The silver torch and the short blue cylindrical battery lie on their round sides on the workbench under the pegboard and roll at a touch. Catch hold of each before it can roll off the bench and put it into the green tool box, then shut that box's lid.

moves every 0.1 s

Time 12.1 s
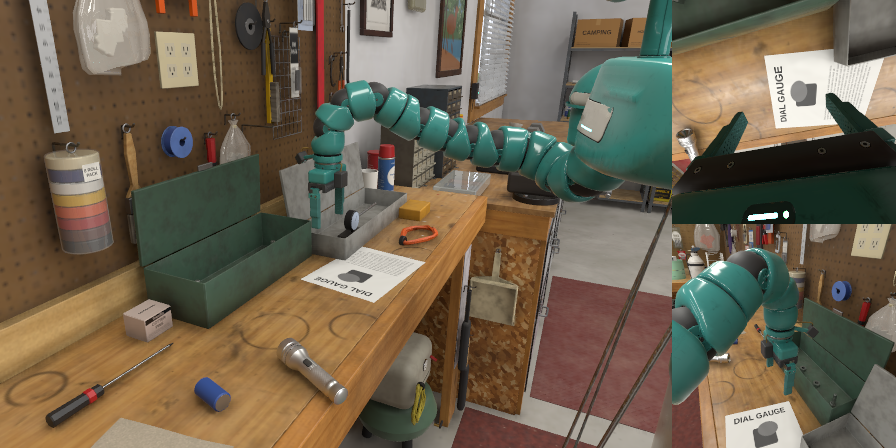C518 R496594533500600500547500588110e549537537

R501500498500500500482
R497500492500498500500
R490501482499495501500
R483502470499490502500e484506483
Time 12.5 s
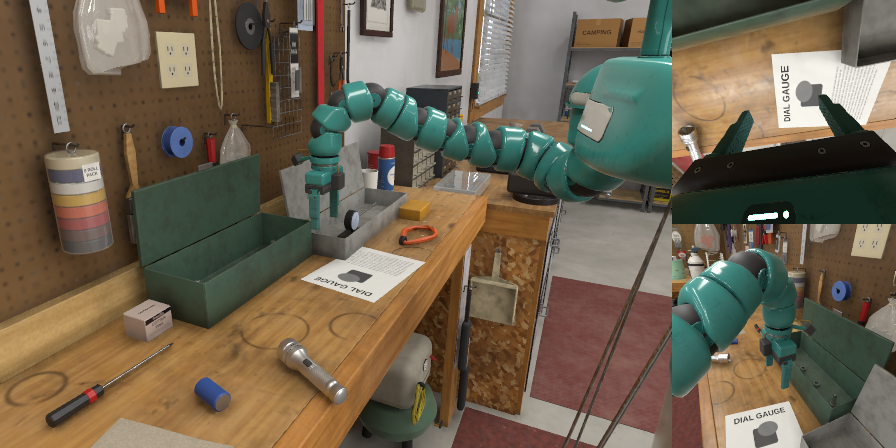C518 R493595528499600499542501591092e547537535

R478502460498487503500
R475503453498485503500
R474503450498484503500
R474503449498484503500
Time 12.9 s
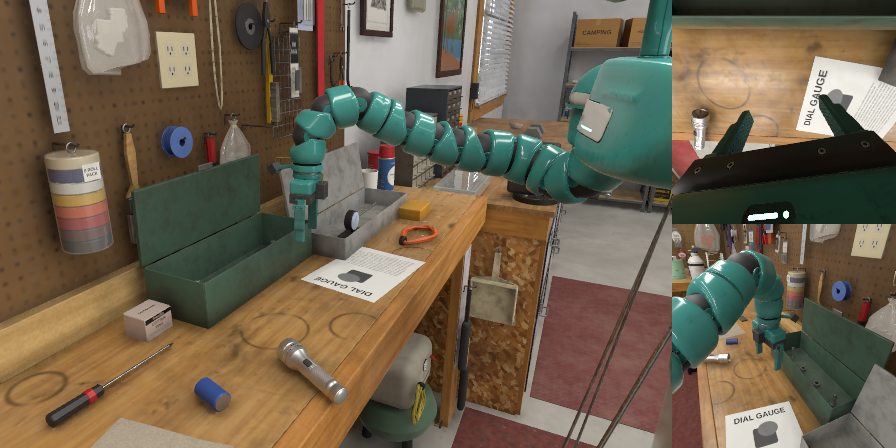C518 R483596512497600496524505597092e538538524

R474504447498484504500e478504466
R475504447498484504500e479505465
R476503446499483504500e481503463
R478503446499483505500e481505461
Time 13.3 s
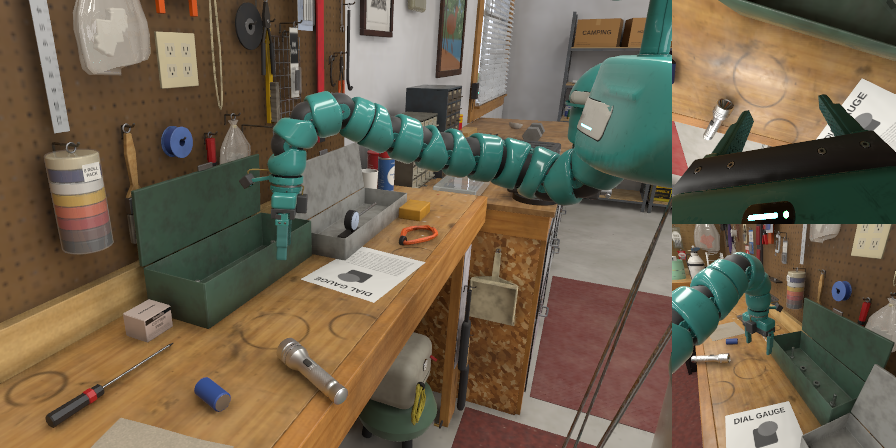C518 R472597491494599492501508600092e529538509

R478503446499483506500e483504460
R478504446499484506500e485502460
R480505445499484506500e486508459
R482507445499484506500e487508457
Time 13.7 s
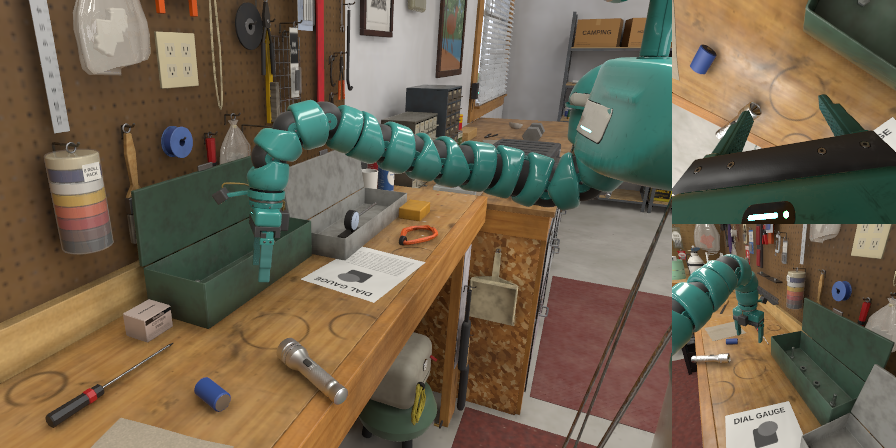C518 R461600466489599487473509596092e522540493

R483509445499484507500e490510458
R484511445498484507500e492508459
R486514446498483507500e493512459
R487516447498484508500e496517460
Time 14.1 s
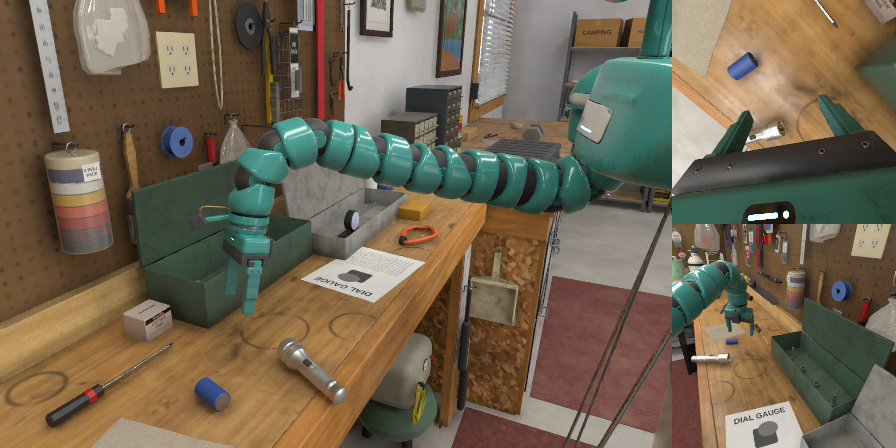C518 R454605444484597481450508586092e517543475

R488518448498485509500
R491521451498486509500e502518467
R493521455497487509500e503527470
R494521462497489508500e504528473
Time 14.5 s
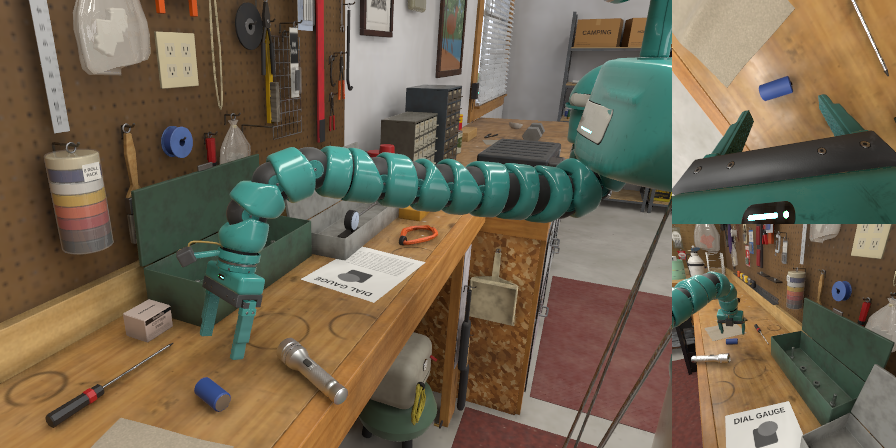C518 R450613426478594475435505576092e517550460

R496518471498492507500e504522480
R499514482499495505500e503517488
R499506493e502510495
hold
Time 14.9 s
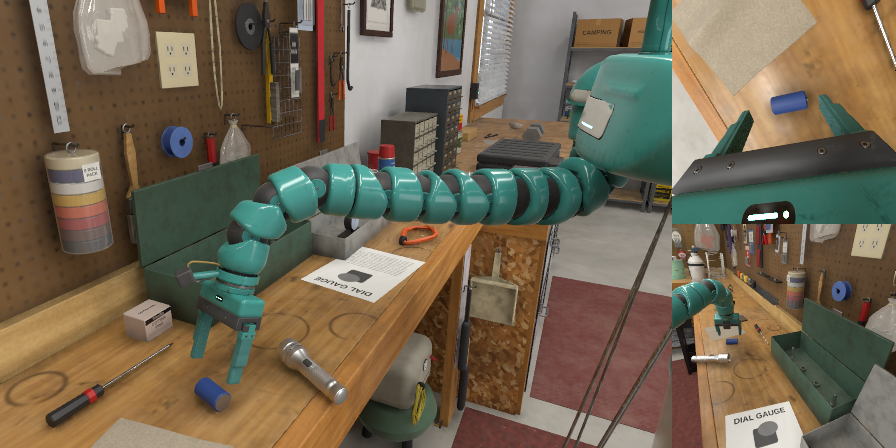C518 R449618418475592471429502570092e518555454

hold
hold
R501499500
hold
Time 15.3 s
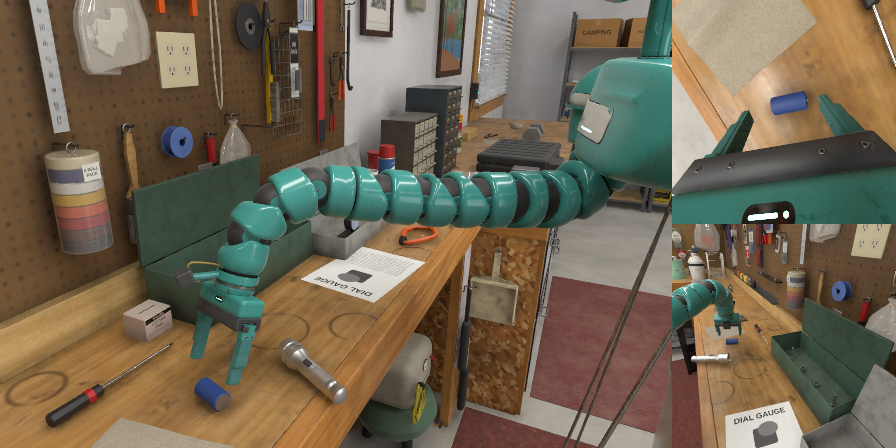C518 R449618418474592471429502570092e518556454

R500504500500500501492
R499515500499500501500
R498522500499500502500
R498524499
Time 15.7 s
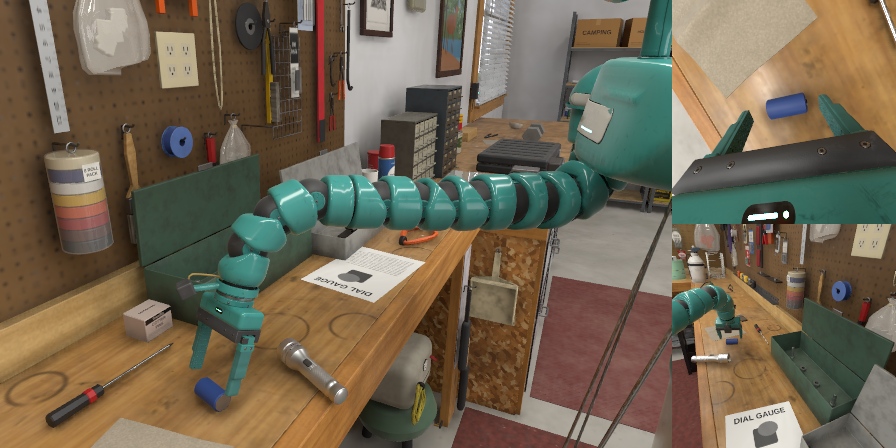C518 R448624418473592471429501570086e518559454

R498522499500500503500e501506499
R500518499e498503499
R500511500e499505499
Re499503499
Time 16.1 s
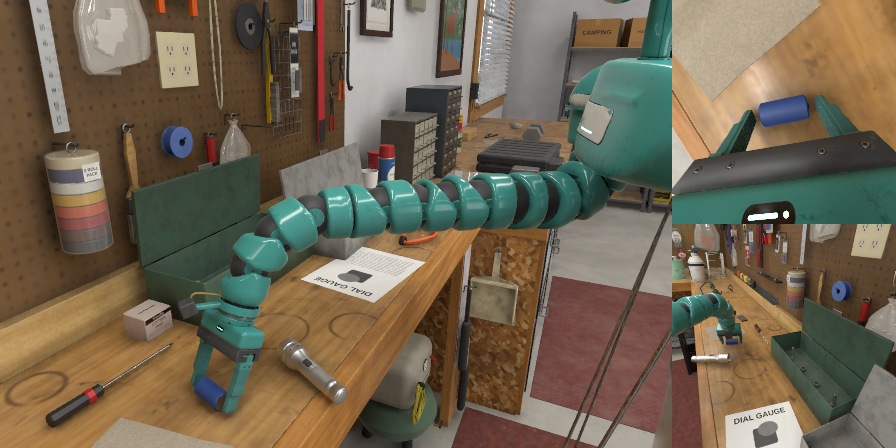C518 R447631418471591471429500570084e518562454

hold
hold
R502499500500500500460
R501500500500500500460
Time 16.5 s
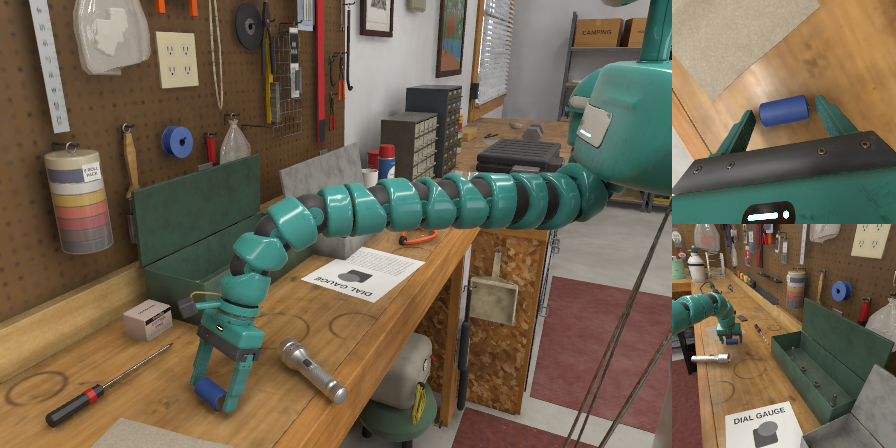C518 R447631418471591471429500570084e518561453

R501500500500500500460e499503500
Re499498500
R502499501500500500460e499497501
R502499500500499500460e500502500
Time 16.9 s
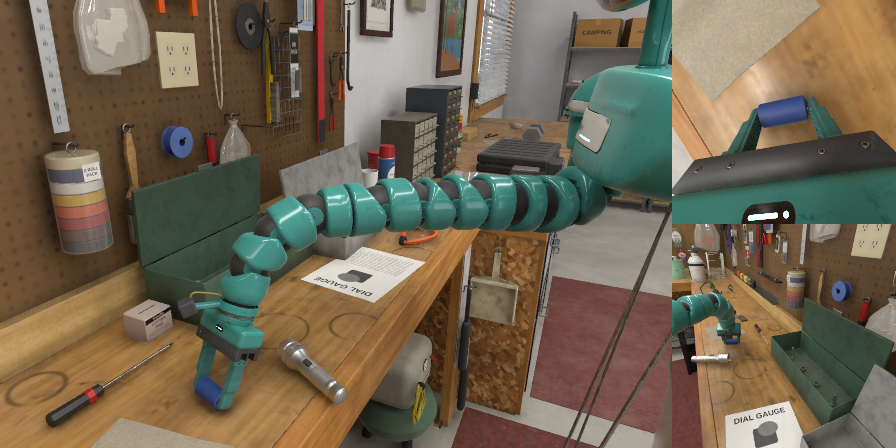C518 R447631418471591471429500570062e518561453

R502500500500500500490e500503500
R502501500500500500490e500504500
R501499500500500500490e500502502
Re499504501
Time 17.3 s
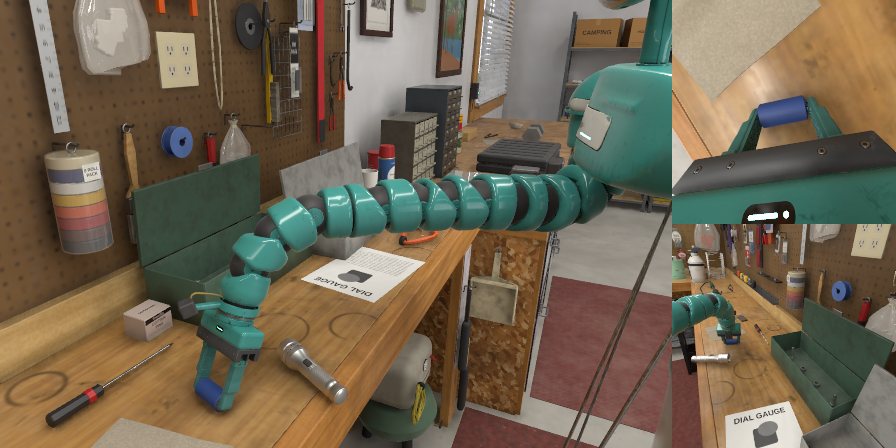C518 R447631418471591470429500570062e518561454

Re499502501
R502499500e500502500
Re500501500
Re500501499
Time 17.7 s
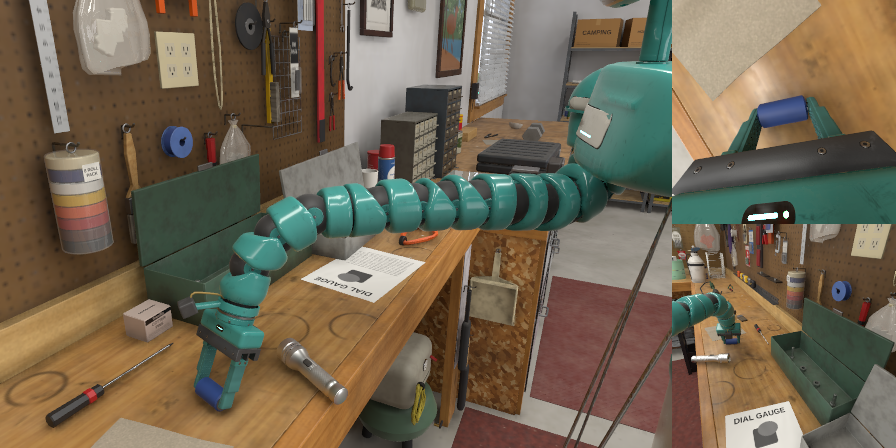C518 R447631418471591471429500570062e518561454

Re499502500
hold
hold
hold
hold
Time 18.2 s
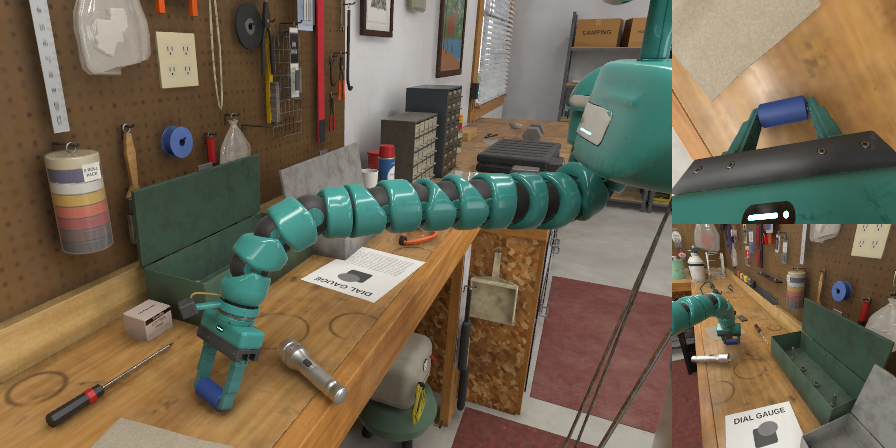C518 R447631418471591471429500570062e518562453

hold
R501488503499500500500
R501477508499501500500
R500468519499504498500
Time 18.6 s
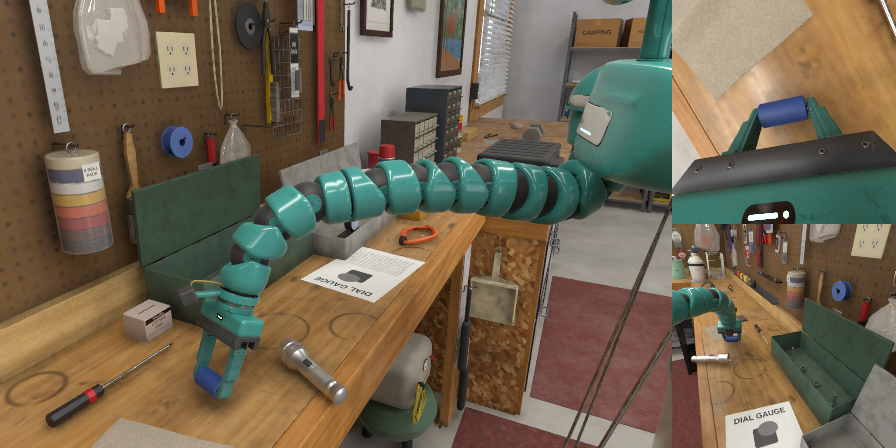C518 R447625420470591470430501571062e517554455

R500466529500506496500
R496467540500509495500
R494470546500511494500
R494476550501512494500e495499524
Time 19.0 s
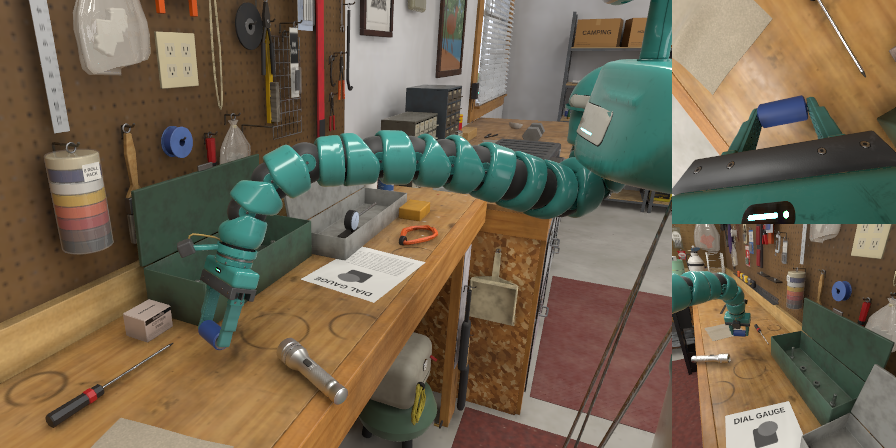C518 R445613434473592472438505578062e516541463

R495478551502512494500e497510522
R497480553502513494500
R499481554502514495500
R500483553502514496500
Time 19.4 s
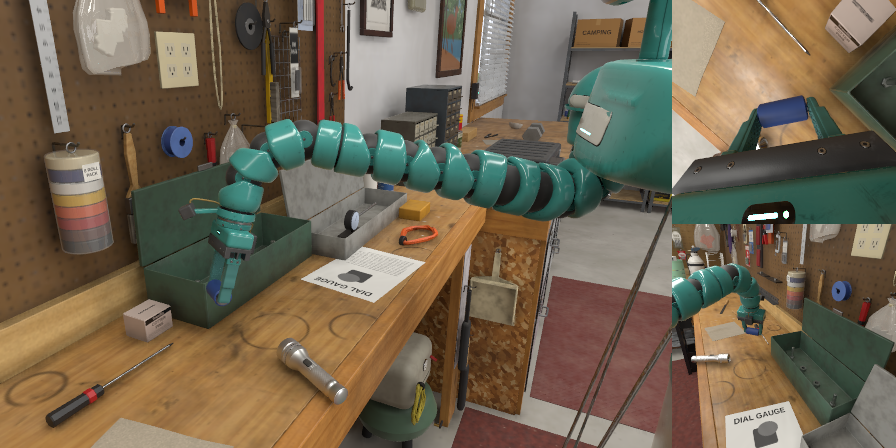C518 R444604458476595480456508589062e515542474

R502485552502514496500e498496533
R503486554502514496500e499501536
R504487555502515497500e499493533
R504490555502515497500e502483530
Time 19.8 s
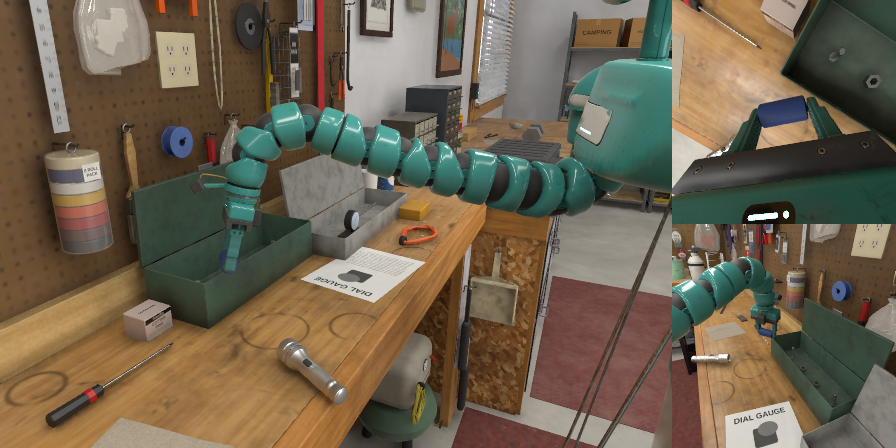C518 R445598481477596487476507597062e515541488

R504490555502515498500e502480527
R506491555502515498500e503495524
R507492556503516499500e502509525
R508496555503516500500e502513524
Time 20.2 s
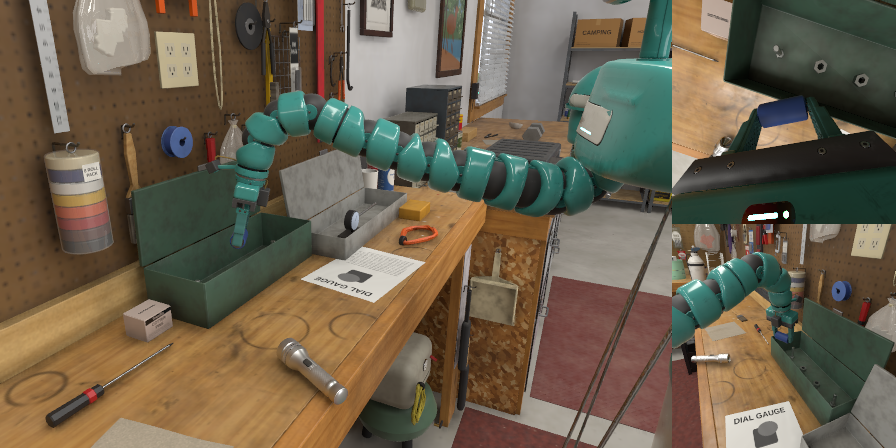C518 R447594504477597495498504600062e516539498

R509499555502516500500
R509500554502516500500
R510501555503516500500
R511503554503516501500
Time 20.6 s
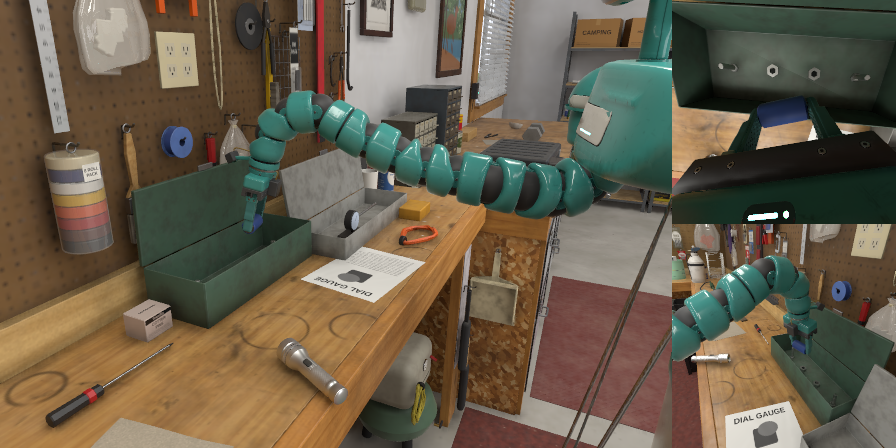C518 R451595527477597503521502598062e518542508

R512506554503517502500
R512508550503516502500
R512510545502514502500
R511509536502511502500
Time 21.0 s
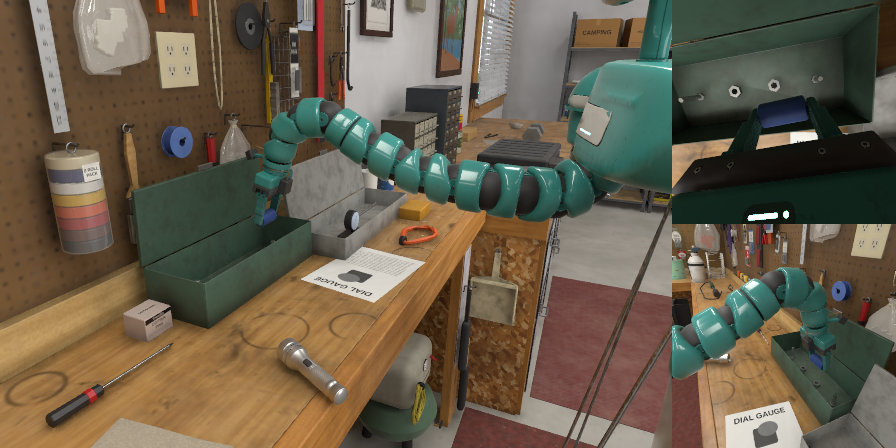C518 R456599548476596511542500591062e521548517

R508507527502508502500
R505503514501505501500
R502501504
Re499485492
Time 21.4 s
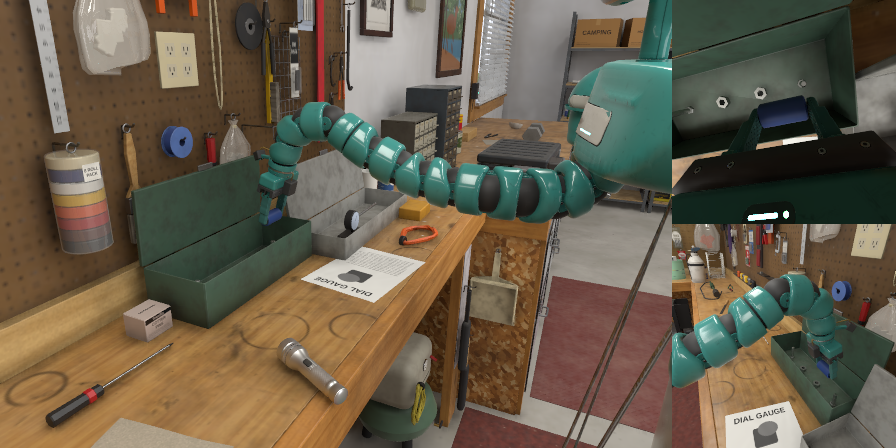C518 R458600554475596514547499588062e522551521

hold
hold
R502499499
hold
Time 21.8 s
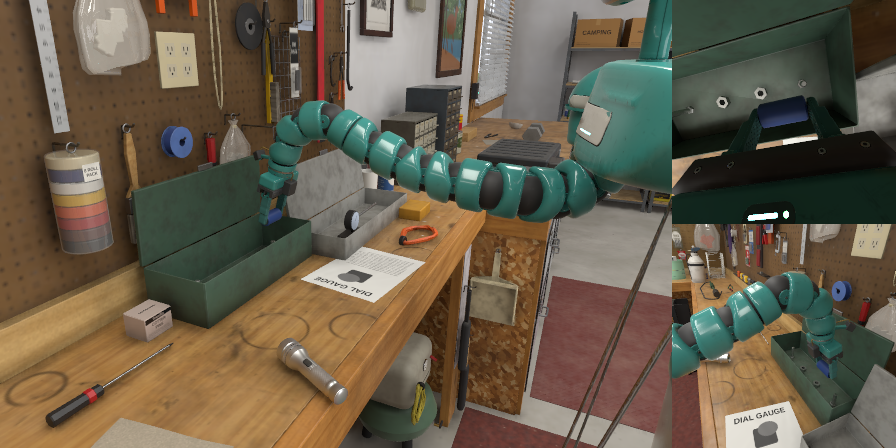C518 R458600554475596514547499588062e522548519

hold
R501499497
R501499496
hold
hold
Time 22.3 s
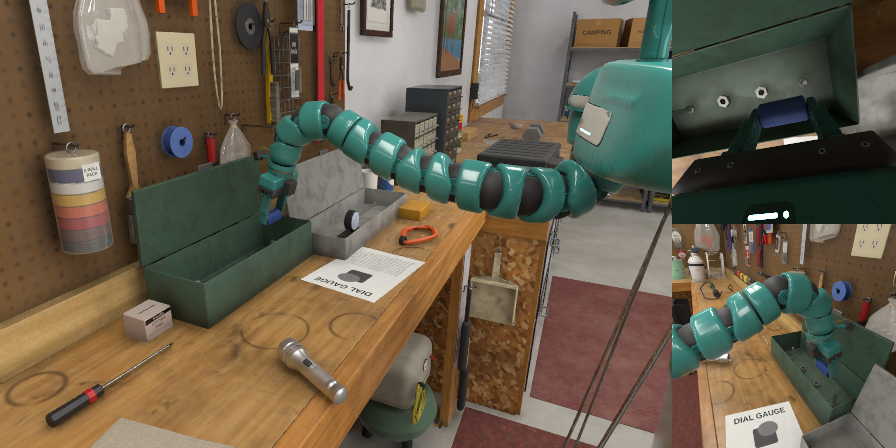C518 R458600553475596514547499588062e522548518

hold
R501511498
R501525498499500498500
R501536498498500497500
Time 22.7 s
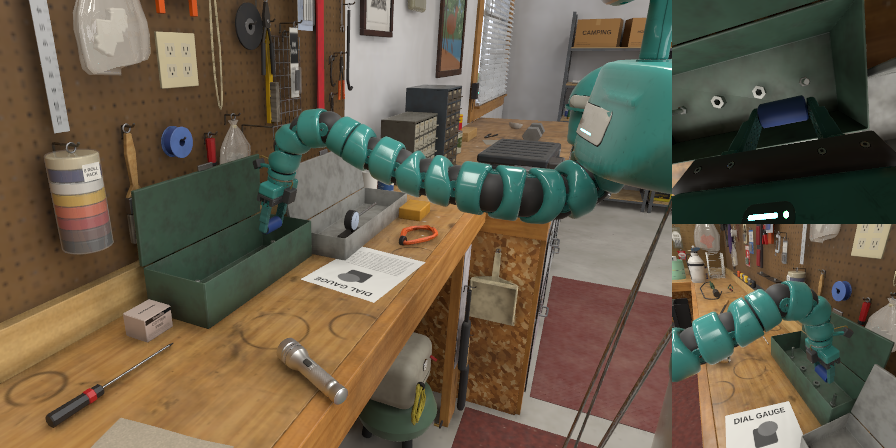C518 R458607553478597513547499588062e522551518

R501539498498500497500
R501539498498500497500
R501534497498500498500
R501528498499499499500
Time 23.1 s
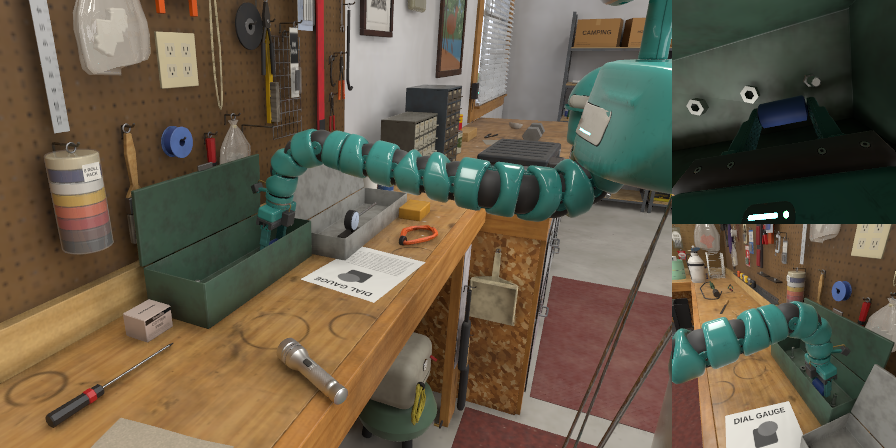C518 R458623552481598510547500588062e520555521

R502524498499500499500
R501517499499500499500
R501512499500500499510
R501506499500500500509
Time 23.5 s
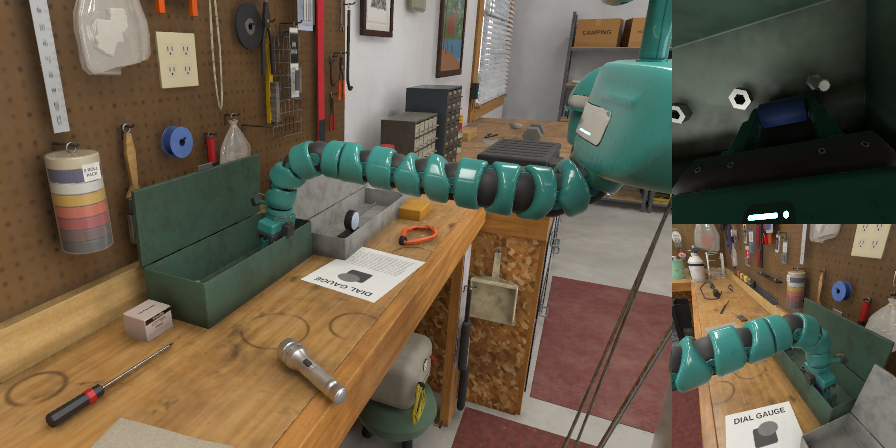C518 R458630552483598509547500588062e520559524

hold
hold
R502499498
hold
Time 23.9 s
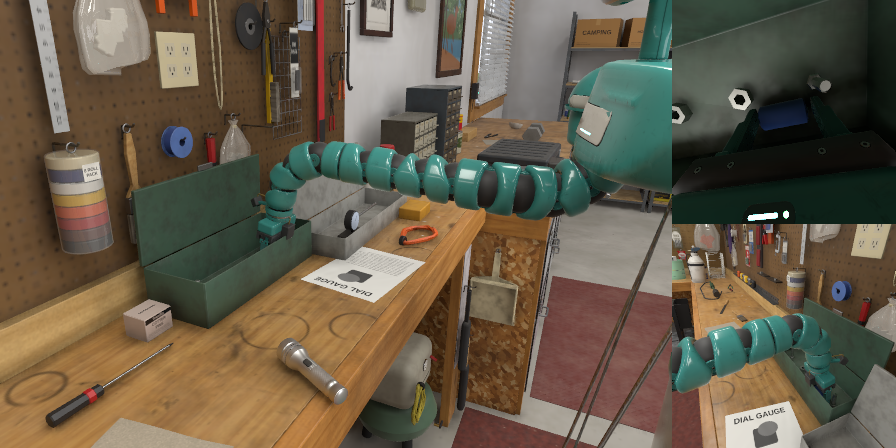C518 R458630552483598509547500588072e520559524

hold
hold
R501500498
hold
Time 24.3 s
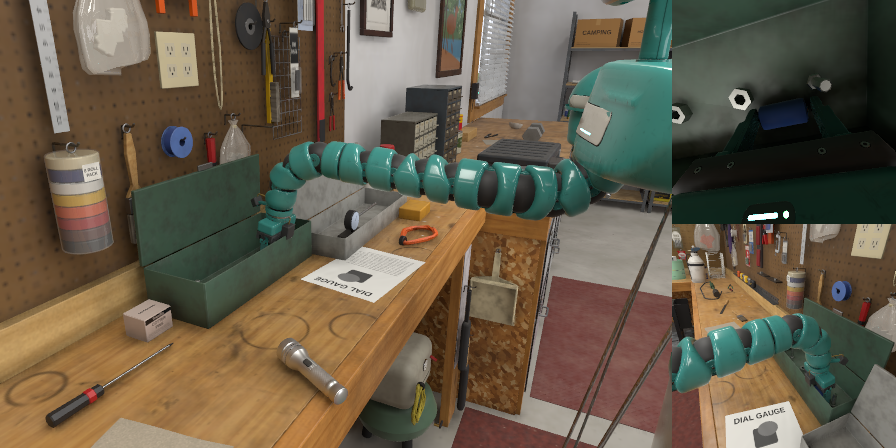C518 R458630552483598509547500588071e520559524

hold
R502499499
hold
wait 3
R503499499
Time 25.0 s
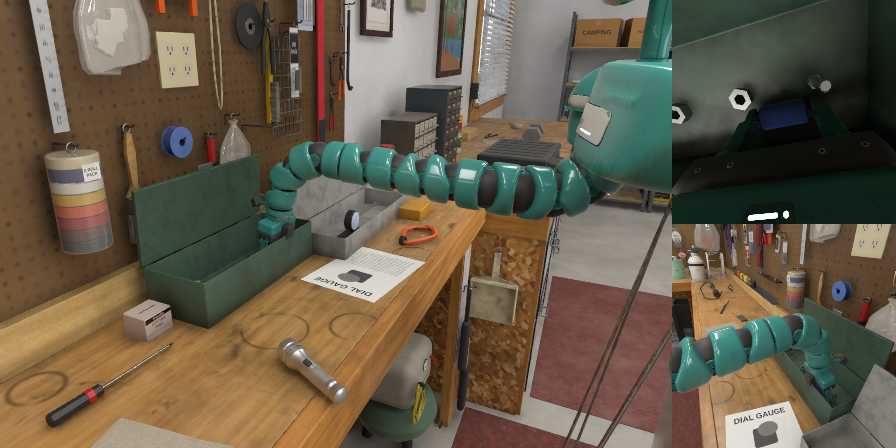C518 R458630552483598509547500588071e520559524

hold
hold
hold
hold
R503488498
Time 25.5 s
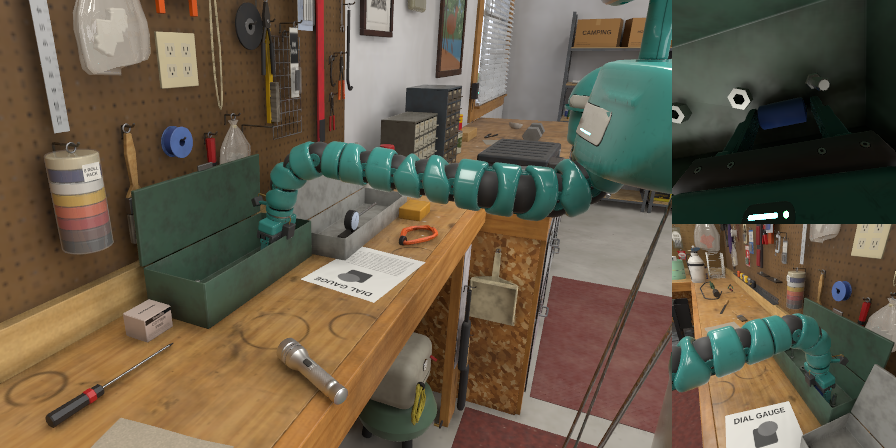C518 R458630552483598509547500588071e520559524

R505474497
R506459496
R507452494500500500495e503469492
R508451486500501498500e501470487
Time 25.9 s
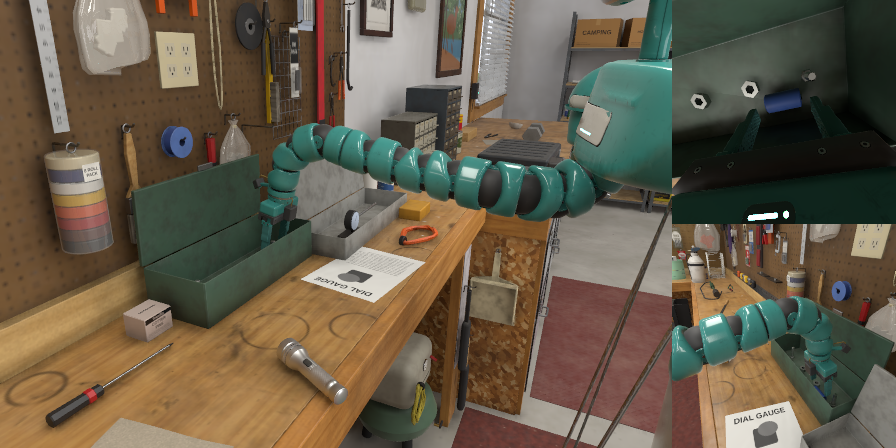C518 R460615552482598509547501588071e521551520

R508454475500502497500
R508467460501504496500
R509483448501506495500
R509492441500507494500e498487452
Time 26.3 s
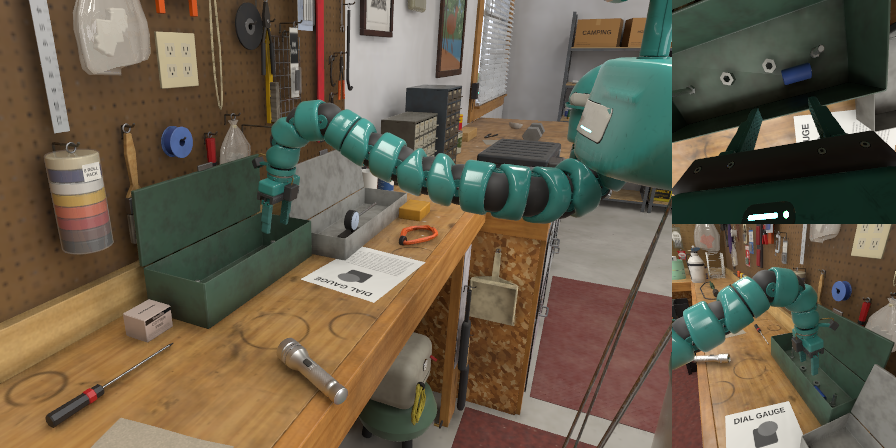C518 R463601537486599510552498586066e521548508

R510494441500507495500e500476449
R512496438500506496500
R513497440501506497500
R513501442501506496500e507491453
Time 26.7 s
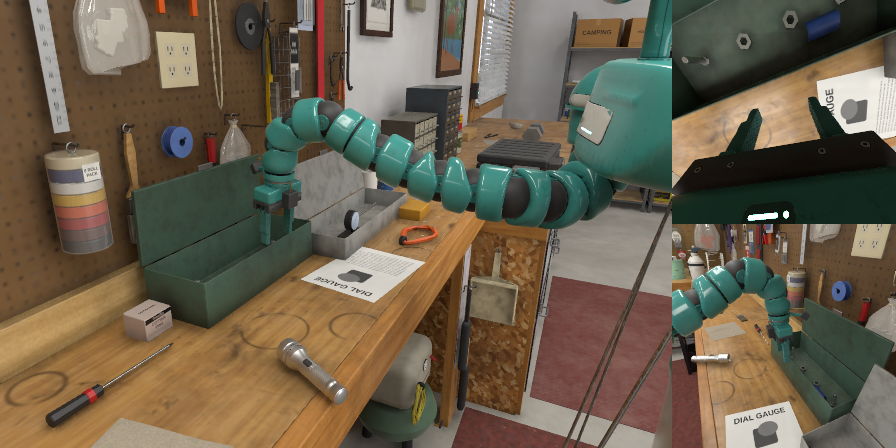C518 R466598513492599511559496580066e522546487

R513503443501506497500e510479451
R515503440500506497500e512487453
R516503442501506498500
R516505444501506499500e513506458
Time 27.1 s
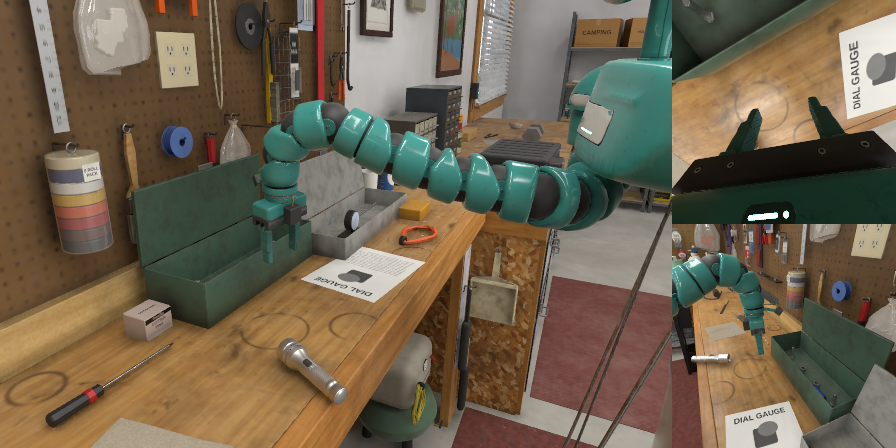C518 R470599492496599512565493576066e526542467

R517508444501505499500e515502458
R518508443501505499500e516498459
R519507445501506499500
R520510445500505499500
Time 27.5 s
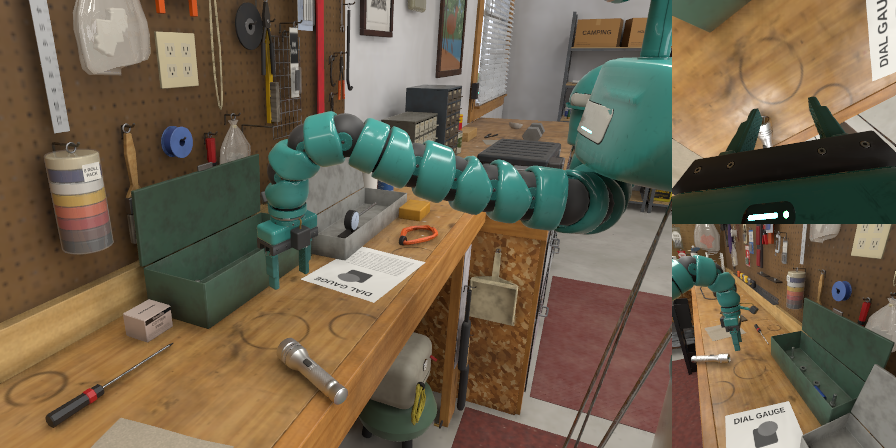C518 R476603468499599514571491570066e532543450

R519511446501505500500
R520513447501505500500
R521515447501504500500
R520516451501504500500
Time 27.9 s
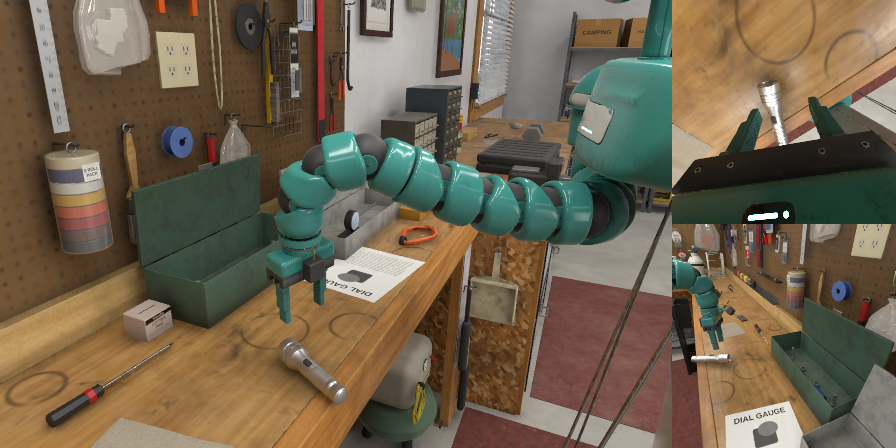C518 R484607445500599515576490564066e539549435

R519516456500504500500
R516514465500503501500
R513510474
R508505485500501500500
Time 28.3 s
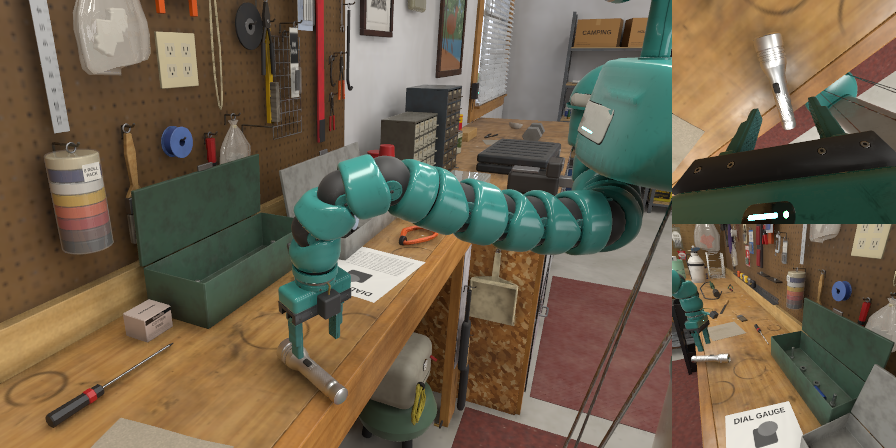C518 R490614428500599516579490561066e544553425

Re503481495
hold
Re502481498
R501500500
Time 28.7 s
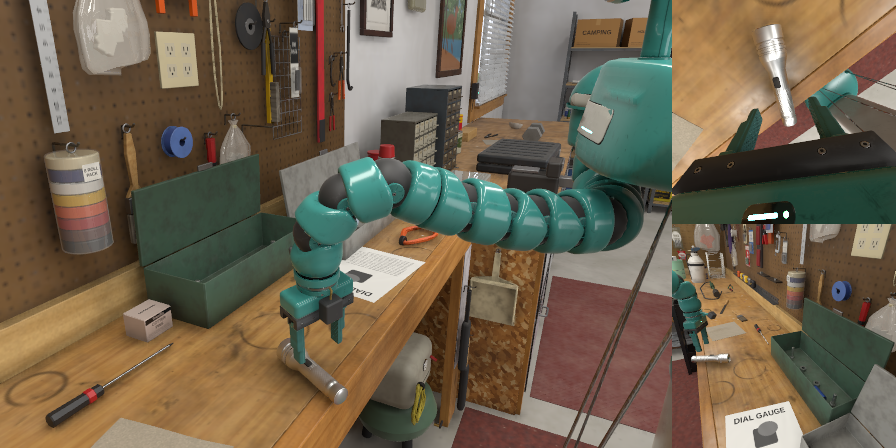C518 R491615426500599516579490560066e545551425

hold
hold
hold
hold
R501500501
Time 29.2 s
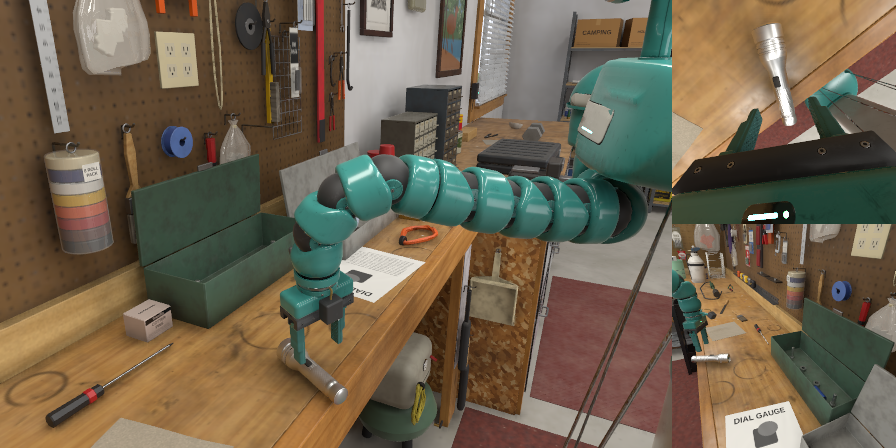C518 R491615426501599516579490560066e545548424

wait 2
R501499501
hold
R501500500
R501507500500500500492
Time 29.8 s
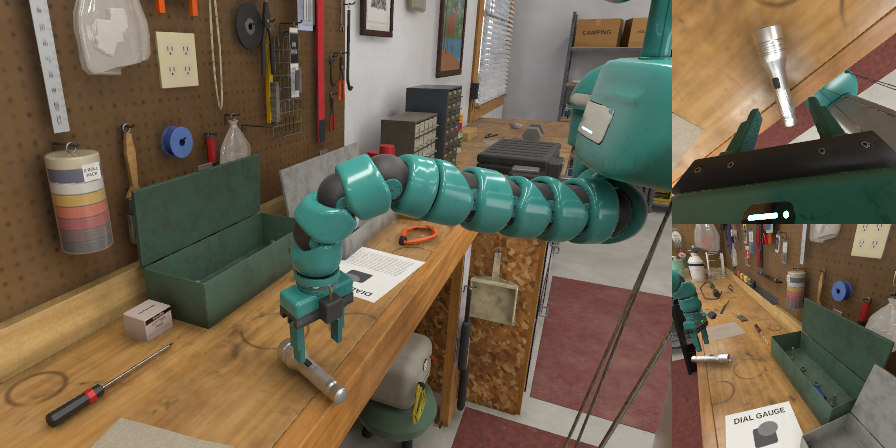C518 R491615426501599516579490560066e545548425

R501518502501500501500
R501527503
R502530503501499500500
R501527503
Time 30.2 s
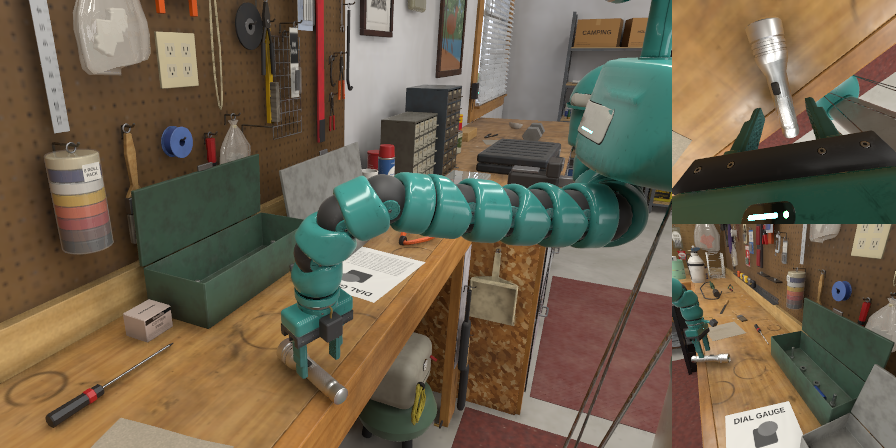C518 R491623427500599517579489560058e545554425

R502522503
R502514502
R501506500500500501500
hold
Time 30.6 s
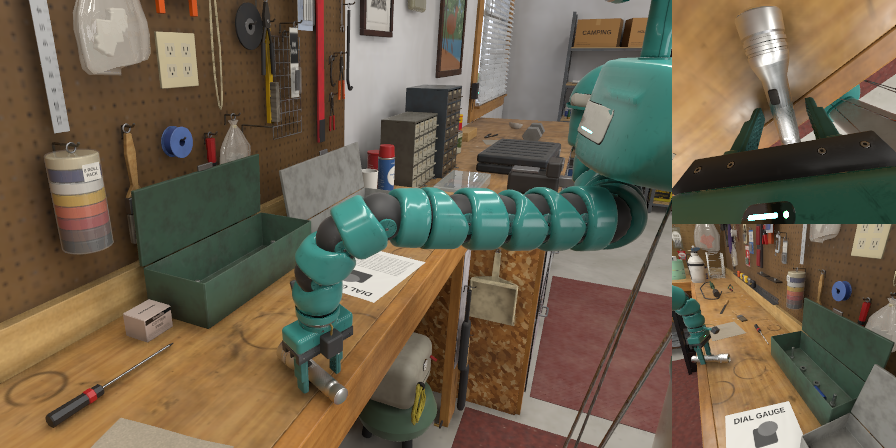C518 R491631428501598518579489561058e544557425

hold
R501499500500500500460
R501499500500500500460
R501500500500500500460
hold
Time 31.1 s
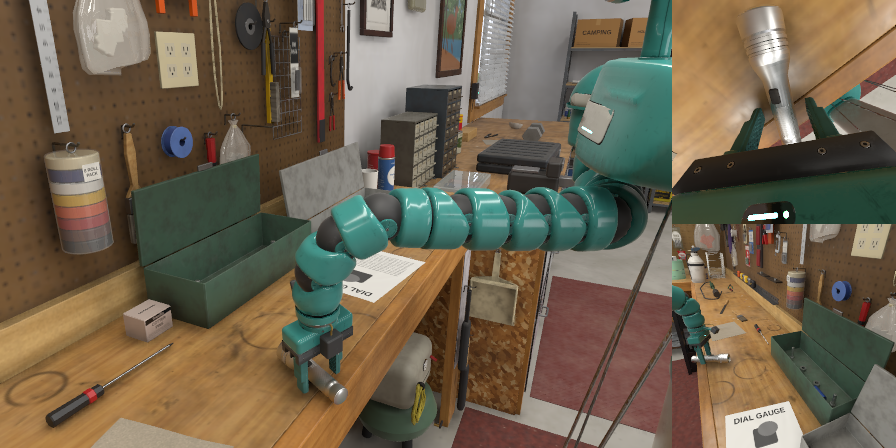C518 R491631428500598518579489560058e544557425

R501500500500500500460
R501499500500500500470
hold
hold
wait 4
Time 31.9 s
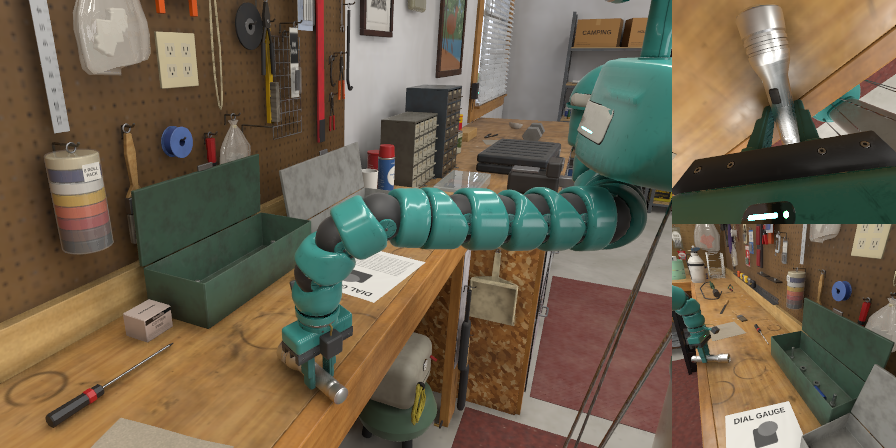C518 R491631428501598517579489561029e544557425

R498488501500498501500
R493476504500495501500
R483468510499490501500
R472467519498484501500e482483517
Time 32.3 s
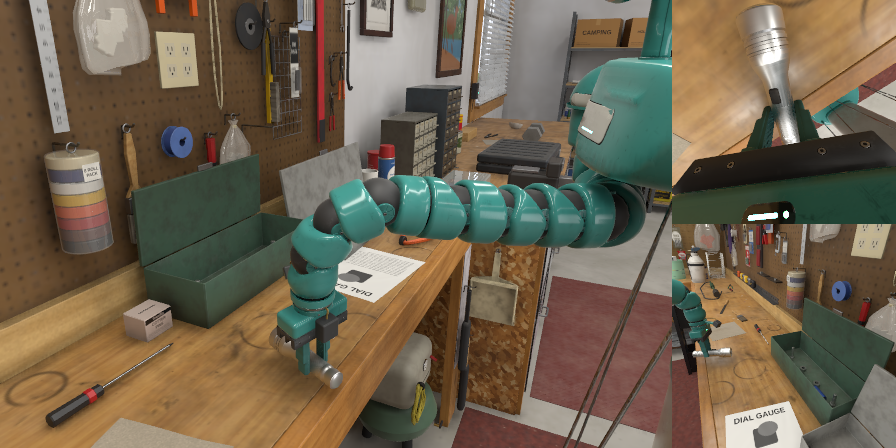C518 R487623430498599517574490567029e543553427

R464469527498479502500
R461472531498475503500e476486528
R462475535498474503500e477491532
R463478538499475504500e476496535
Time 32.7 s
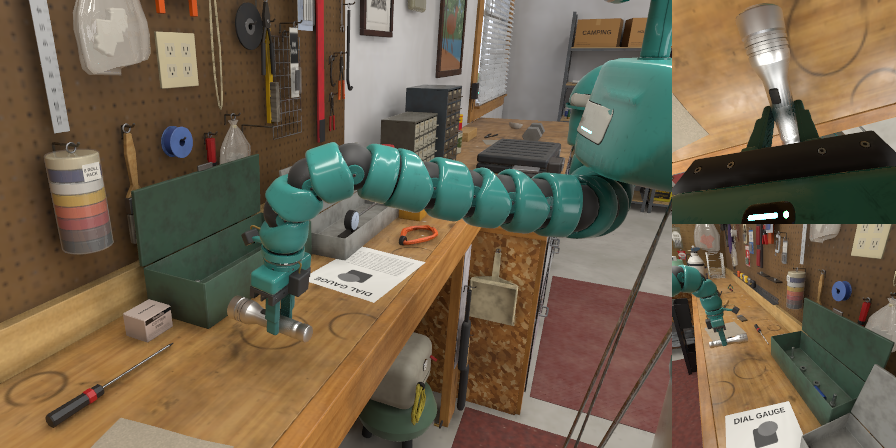C518 R471611443490599512548494588029e533547439

R465478540500475504500e478492536
R467478542500476505500
R470482544501476505500
R472483547502477505500e483502540
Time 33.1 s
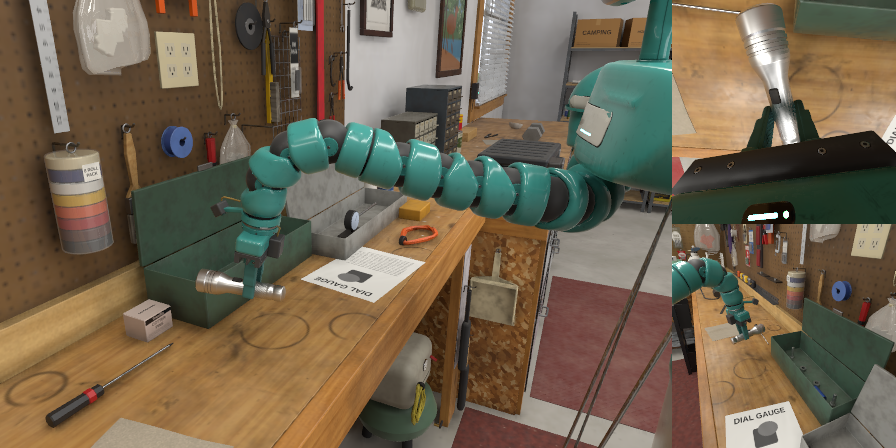C518 R458603460482598507514496599029e525541455

R474484550503477505500
R477488552504478505500
R481490553505478504500e489504542
R483492554506479505500e489516544
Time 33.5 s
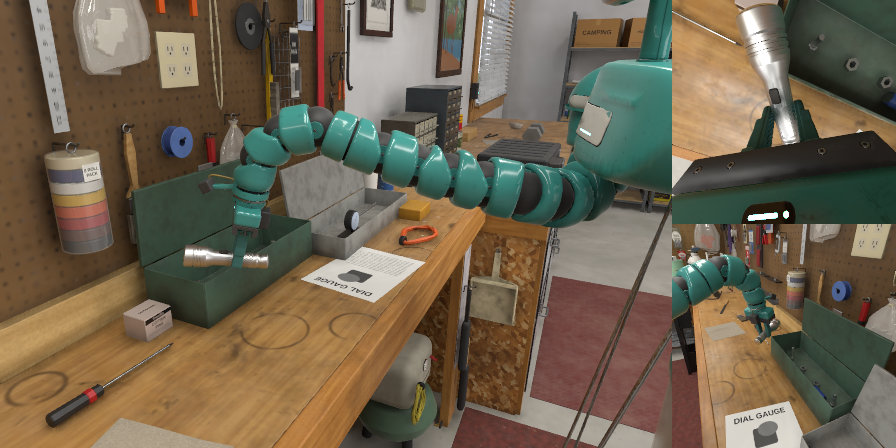C518 R448597482474596505482490598029e520542472

R485496555506480504500e491513545
R487496556507481504500
R491497557507481504500
R493497557508481504500e498504543
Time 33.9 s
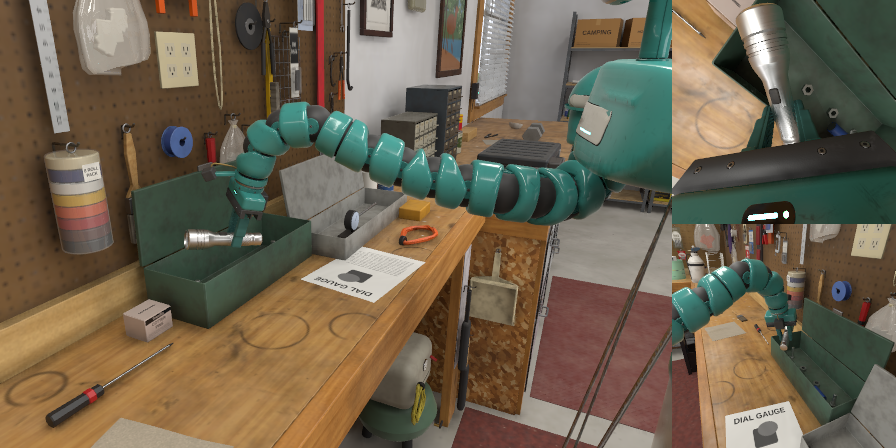C518 R443596503469595506459480589029e517545490

R495498558508482504500e500510544
R496500558509483504500e501511544
R498501557509483504500e503508542
R500501556509483504500e505506541
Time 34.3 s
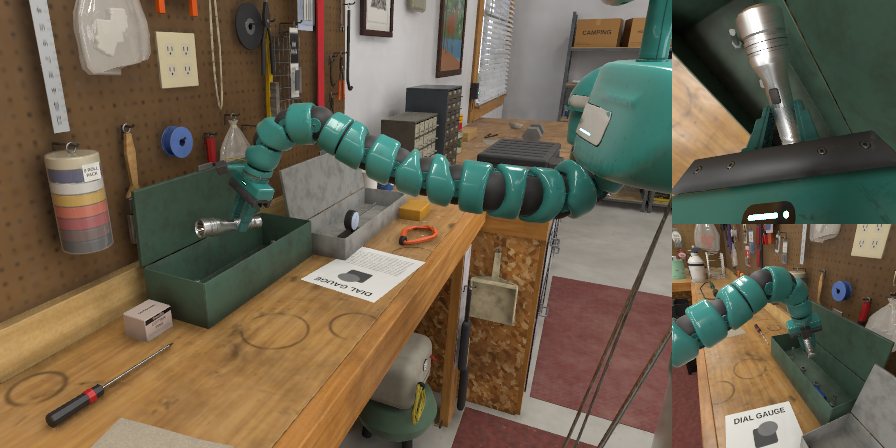C518 R441596528462592509439468572029e518548508

R501501553509484505500e507509536
R501502549509486505500e507510534
R502501539507489504500
R503501528505492503500
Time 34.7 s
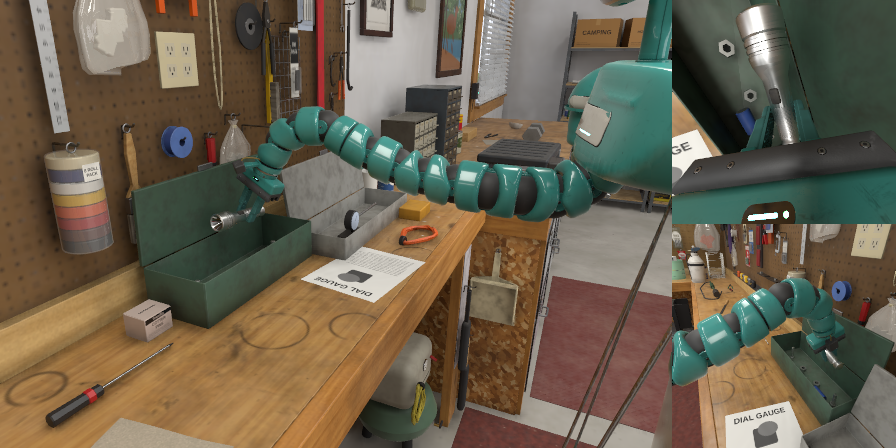C518 R442597550456589511427457552029e521551522

R502500515503495502500
R501500504
hold
hold
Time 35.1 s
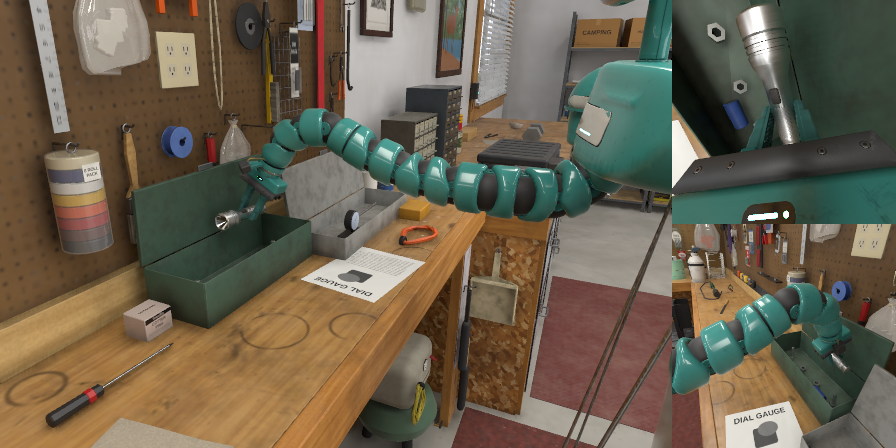C518 R442598555453588512424454546029e522553525

hold
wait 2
R500499497
hold
hold
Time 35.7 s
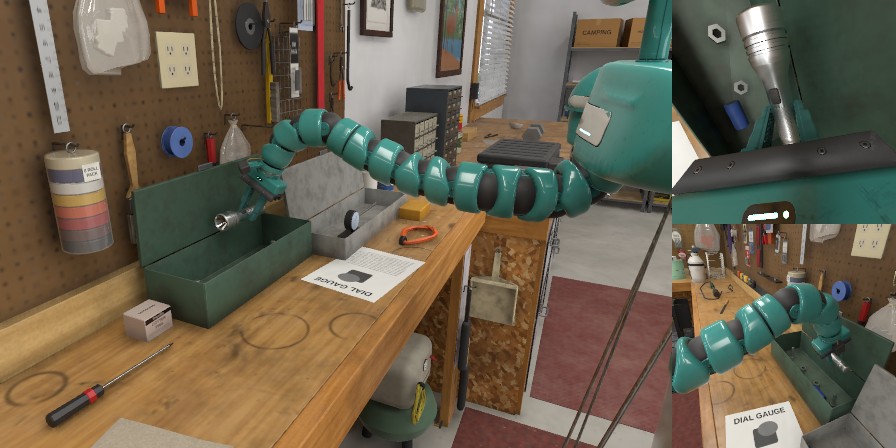C518 R442598555453588512424454546029e522553525

R501498498500500501500
hold
hold
R500513499
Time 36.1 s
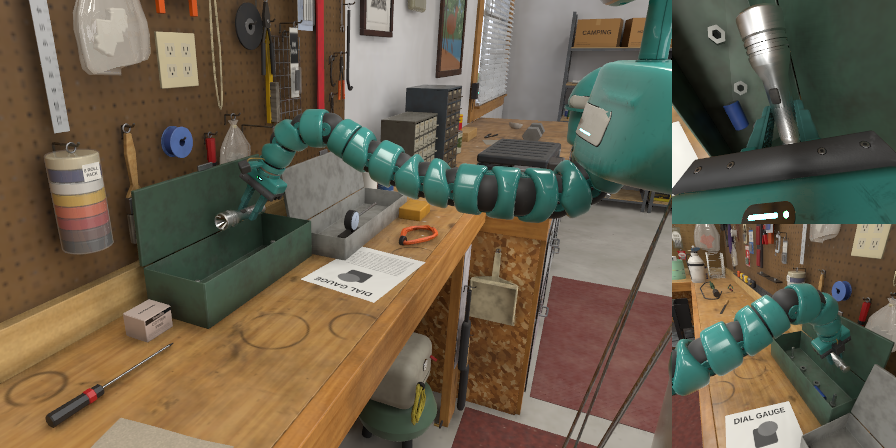C518 R442598555453587512425453546029e522554525

R499526499
R499537499500500499500
R498540499
R498538499e498516499
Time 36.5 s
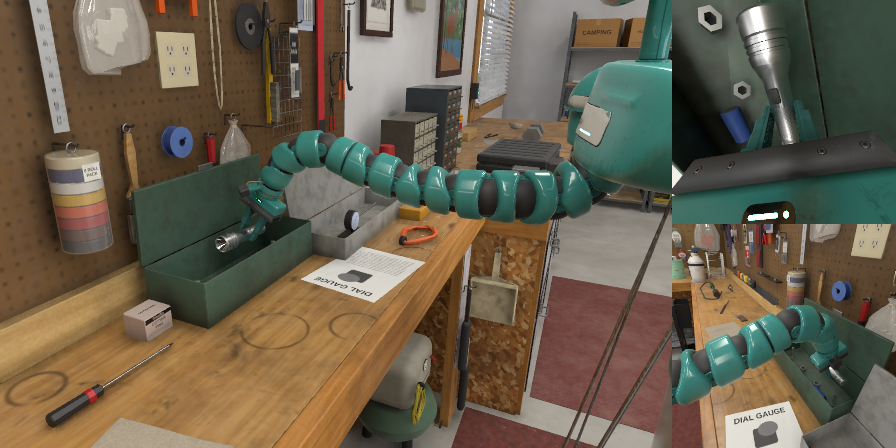C518 R441615555454588512424455546029e522562525

R498533499e498511498
R499527498e497507500
R498521498e497504502
R499516498500500500500e496497503
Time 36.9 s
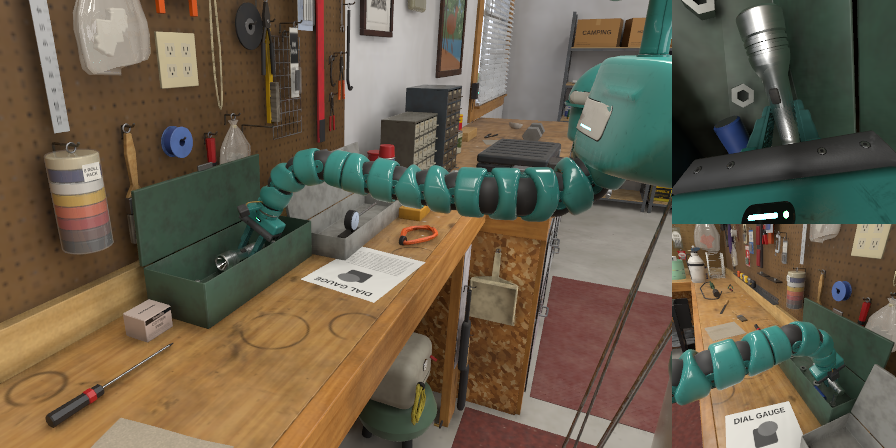C518 R440626555454588512424454546029e521566525

R500512499500500500512
R500504498
hold
hold
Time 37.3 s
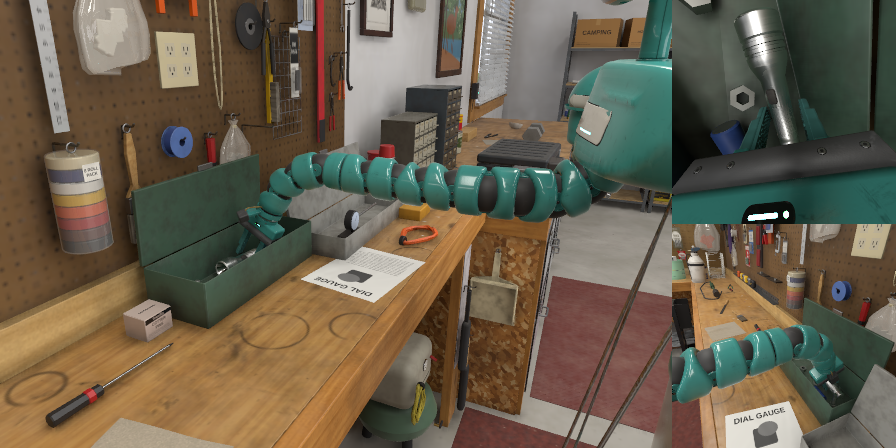C518 R440628556454588512424454546041e521565526

hold
hold
R505488498
R509476497
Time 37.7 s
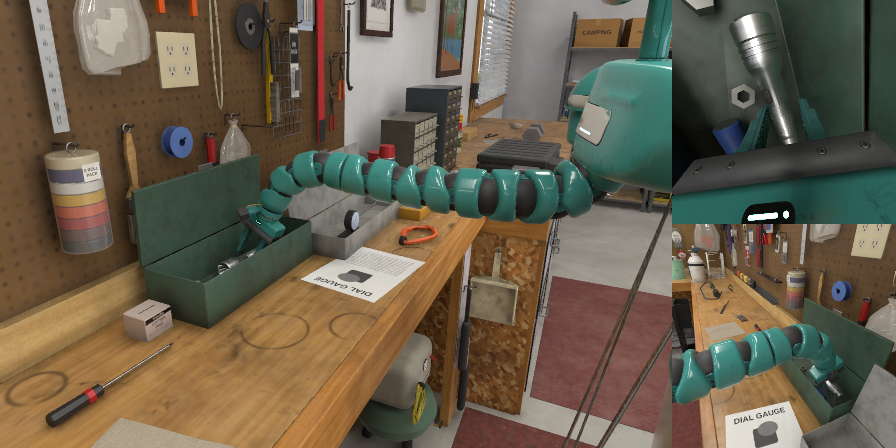C518 R440627556454588511424455546041e521566525

R512465495
R514460496500501500508
R515453495
R514447494
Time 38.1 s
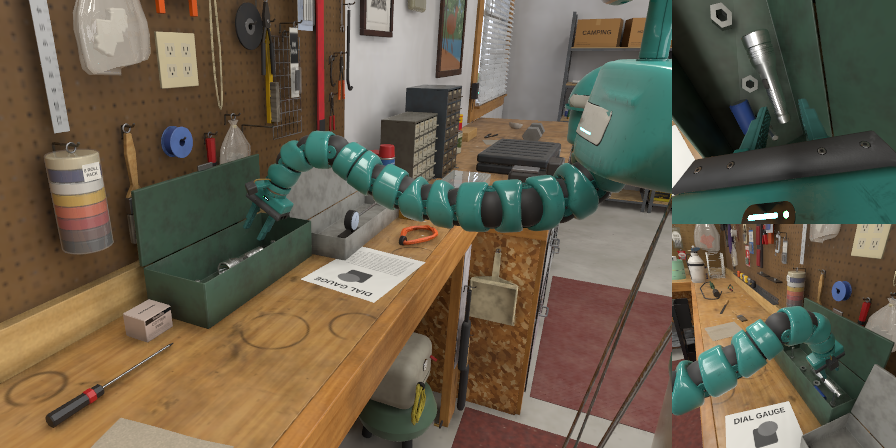C518 R447608554454588512425454547048e525567523

R508446491502500500500
R500445488504500501500
R492444484506501504500
R487444481508501506500
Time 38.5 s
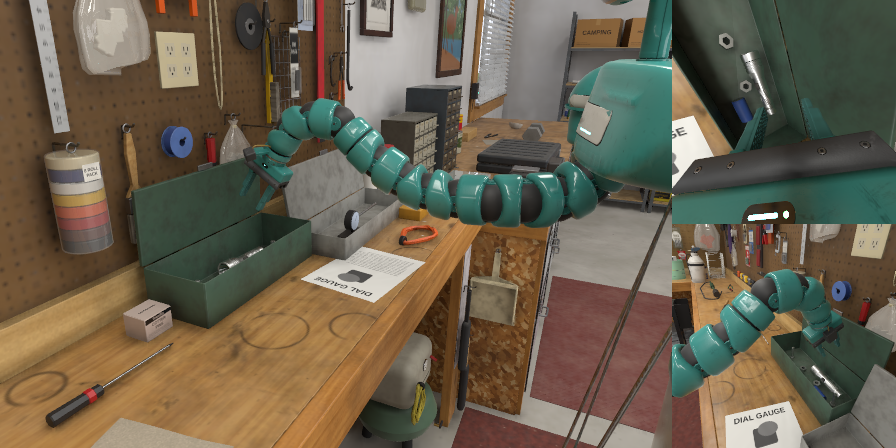C518 R446585549450585518427448544049e524555519

R483448480510502508500
R479449480511502510500
R475456480511501513500
R472467482511500515500
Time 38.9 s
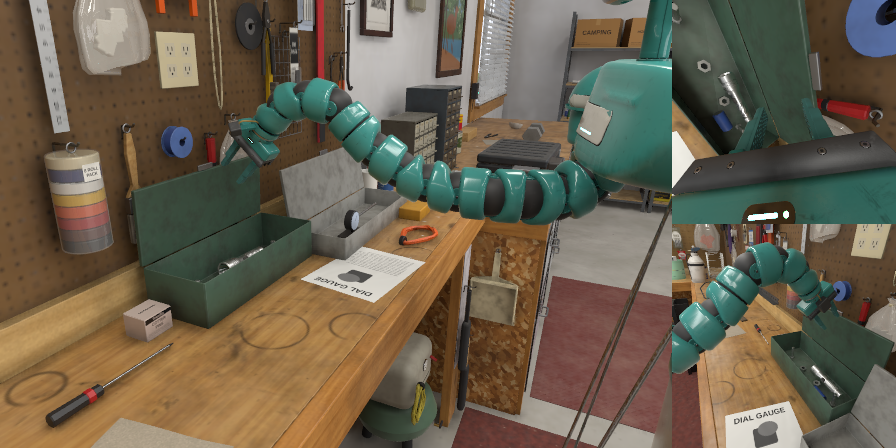C518 R436566542439573531437431536049e521546507

R474481486510499515500
R477490490509499514500
R486496495506499509500
R495499497502500504500
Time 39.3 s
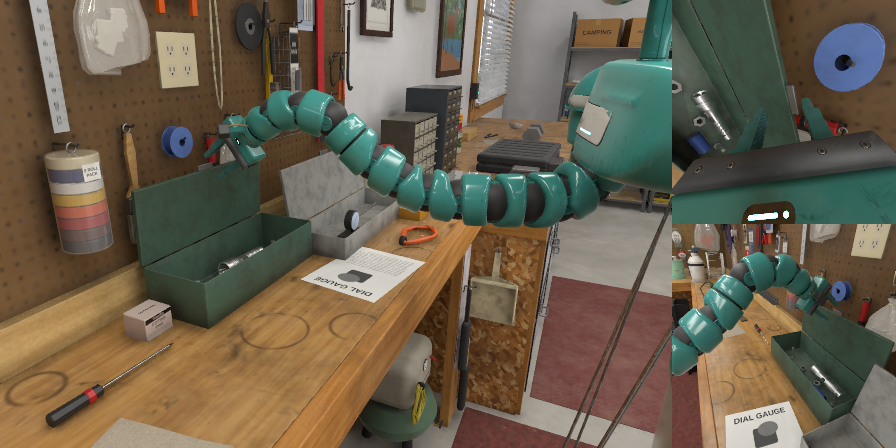C518 R428562538429560538447420527049e519551501

hold
hold
hold
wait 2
R501500500
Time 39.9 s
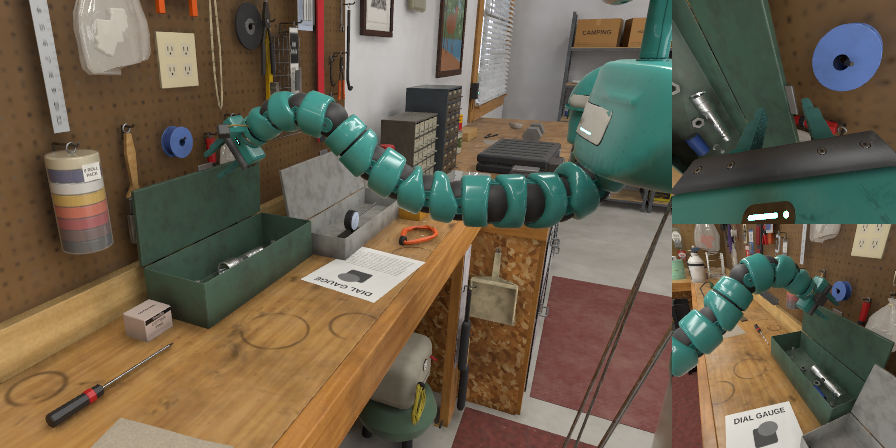C518 R428562539429559538448419528049e520552501

hold
hold
hold
R492506504
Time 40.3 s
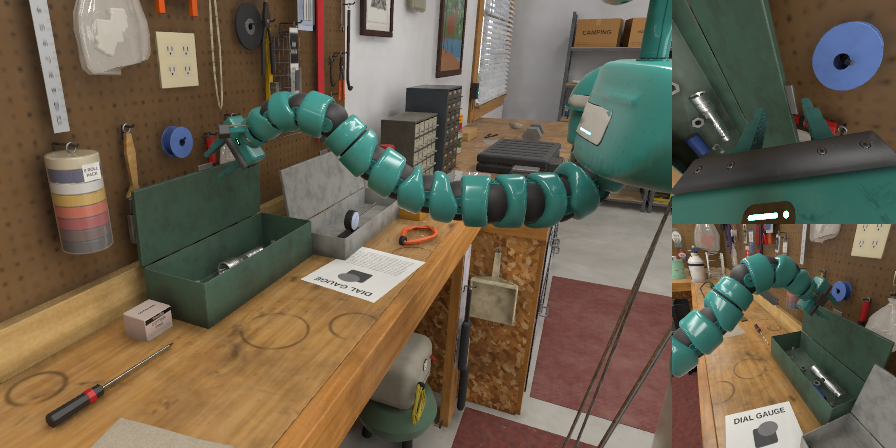C518 R427562539428559538448419528049e520552501

R483513508e495487503
R482515509e495484502
R488512505
R499504499
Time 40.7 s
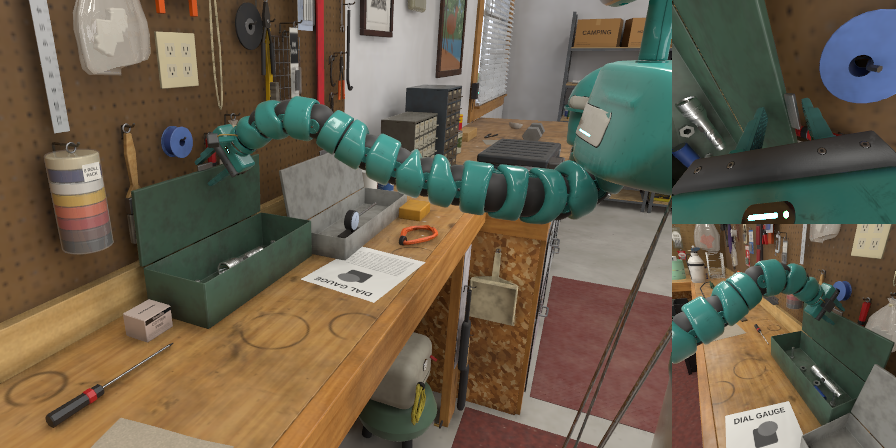C518 R421567543429559538448419528049e517547502

R510500494500500500495
R519500490
R524501487500500500487
R529507485500500499500
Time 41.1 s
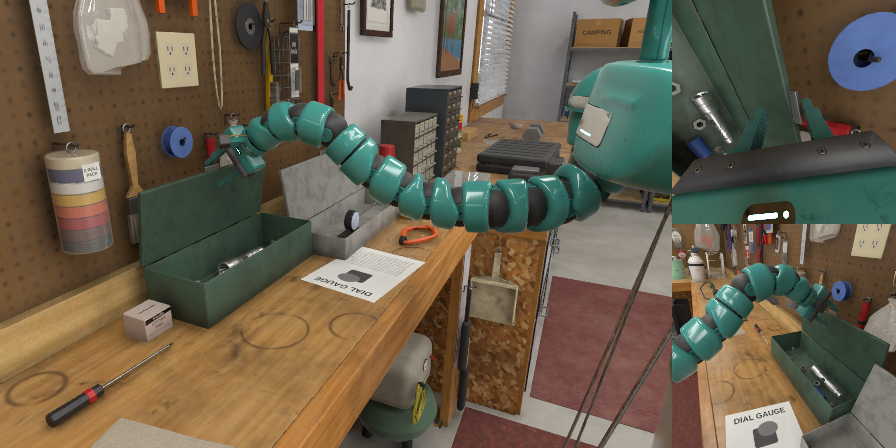C518 R429567538428559538448419527039e520557501

R531511484499500498481
R533516483
R534521483499500497500
R533526483
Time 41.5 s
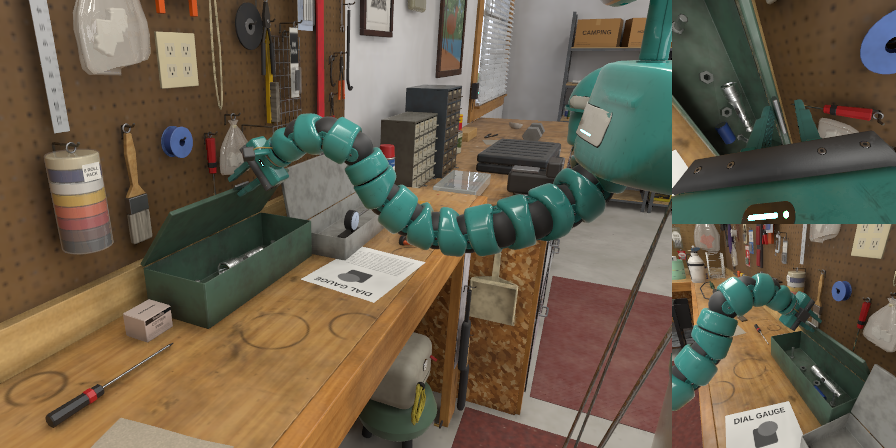C518 R443574531430561537446420528030e526571500

R530528485499500498500
R527532486499500497500
R524533488499500497497
R519533490
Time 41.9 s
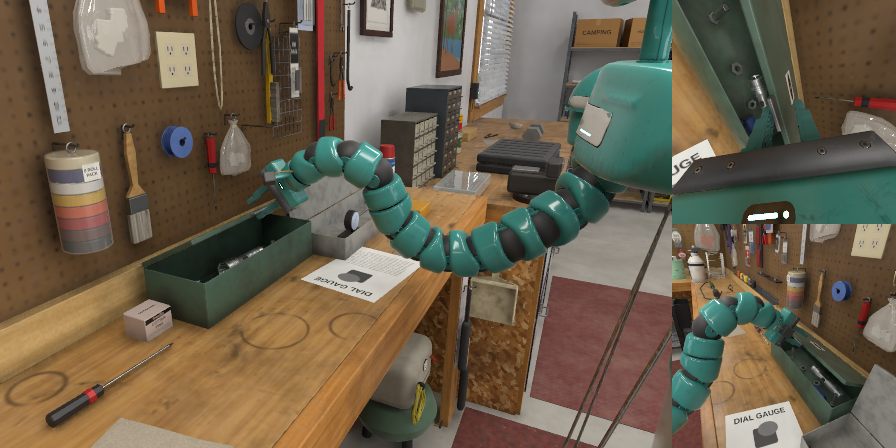C518 R452585526431562536445422529030e534585499

R515532492499500498497
R510528494
R508525495
R506521496
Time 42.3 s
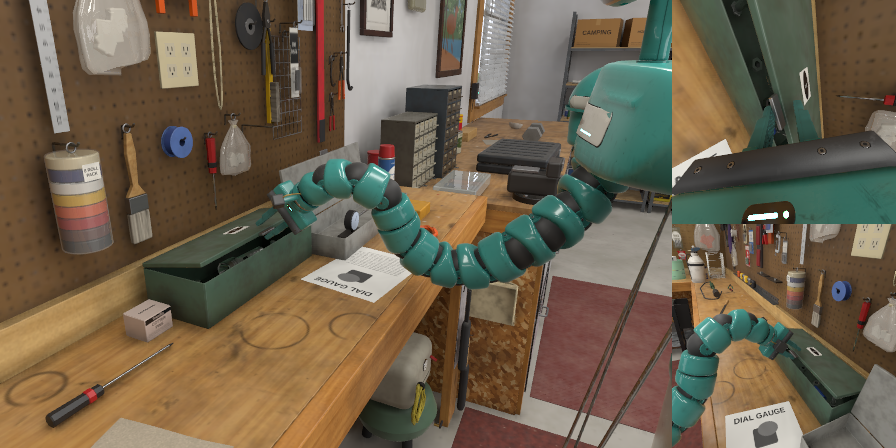C518 R457598523432564536443423529027e539596498

R504517498
R502514499
R502511499
R501507499
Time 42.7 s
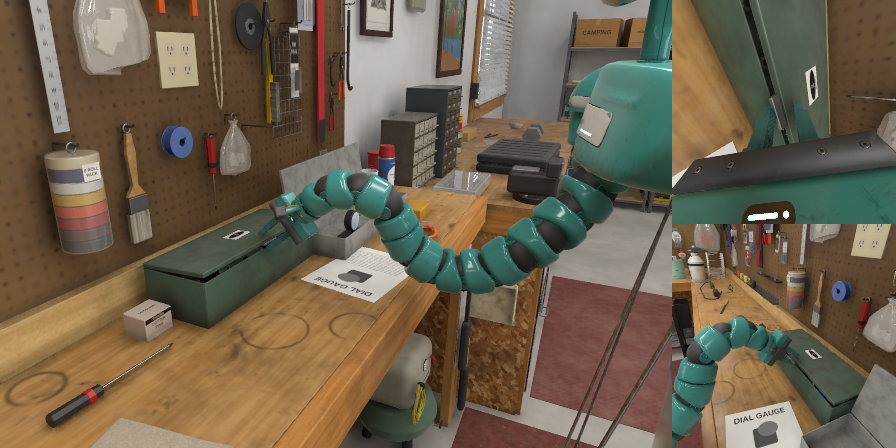C518 R458604523432564536443423530027e541600498

R501504499
R501502499
hold
R500501499
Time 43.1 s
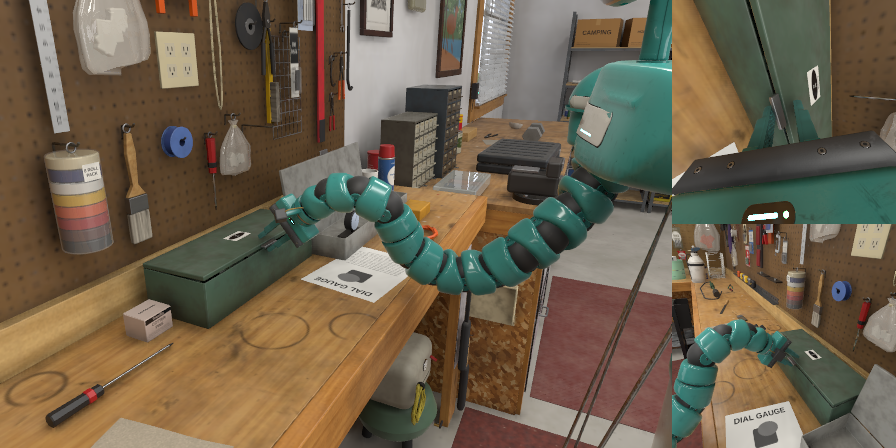C518 R458605523432564536443423530027e542601498

R500501499
R500502499
R500501499500500500500
R500502499
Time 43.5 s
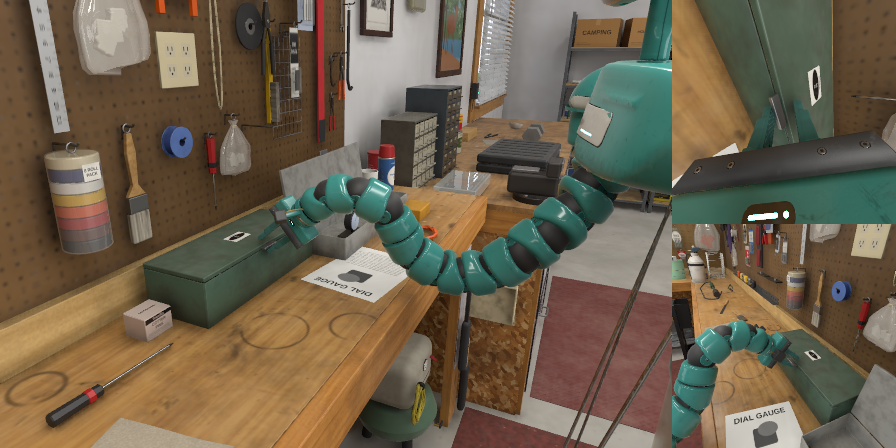C518 R458606523432564536443423530027e542602498

R500502499
hold
R501500499
hold
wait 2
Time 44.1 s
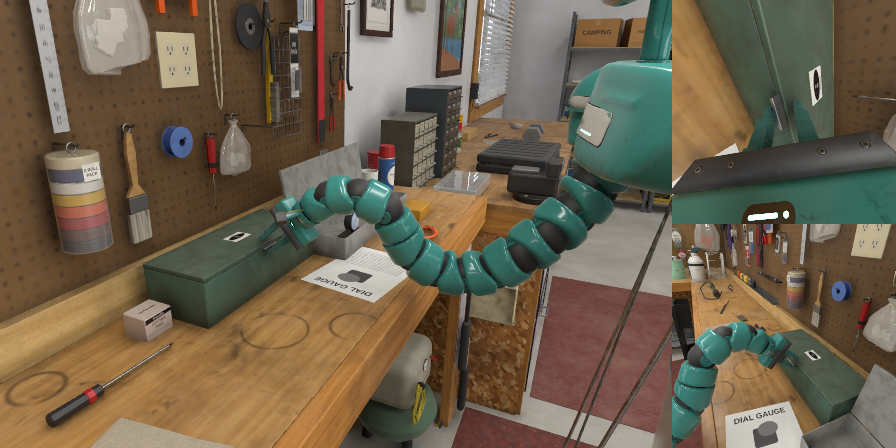C518 R458606523432564536443423530027e542602498

R509492495500500500540
R518484490500500500540
R526477486500500500540
R527473485500500500540
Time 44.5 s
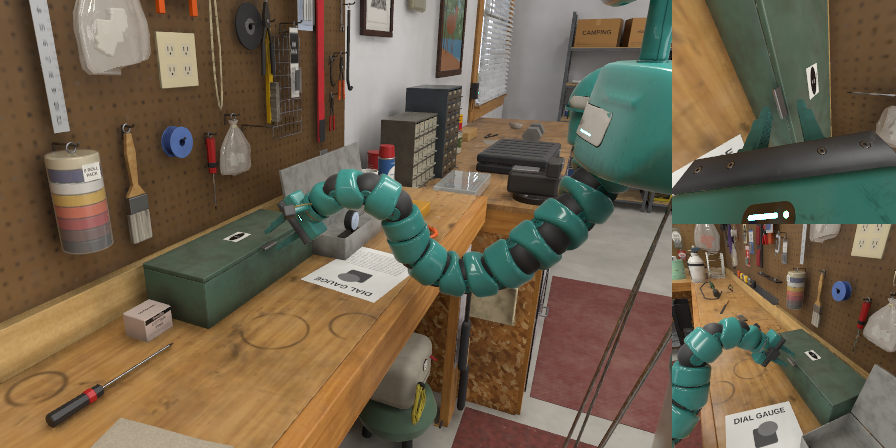C518 R464600520432564535444423530046e544601497

R521479488500500499534e503490477
R514486491e500493461
R511493493e499494463
R510495495e500496477
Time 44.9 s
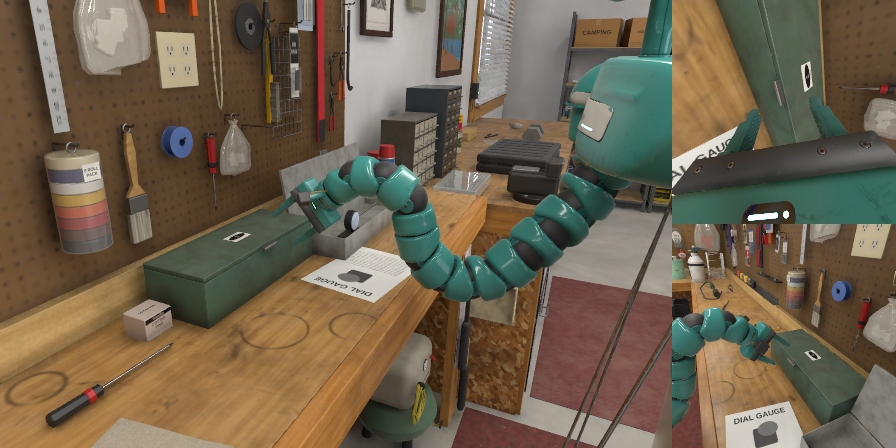C518 R471594516432564535443423530079e544597486

R506496497
R503498498
hold
hold
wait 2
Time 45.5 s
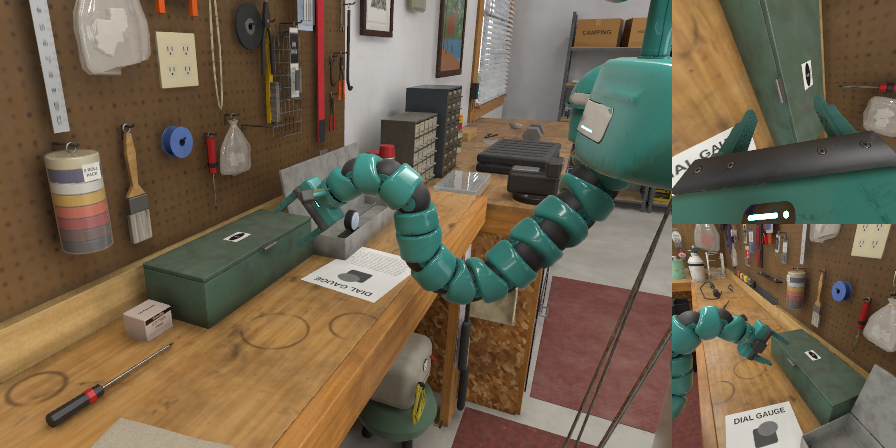C518 R472593515432564535443423530080e544597483

hold
hold
hold
R501499498
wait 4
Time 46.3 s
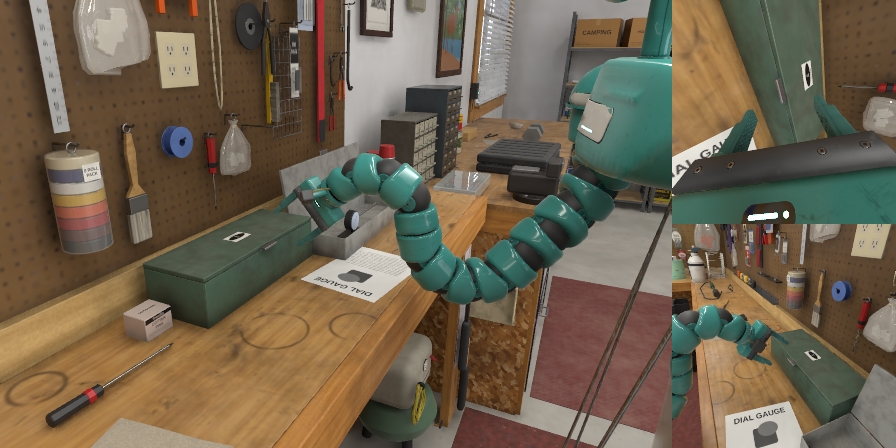C518 R472593515432564535443423530080e544597483

hold
hold
hold
hold
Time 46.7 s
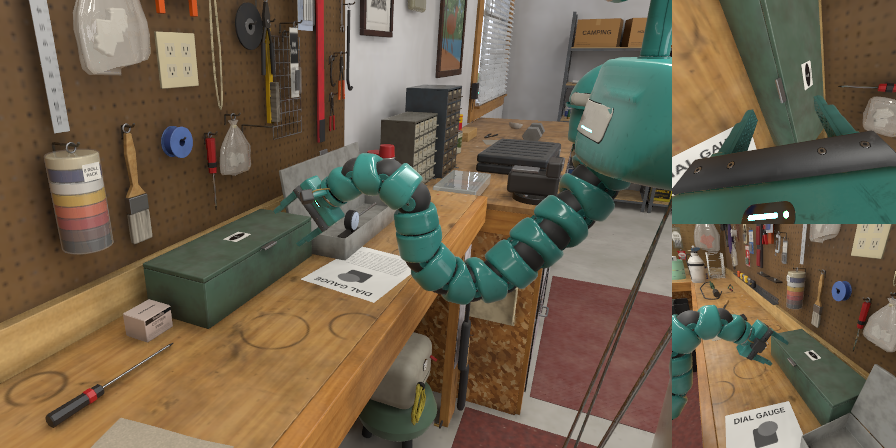C518 R472593515432564535443423530080e544597483

done
